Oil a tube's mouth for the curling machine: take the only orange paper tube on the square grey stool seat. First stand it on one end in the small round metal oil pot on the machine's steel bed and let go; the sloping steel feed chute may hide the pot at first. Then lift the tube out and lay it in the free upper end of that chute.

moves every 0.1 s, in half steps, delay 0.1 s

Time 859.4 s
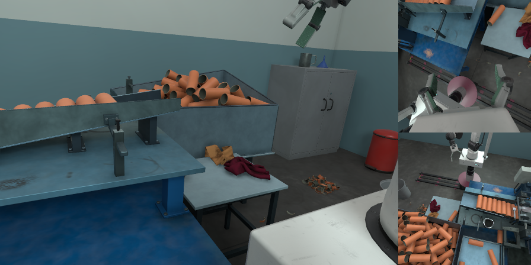C517 R554489413450586509552522583126e571388292

hold
R500506500
R500520500e500518500
R500538500e501536502
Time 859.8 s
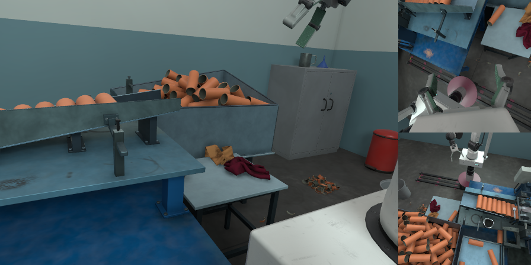C517 R554489413450586509552522583126e571388292

R500554500e501552502
R500560500e499556503
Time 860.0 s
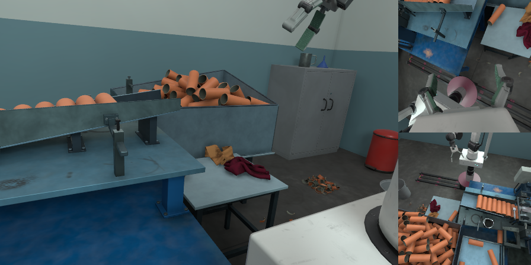C517 R554492413450586509552522583126e571390293

R500558500e501556502
R500546500e500554496
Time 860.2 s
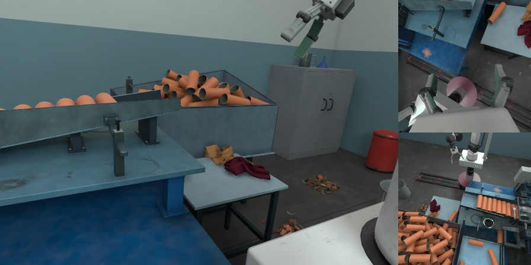C517 R554497413450586509552522583126e571395293

Re500538496
hold
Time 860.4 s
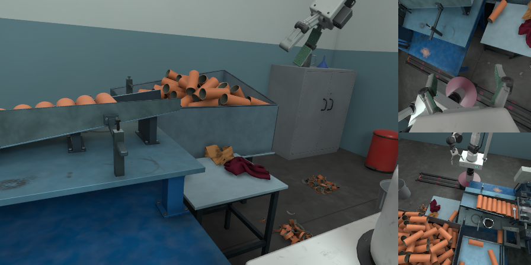C517 R554501413450586509552522583126e571399293

hold
hold
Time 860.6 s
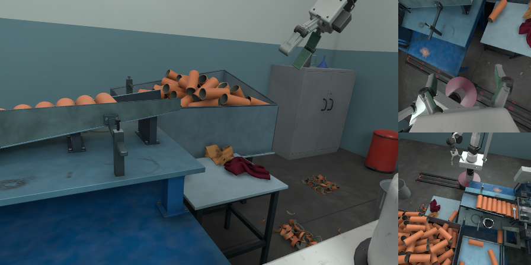C517 R554502413450586509552522583126e570402292

R491524520512488497497
R481546541525474494494
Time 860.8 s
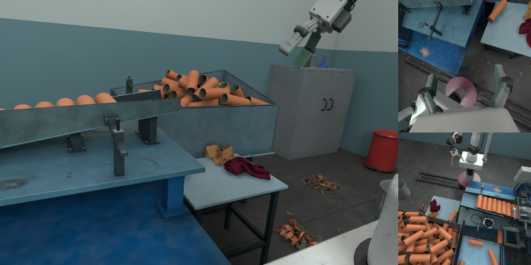C517 R554502413450586509552522583126e570402292

R467578568540456489500
R459596585550446485497
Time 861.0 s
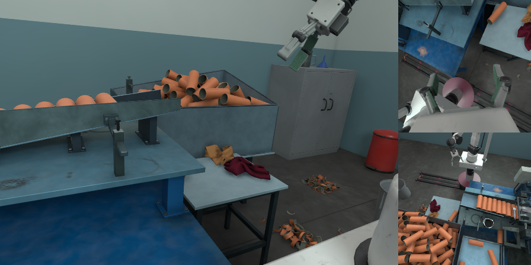C517 R553505416451586511548517586120e571401295

R454610596556438481500
R451614602560436479497
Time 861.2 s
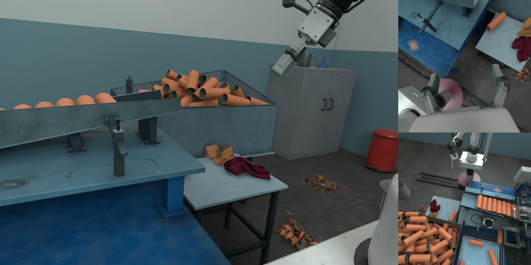C517 R550513422452586515535503594117e572401303

R448616602560434476500
R447616603559436474497
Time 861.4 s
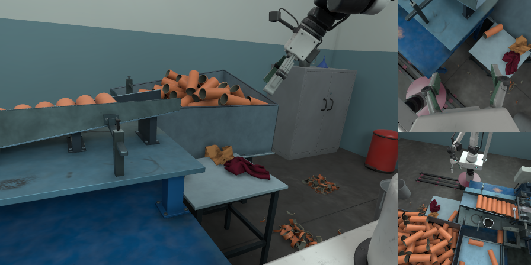C517 R546522431454586520517486598114e572401315

R445618599557436471500
R445616599554438470497
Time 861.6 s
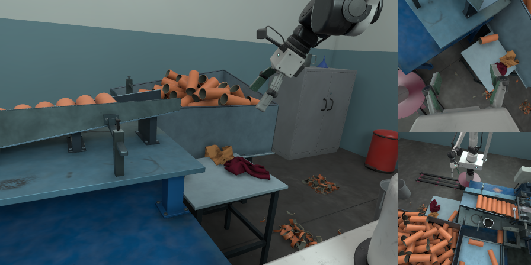C517 R542532439456586527497469595111e572403327

R443616598552440467500
R442614596550442466500
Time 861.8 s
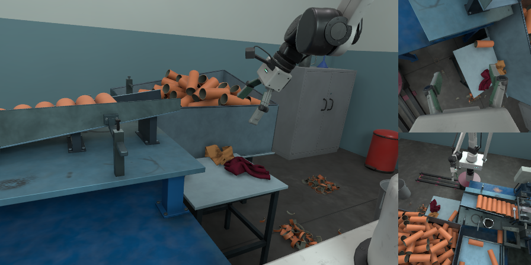C517 R537541448458585532477455586108e570407340

R440614592548444464500
R439612591547446466495
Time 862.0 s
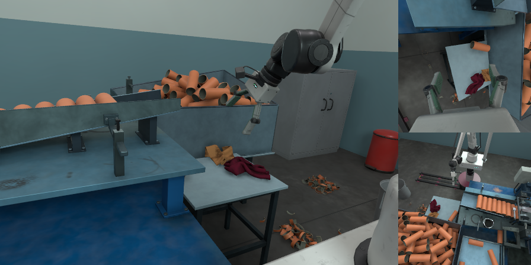C517 R532551456460583538459447574108e567412353

R436612590544448465500
R435610588541452464500
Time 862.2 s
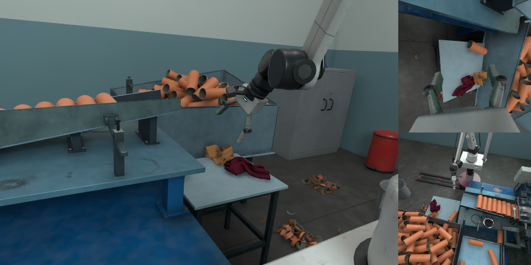C517 R527560463462582543443443558102e563418364

R434610587540454465500
R432608583537456465496
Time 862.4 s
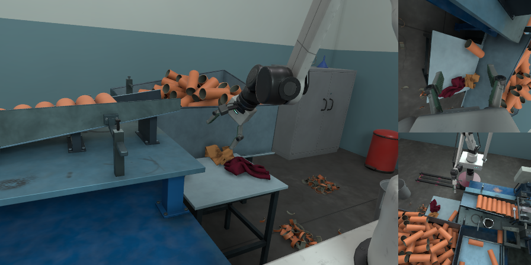C517 R522570471463580547429443542103e558426375

R428608581535460466500
R425606576533462467500
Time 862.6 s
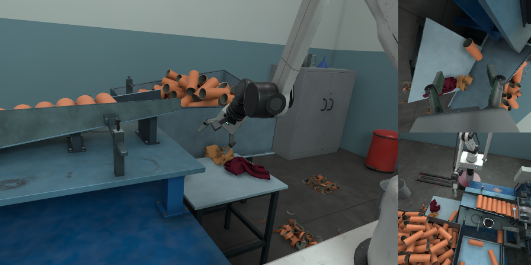C517 R517579478465578551419447526098e553435383

R423604573530466469500
R422600568527468471497
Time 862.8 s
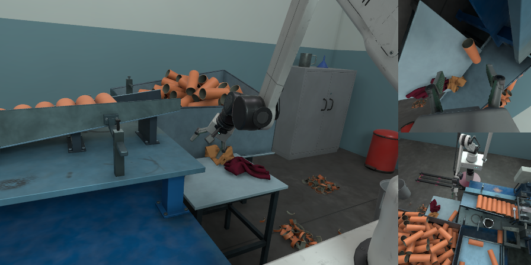C517 R511587485467576555412453512099e548444390

R423592561522474474500
R428584551518480479500
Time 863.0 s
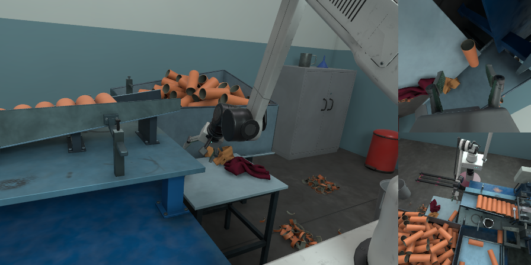C517 R504596491468575558408461500096e543453395

R439566539514486484500
R454550529510490489500
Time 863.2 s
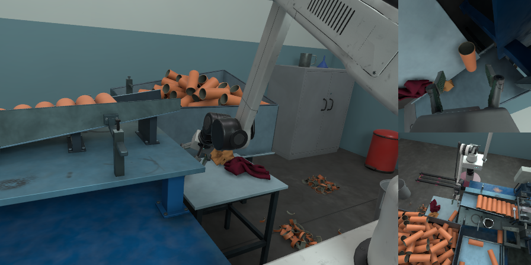C517 R498603495469574560406467491096e539462399

R473528517506494494500
hold
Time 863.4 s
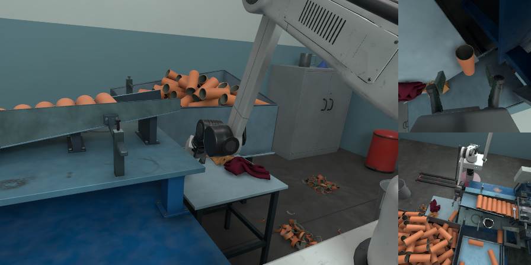C517 R494608498470573561405471487096e535467400

hold
hold
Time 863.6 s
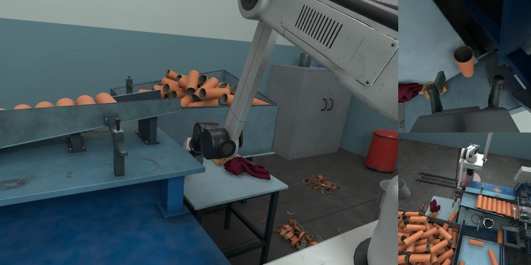C517 R492610499470573562405472486096e534469401

hold
R492518517501500497493
R482536535501500497486
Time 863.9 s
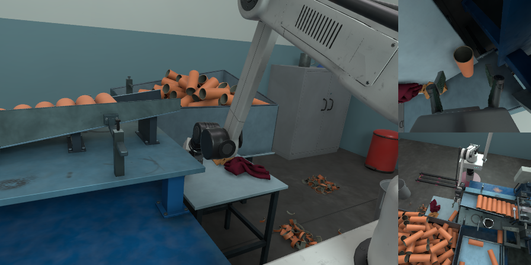C517 R492610499469572562405472485096e534469401

R474554552501500494500
R472558556500500496491
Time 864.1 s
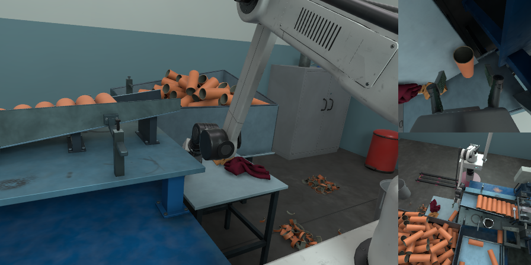C517 R491612501470573562405473485088e534472402

R474554552
R478548544501500497500
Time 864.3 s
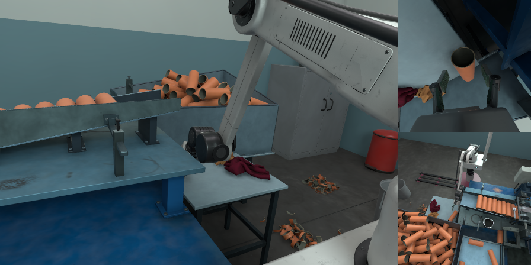C517 R489617506471573562404475485079e532478404

R483540537
R487532527
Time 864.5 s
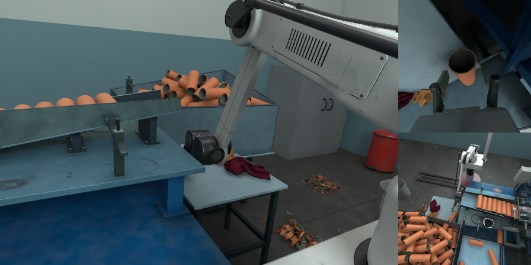C517 R487621510472573562404475485079e531484405

R490522518
R496510509500500500475
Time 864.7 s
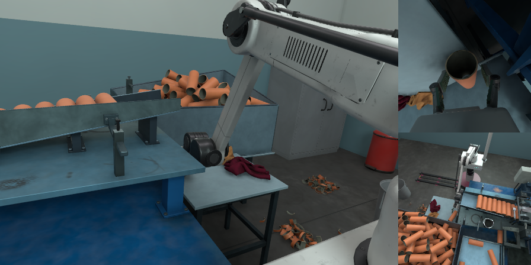C517 R485624513472573562404476485079e531488406

hold
hold
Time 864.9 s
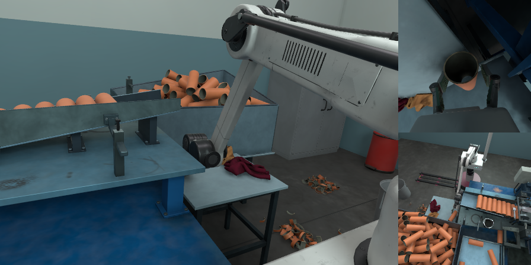C517 R485625514472573562404476485077e530489406

R500500500
hold
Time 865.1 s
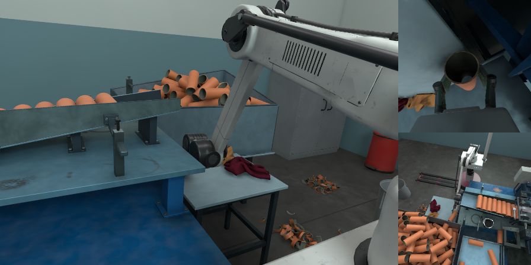C517 R485625514472573562404476485059e531489406

hold
R500500500500500500495
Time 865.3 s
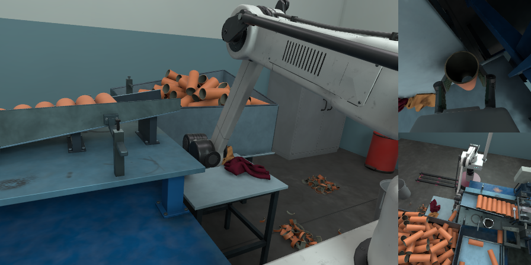C517 R485625514472573562404476485058e531489406

hold
hold
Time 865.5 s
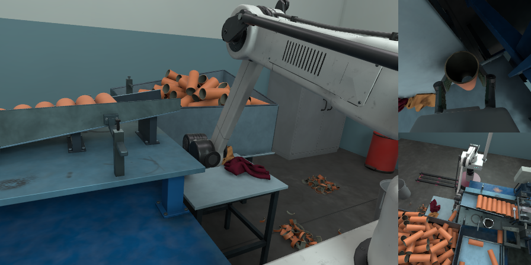C517 R485625514472573562404476485058e531489406

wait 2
R514472503499502503500
R529442508499504506500
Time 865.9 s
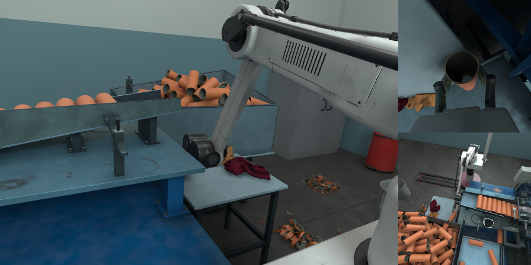C517 R485625514472573562404476485057e531489406

R544404513496508509500
R546382516492510514500
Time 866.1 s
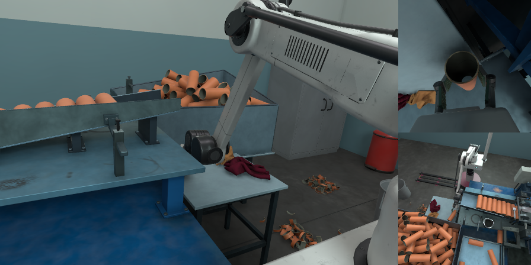C517 R488620515472573562404474487057e532486406

R537364517488518522500
R527354516483524530500
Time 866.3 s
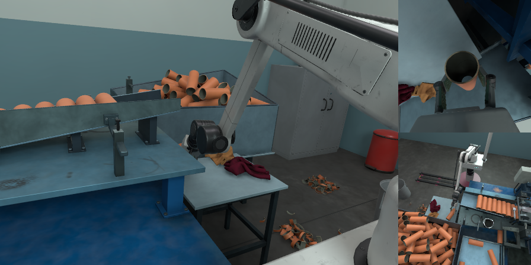C517 R491610516471574561405470490057e535478405

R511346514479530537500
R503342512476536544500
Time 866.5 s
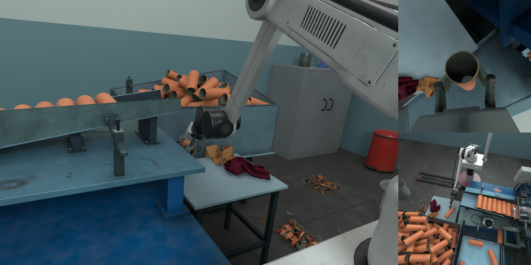C517 R493598517469574559408462499057e539469402

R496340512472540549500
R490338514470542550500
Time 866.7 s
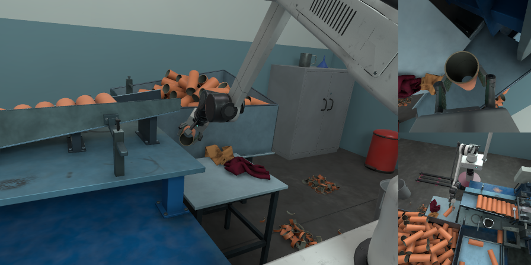C517 R494585518466574557414451512057e542460399

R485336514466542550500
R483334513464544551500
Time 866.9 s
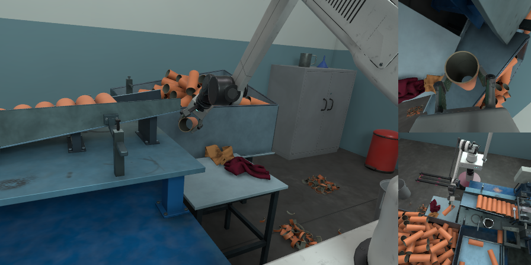C517 R493572519462574555424441527056e544452395

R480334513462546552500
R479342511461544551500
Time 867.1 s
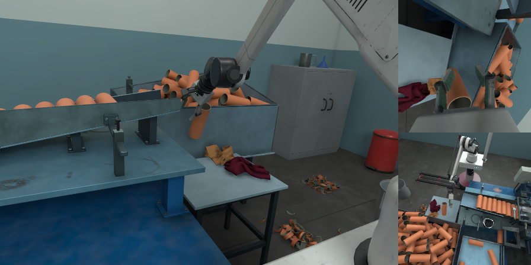C517 R491558520458574552437435542053e546445391

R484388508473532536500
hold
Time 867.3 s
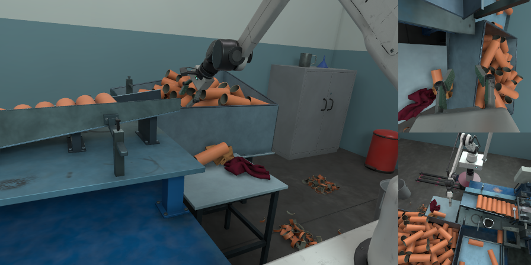C517 R490545521454574549453433557053e548440387

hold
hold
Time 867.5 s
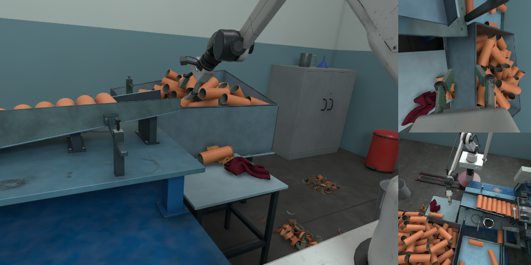C517 R489540522453573549459433561053e549438385

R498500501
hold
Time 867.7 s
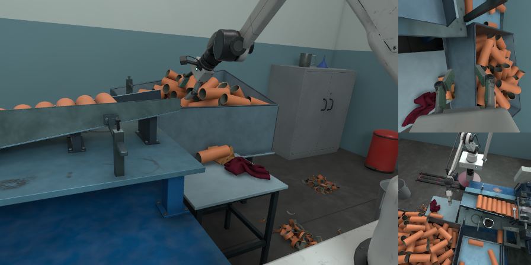C517 R489540522452573549459432561053e549438385

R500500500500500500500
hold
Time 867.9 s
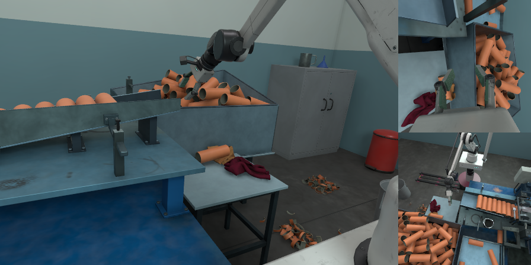C517 R489540522452573549459432561053e549438385

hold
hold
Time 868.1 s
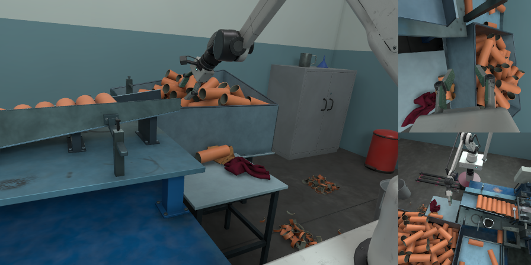C517 R489540522452573549459432561053e549438385

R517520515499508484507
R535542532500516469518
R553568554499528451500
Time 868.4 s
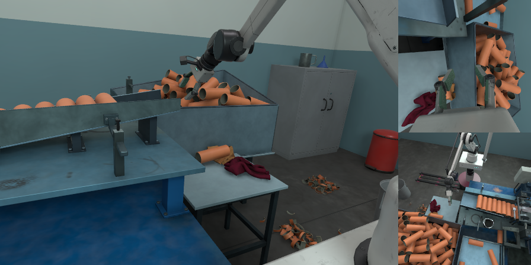C517 R490541522454574549459433562053e549438385

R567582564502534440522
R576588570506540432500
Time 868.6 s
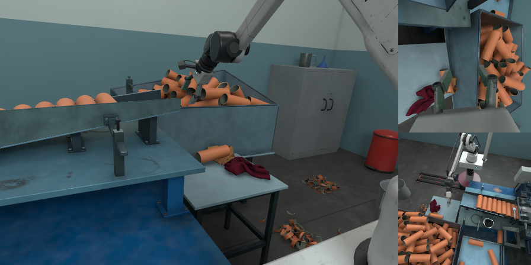C517 R493546526466579551455438564071e547441387

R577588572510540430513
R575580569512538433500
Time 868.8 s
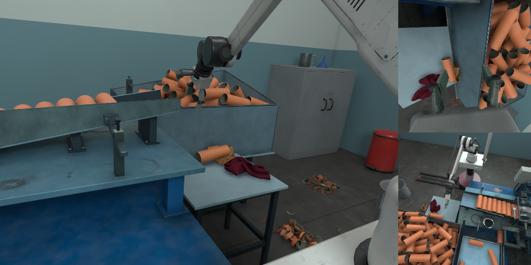C517 R499553531486583554451447569082e543447391

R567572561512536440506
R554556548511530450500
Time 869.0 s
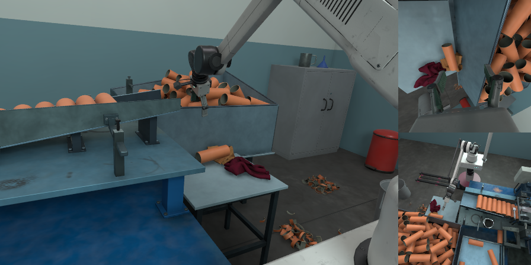C517 R505560537508582557449454573091e539456395

R541542535511522462500
R526526522507514477500
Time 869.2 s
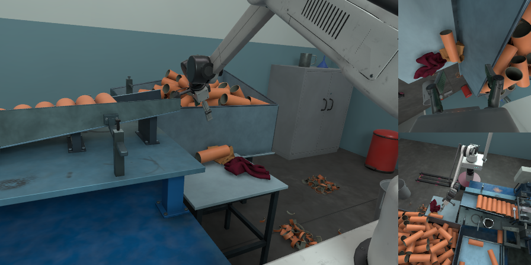C517 R510565542525578558450460576095e536465399

R511514510504506488500
hold
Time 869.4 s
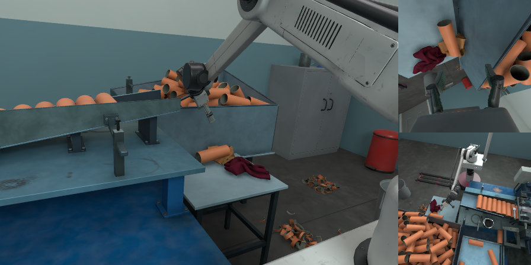C517 R513568544534574558450462578095e534471401

R500500500
hold
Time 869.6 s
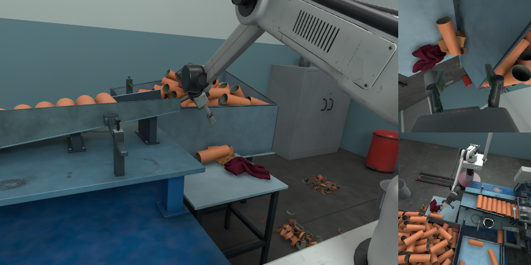C517 R513569544536573558450462578095e533472402

hold
R500504500
R500512500e500514500
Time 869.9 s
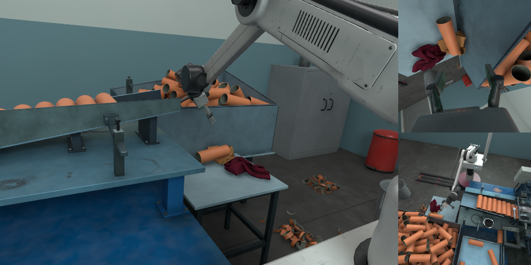C517 R513569544536573558450462578095e533472402

R500526500e500528500
R500544500e500546500
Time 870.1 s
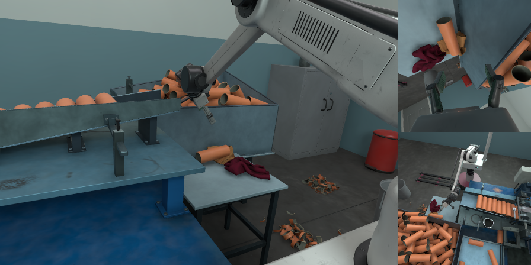C517 R513570544536573558450462578095e533473402

R500556500e498558501
R500570500e499566503
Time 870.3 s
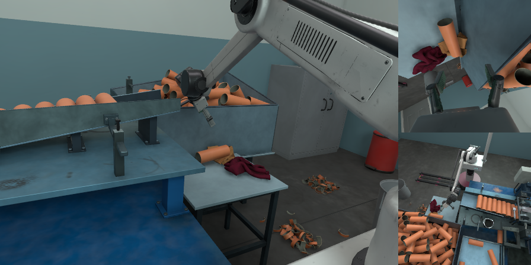C517 R513573544536573558450462578095e533476402

R500572500e498570504
R500570500e499568503
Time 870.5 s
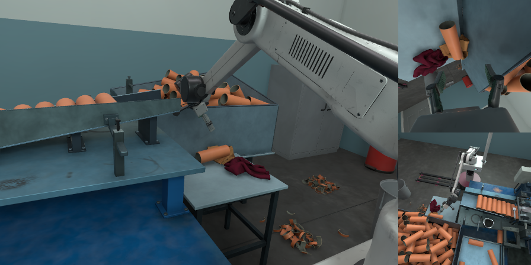C517 R513579544536573558450462578095e533481402

R500564500e498564501
R500562500e498562501
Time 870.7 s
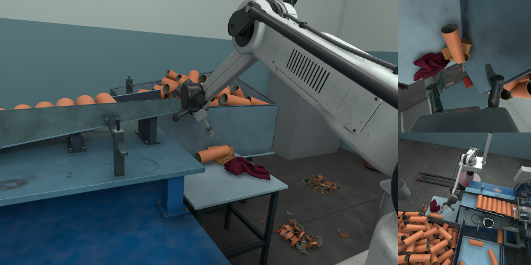C517 R513585544536573559450462578095e533487402

R500560500e498562501
R500560500e500560500
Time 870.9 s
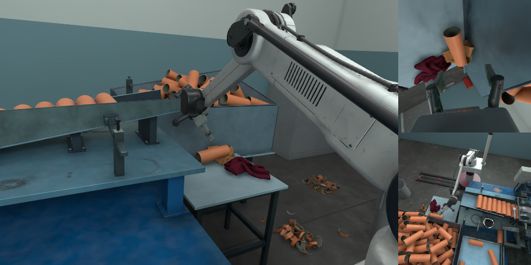C517 R513590544536573559450462578095e533492402

R500560500e500560500
R500560500e500560500
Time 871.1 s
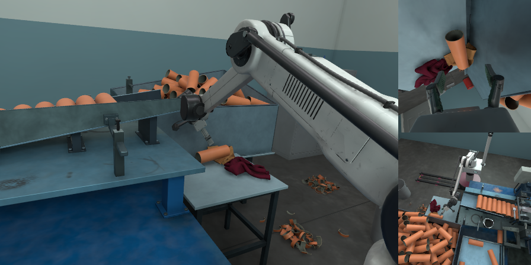C517 R513595544536573559450462578095e533497402

R500556500e500560500
R500548500e502554499
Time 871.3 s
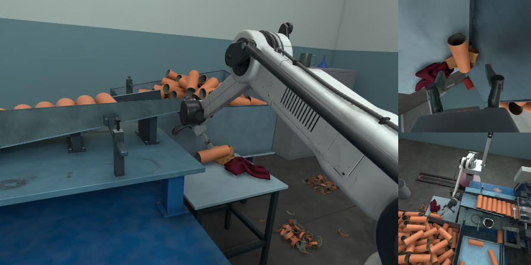C517 R513600544536573559450462578095e533502402

R500536500e501542497
hold
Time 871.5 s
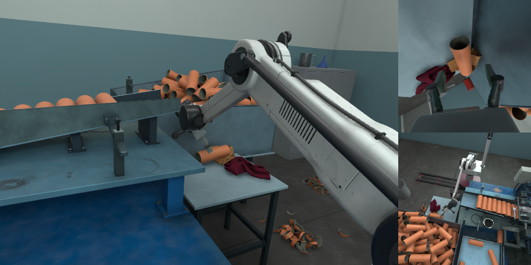C517 R513604544536573558450462578095e533506402

hold
hold
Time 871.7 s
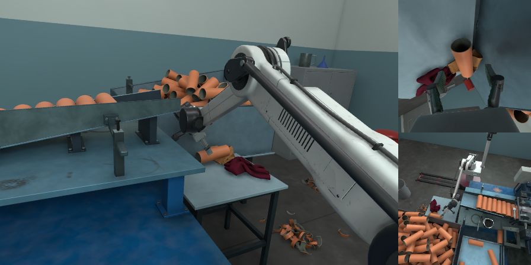C517 R513606544536573558450462578095e533509402

hold
hold
hold
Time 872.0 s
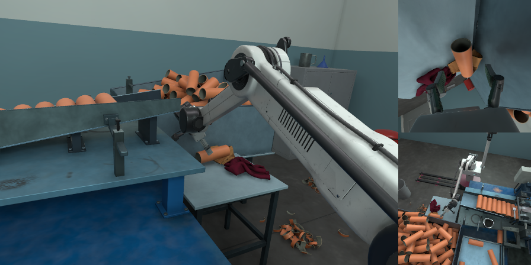C517 R513606544536573558450462578095e533509402

R506522513500502500494
R510544527499502498488
R515566538501502497500
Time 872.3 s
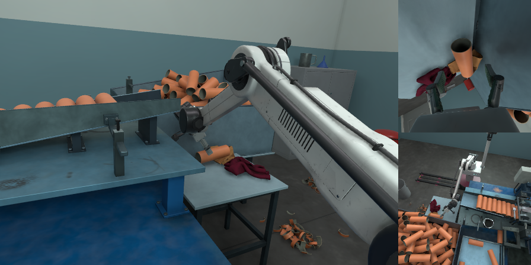C517 R514606545536573558450462578093e533510402

R515572542501502497496
R515566538
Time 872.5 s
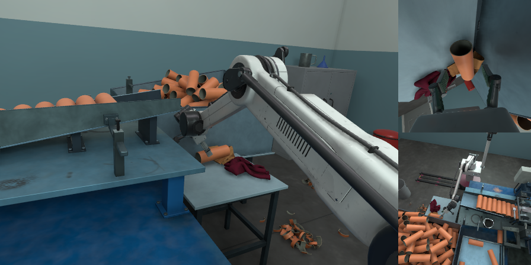C517 R515611548537572558450463578083e533516404

R513558535
R510546527
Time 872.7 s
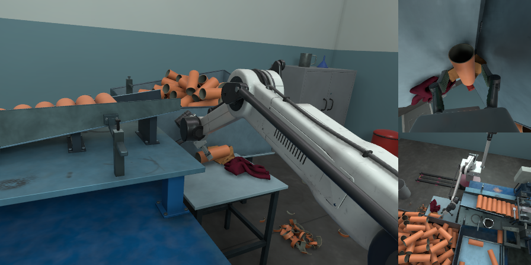C517 R516617551538572558450463579080e533524407

R508538521
R506524513
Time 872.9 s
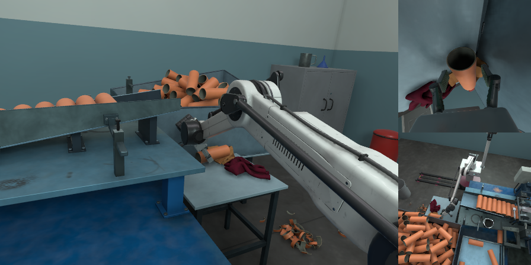C517 R517621554538572558451463579080e534530408

R503512508500500500473
hold
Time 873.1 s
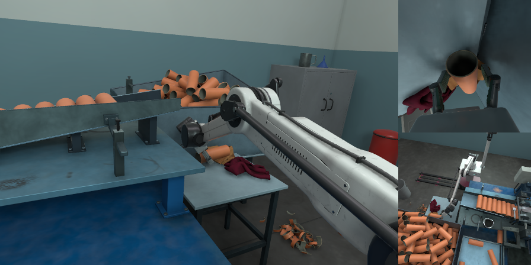C517 R518624555538572558451463579080e534533409

hold
hold
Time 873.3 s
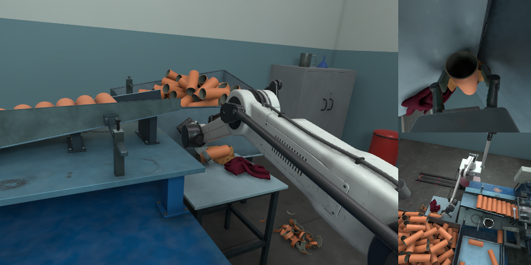C517 R518624555538572558451463579074e534534409

hold
hold
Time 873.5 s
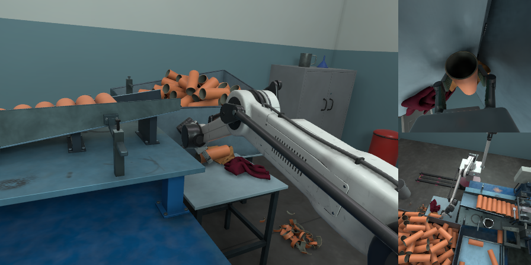C517 R518624555538572558451463579058e534534409

hold
R500500500500500500494
hold
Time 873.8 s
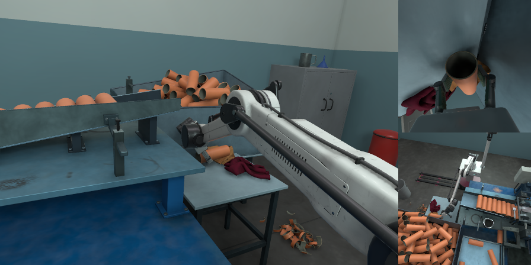C517 R518624555538572558451463579057e534534409

hold
hold
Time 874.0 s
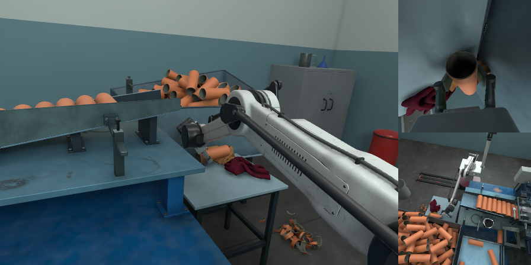C517 R518624555538572558451463579057e534534409

hold
R500470493
R500436486501500502500
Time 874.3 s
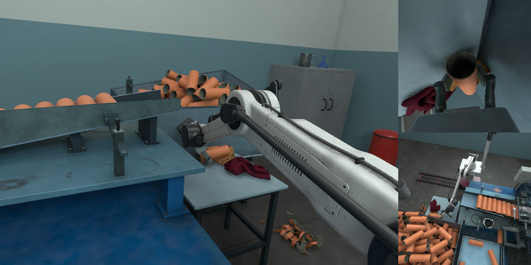C517 R518624555538572558451463579056e534534409

R498394475500500504500
R495372470500500507500
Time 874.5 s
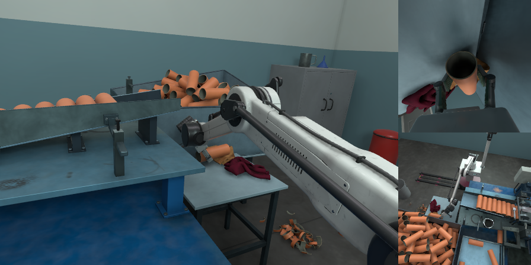C517 R518620555538572558451463579056e534530408

R490358469497500514500
R481352467497502521500
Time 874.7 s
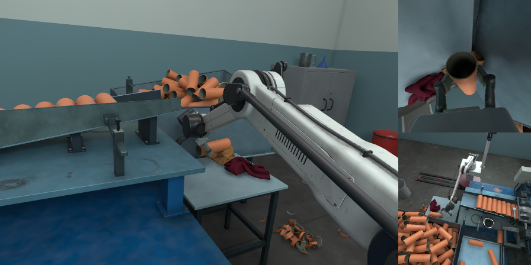C517 R517611552537573558451462579056e535520406

R474350467494504532500
R468348464495506541500
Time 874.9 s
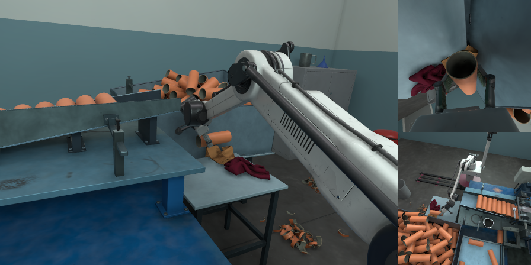C517 R516599550533575557453461579056e536509403

R461346465492506548500
R456344464489506554500
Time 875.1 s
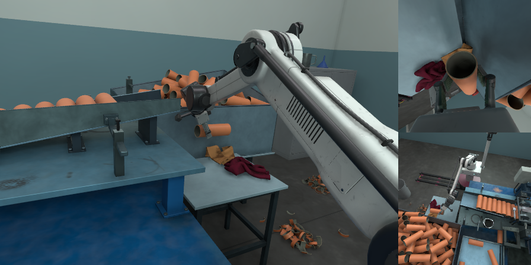C517 R513586547526579555459457581056e538499399

R450342463488506560500
R446342463486508563500
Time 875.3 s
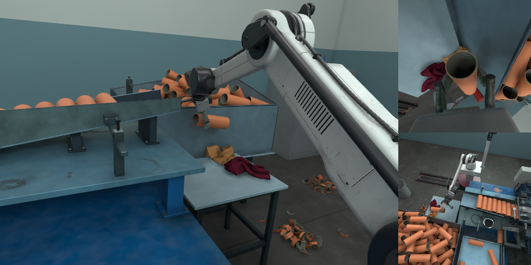C517 R510573544516583553467454582056e541491394

R442340461485510566500
R437342460484510567500
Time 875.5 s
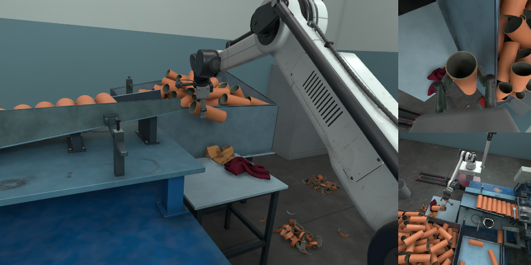C517 R506560541502587550477452585056e544484391

R430342457481510567500
R424346456480508565500
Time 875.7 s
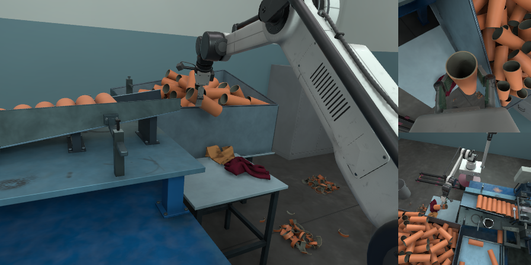C517 R501547537487588546489453588056e546479388

R418352453479508563500
R408358449478508562500
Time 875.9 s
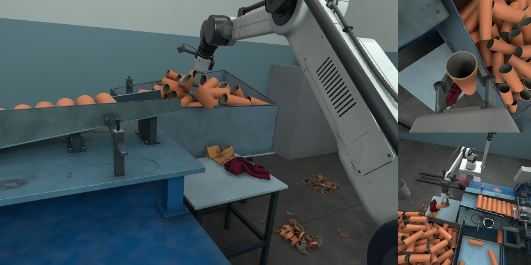C517 R495534534472587541500457590056e548476385

R396368445476506560500
R383382442476506556500
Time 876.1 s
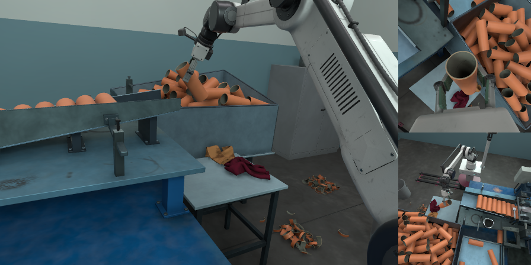C517 R488522530458583537509464593056e549474384

R369404436479504549500
R357426435482504542500
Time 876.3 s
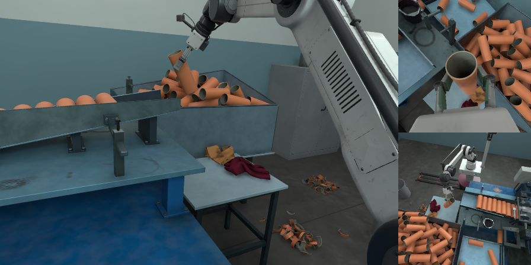C517 R479512525446578532516472595056e549473383

R347454434485502533500
R341474435488502526500
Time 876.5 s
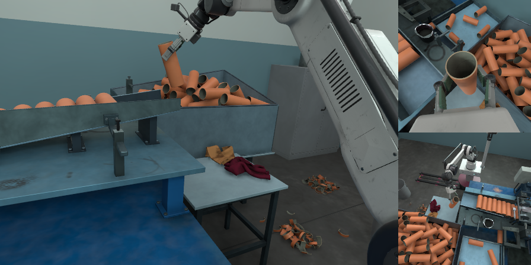C517 R468505520437572529521480596056e547472381

R337492438490500521500
R335504441491500520500
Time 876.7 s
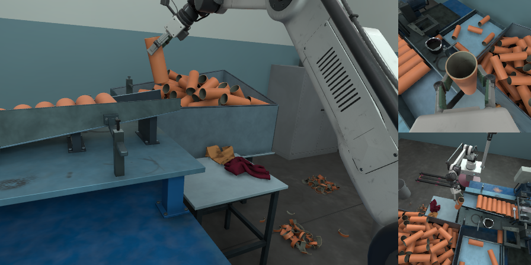C517 R454502515431568527523485596056e543472379

R335514446492500517500
R336522450494502516500
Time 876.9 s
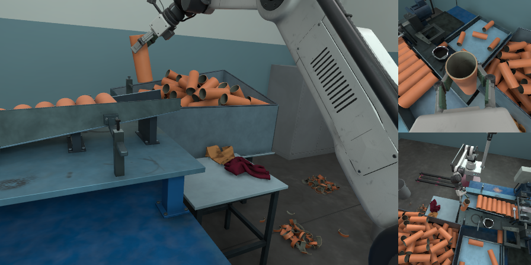C517 R441502510428565525523489597056e539472378

R335528453492502514500
R336532455494500513500
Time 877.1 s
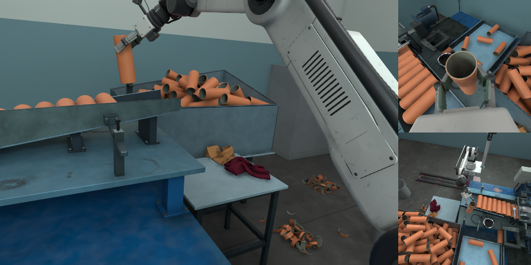C517 R427503506425562524524492597056e534475378

R337538456493500512500
R343540458495500510500
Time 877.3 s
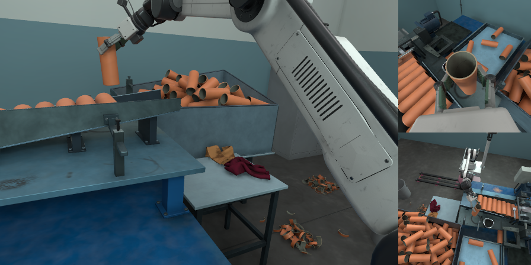C517 R414506502423559523525495597056e528478378

R356540464495500508500
R374536469497500507500
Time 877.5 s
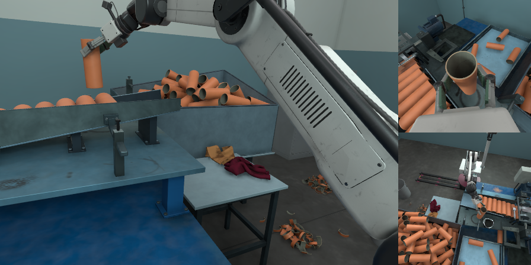C517 R400509499421558522525497597056e521484380

R402528477499500506500
R427520482499500506500
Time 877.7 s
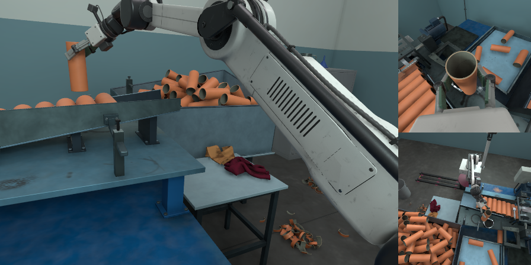C517 R389512496420556521525499597056e515491381

R458510489
R481506496
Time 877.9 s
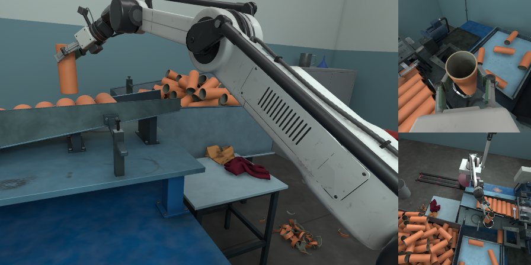C517 R382514494419555521525499597056e511497382

hold
hold
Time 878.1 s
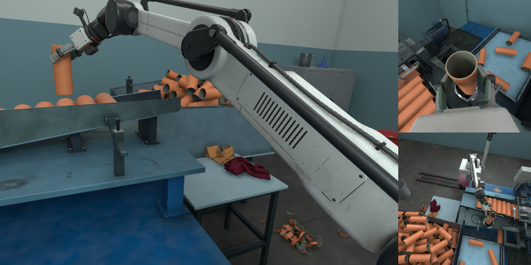C517 R379515494419555521525500597056e509499382

R486524490500504500507
R475548480498508501500
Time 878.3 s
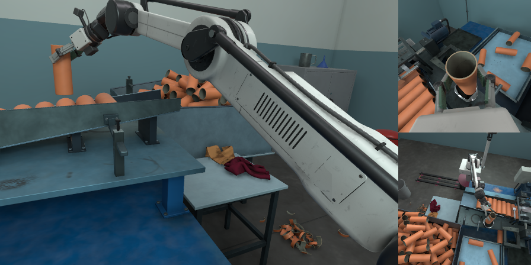C517 R379515494419555521525500597056e509499382

R473580479
R483596485
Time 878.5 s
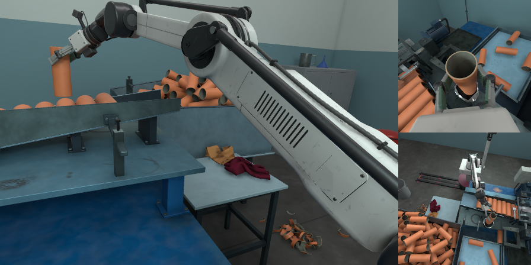C517 R378518493419554522526500596056e509497381

R494600494499502498500
R499596498
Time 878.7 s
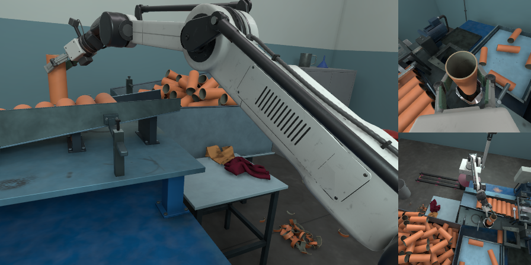C517 R376526491419554523528501596056e509495379

R500584500
R500572500
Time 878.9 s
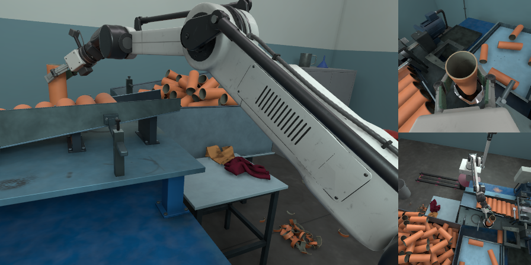C517 R375534491419554524529501596056e509495379

R502556499
R502542499
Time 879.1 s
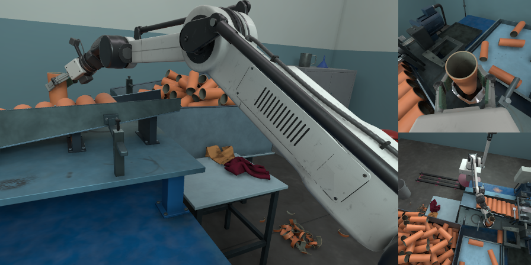C517 R375540491419554524529501596056e509496379

R502526499
hold
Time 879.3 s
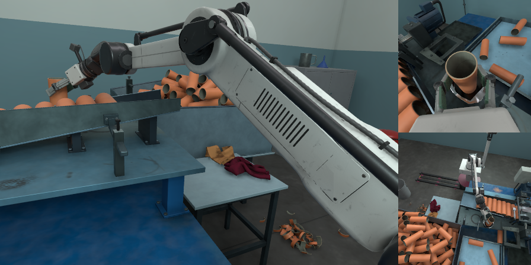C517 R376544491420554524529501596056e508496379

hold
hold
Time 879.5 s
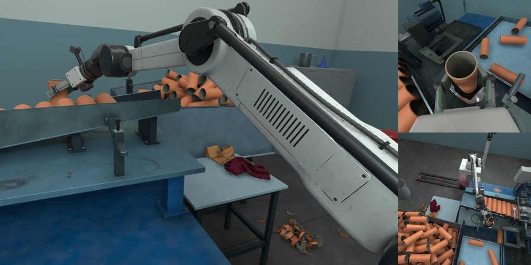C517 R376545490419554524529501596056e508496379

R498504501500500500540
R499504503500500500540
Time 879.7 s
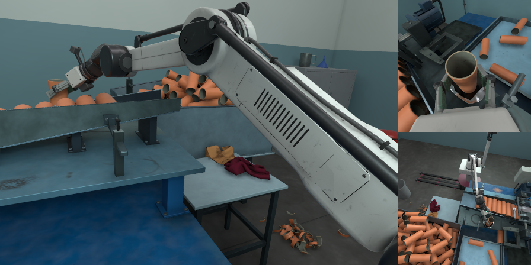C517 R376545490419554524528501596056e508496379

R499504503500500500540
R501504502499500498540
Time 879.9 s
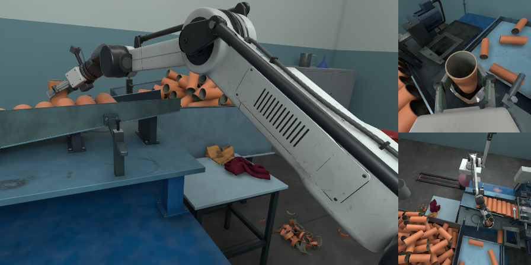C517 R376545490419554524528501596056e508496379

R501504502499500498540
R500502500500500500540
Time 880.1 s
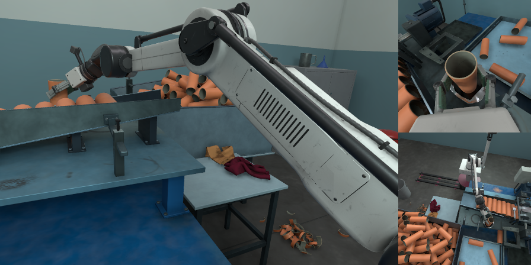C517 R376546491420555523528501596062e508496379

R500498500500500500538
hold
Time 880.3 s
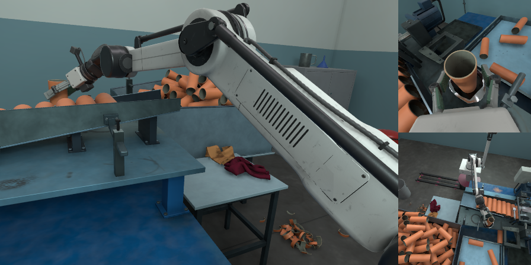C517 R376546491420555523528501596087e508497380

hold
hold
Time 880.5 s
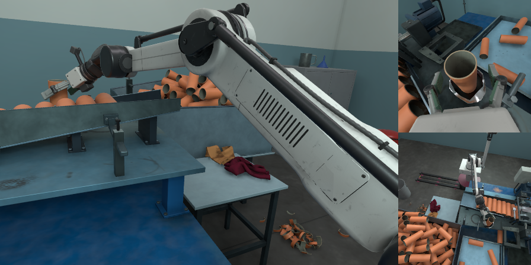C517 R376546491420555523528501596105e508497380

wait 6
R500500500500500500460
R500500500500500500460
R500500500500500500460
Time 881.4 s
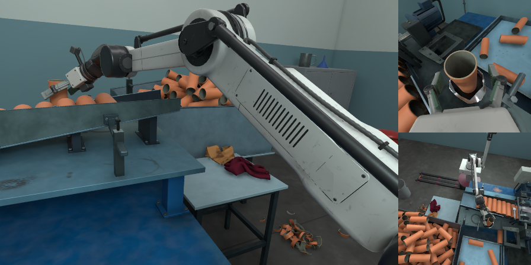C517 R376546491420555523528501596105e508497380

R500500500500500500460
R500500500500500500467
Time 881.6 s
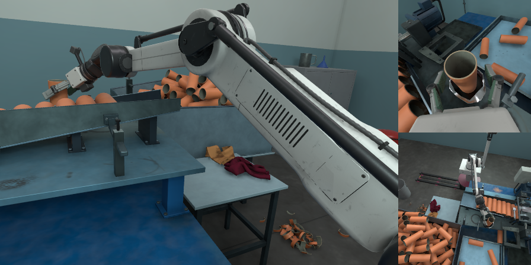C517 R376546491420555523528501596087e508497380

hold
hold
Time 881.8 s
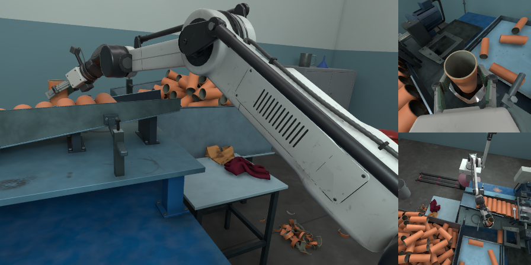C517 R376546491420555523528501596059e508497380

hold
hold
R500500500500500500497
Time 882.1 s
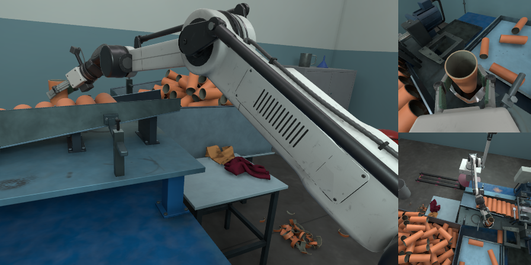C517 R376546491420555523528501596057e508497380

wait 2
R500468500
R500434500
R500392500
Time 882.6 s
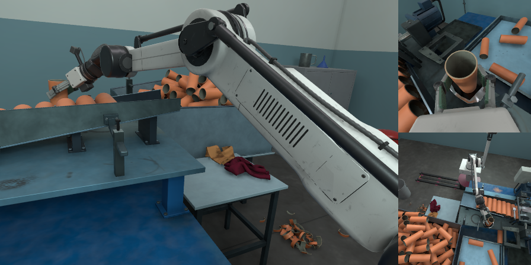C517 R376545491420555523528501596057e508497380

R503370498503498498500
R523364492516492492500
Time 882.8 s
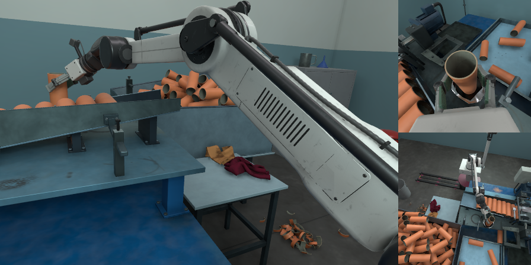C517 R376537491420555523528501596057e509495379

R549370483531484482500
R575398476547474470500
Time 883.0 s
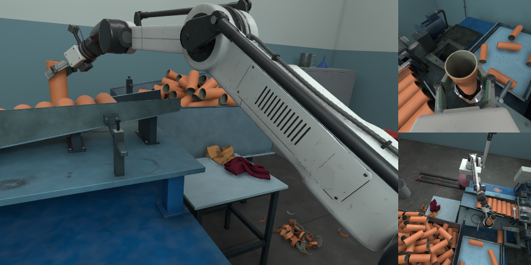C517 R376526490420556523527498596056e509494378

R592426470558466461500
R603456465564460455500
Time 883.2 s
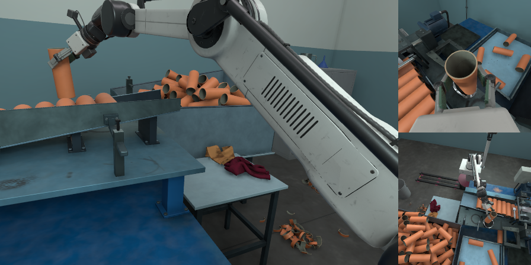C517 R382516489423558525521485597056e512487375

R610472464564456452500
R611486462565454449500
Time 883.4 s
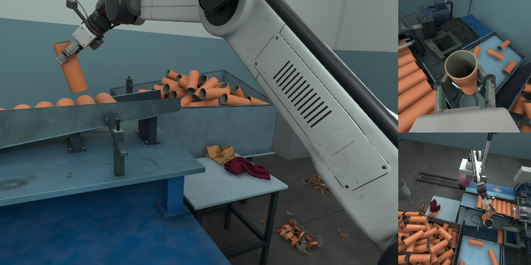C517 R390512486428563528507466594056e517478370

R612494464563452446500
R613500461560450445500
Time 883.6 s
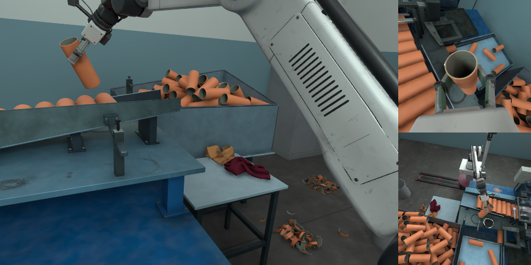C517 R399510483433567532490450586056e523470365

R612504464556448443500
R610508464553446442500
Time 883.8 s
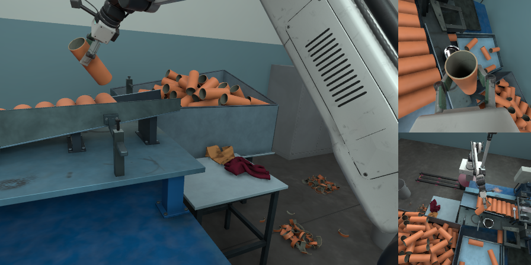C517 R408510480439571535470438573056e528463359

R606510466551446442500
R602514466548446441500
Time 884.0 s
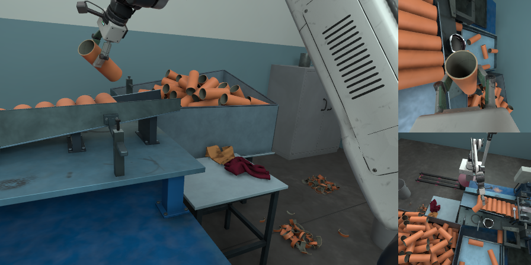C517 R418510477445575538450434556056e532458354

R597516467543448442500
R591520468541448441500
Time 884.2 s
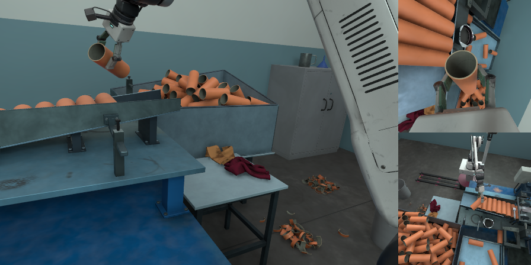C517 R426511474452577541432437538056e537454349

R585524470536448441500
R577528472535448442500
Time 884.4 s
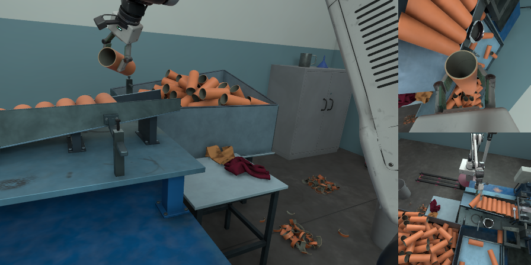C517 R434513471459580544418446520056e540451345

R572532476530450443500
R565536475528452444500
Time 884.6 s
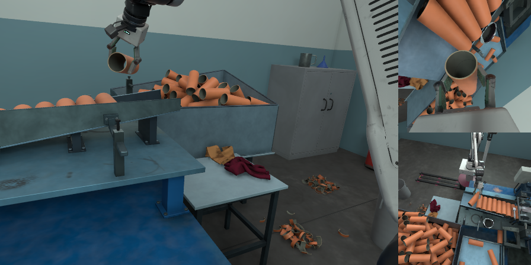C517 R441515468465581546408460502056e543449341

R559542477525454446500
R548548479522456448500
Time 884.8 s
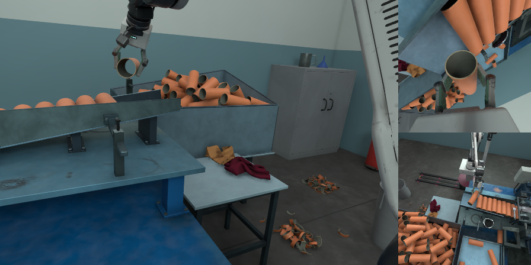C517 R447518467471582549404475485056e545447339

R540550484519458452500
R527548487514466458500
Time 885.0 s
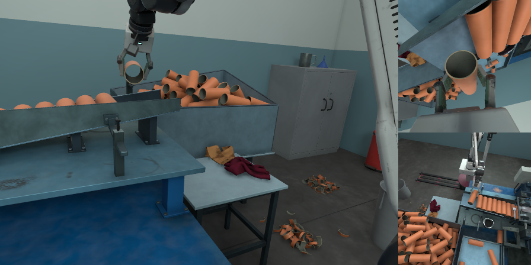C517 R451522465477583551405491472056e546446337

R520540490510474467500
R510526494506484480500
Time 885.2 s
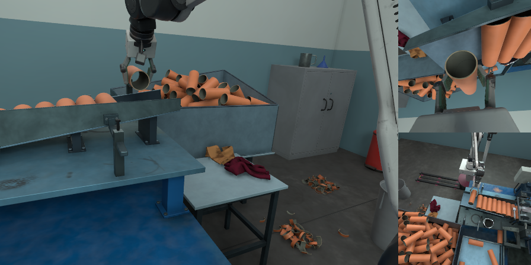C517 R454526463482583553408505461056e546446336

hold
hold
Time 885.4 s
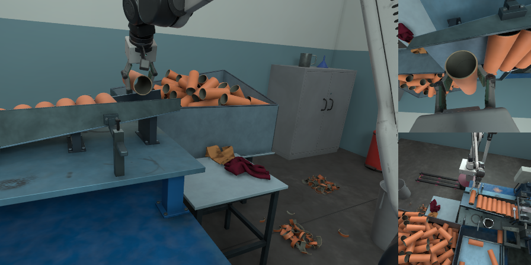C517 R455529463485583554411513456056e545446336

R500500500
hold
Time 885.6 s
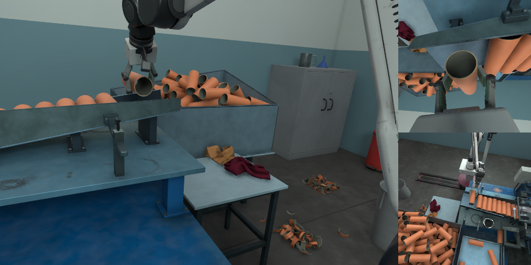C517 R455529463485583554412514455056e545446336

hold
R500528500500502500500
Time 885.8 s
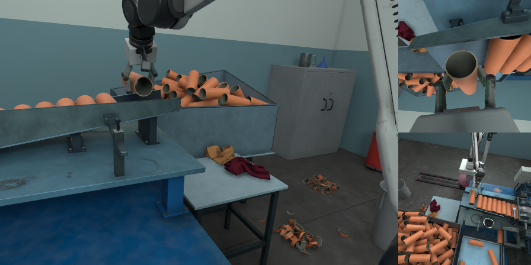C517 R455529463486583554412514455056e545446336

R502554499
R502574499
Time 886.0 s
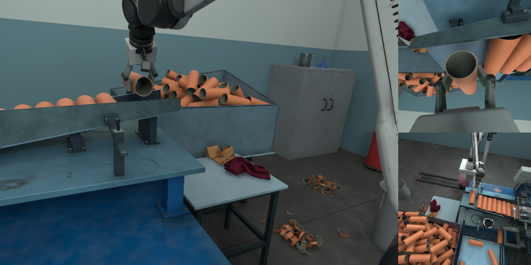C517 R455530463486583554412514455056e545446336

R502572499
R502560499
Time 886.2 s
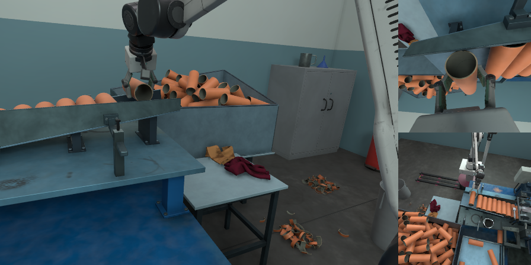C517 R455536463486583554412514455056e544447338

R502544499
R502526499
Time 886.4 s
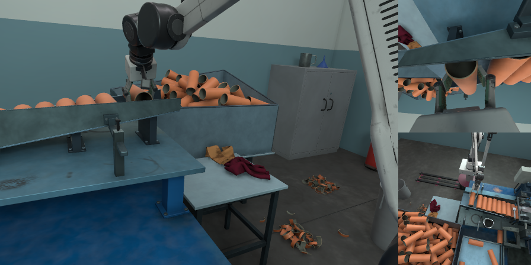C517 R455541463486583554412514455056e542448339

hold
hold
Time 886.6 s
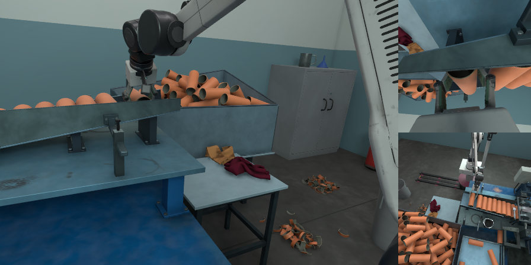C517 R455544462486583554412514455056e542448340

hold
R500502500500500500519
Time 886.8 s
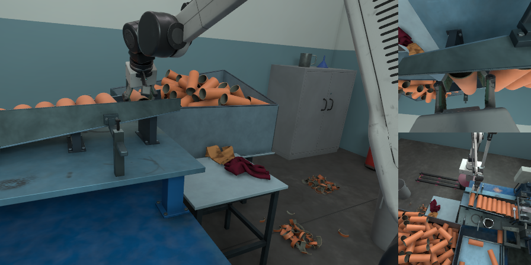C517 R455545462486583554412514455056e542448340

hold
hold
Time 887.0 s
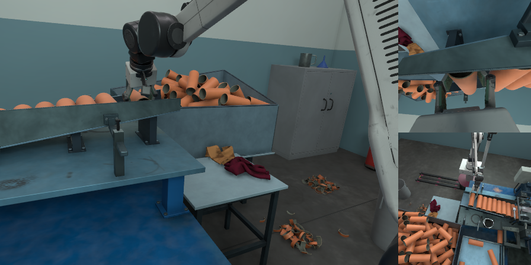C517 R455545462486583554412514455059e542448340

hold
R500494500
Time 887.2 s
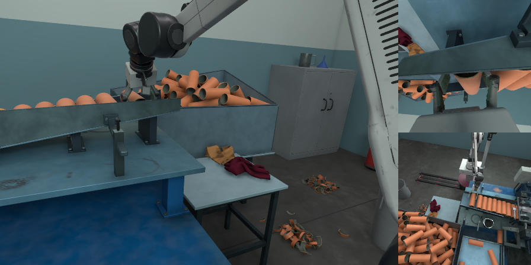C517 R455545462486583554412514455076e542448340

R498472494
R499444487500500500510
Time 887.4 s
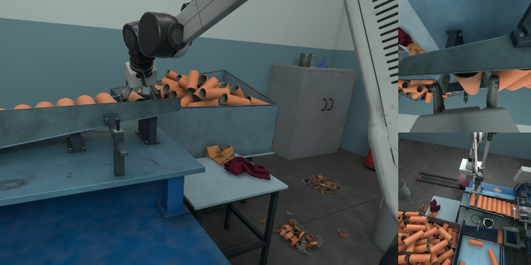C517 R455545462486583554412514455076e542448340

R503416475
R509400466500500500525
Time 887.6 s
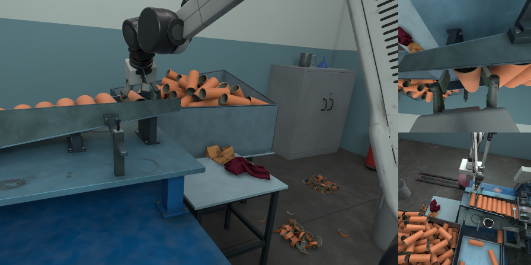C517 R455541462486583554412514455077e543448338

R519390455
R528390447500500500524
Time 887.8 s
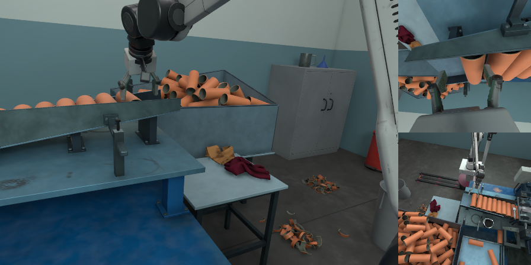C517 R456533459486583554412514455094e545446335

R536394441
R539402442500500500518
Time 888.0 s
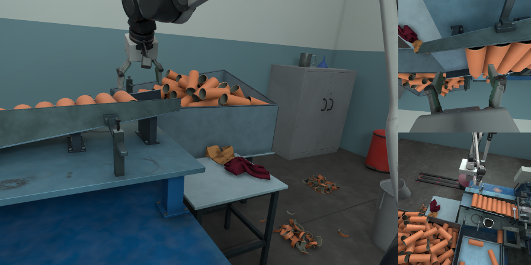C517 R458524455486583554412514455108e550443330

R534418450
R526436460
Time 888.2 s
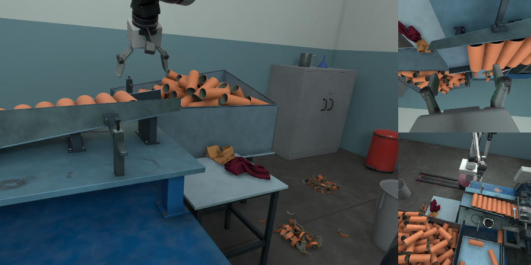C517 R461516450486583554412514455124e555441324

R516462476
R509482487
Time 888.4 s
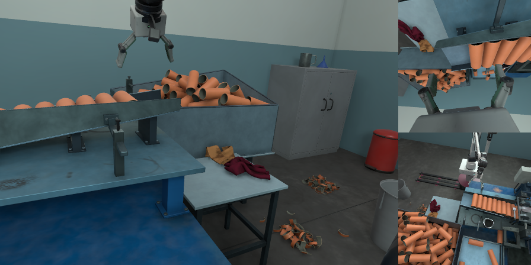C517 R463510446486583554412514455126e558440320

hold
hold
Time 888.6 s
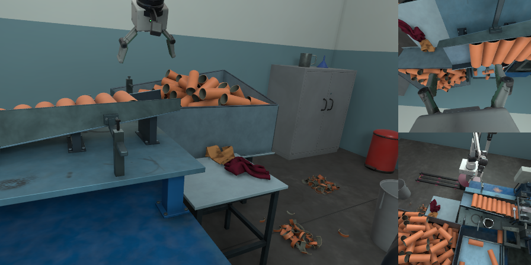C517 R464507445486583554412514455126e560440318

R500500500
hold
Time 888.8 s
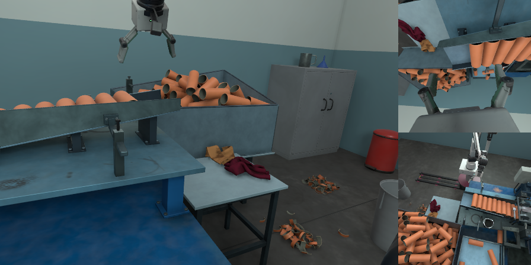C517 R464507445486583554412514455126e560440318

hold
hold
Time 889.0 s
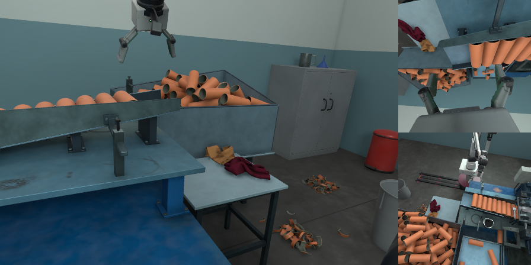C517 R464507445486583554412514455126e560440318

hold
hold
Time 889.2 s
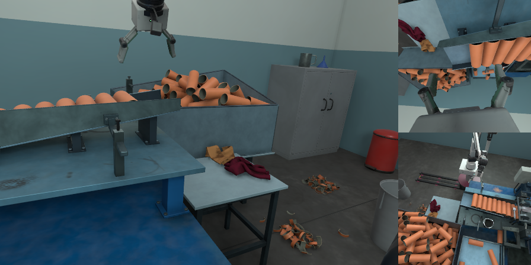C517 R464507445486583554412514455126e560440318

hold
hold
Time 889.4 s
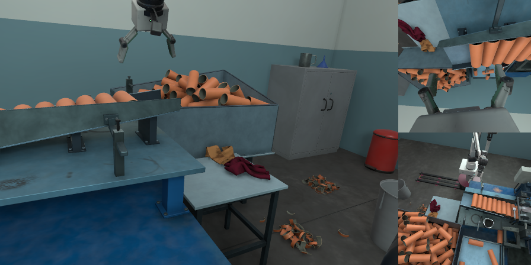C517 R464507445486583554412514455126e560440318

hold
hold
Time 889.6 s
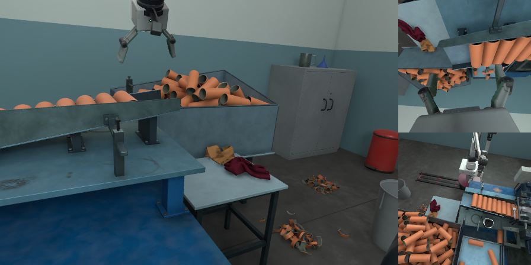C517 R464507445486583554412514455126e560440318

hold
hold
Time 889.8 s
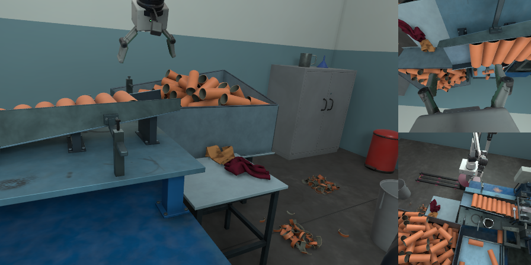C517 R464507445486583554412514455126e560440318

hold
hold
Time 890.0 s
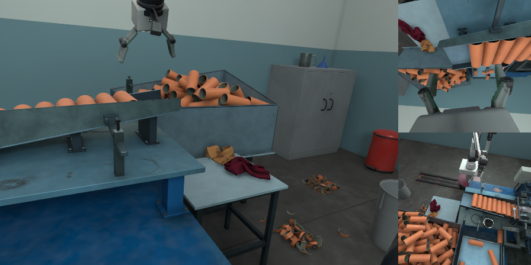C517 R464507445486583554412514455126e560440318

done
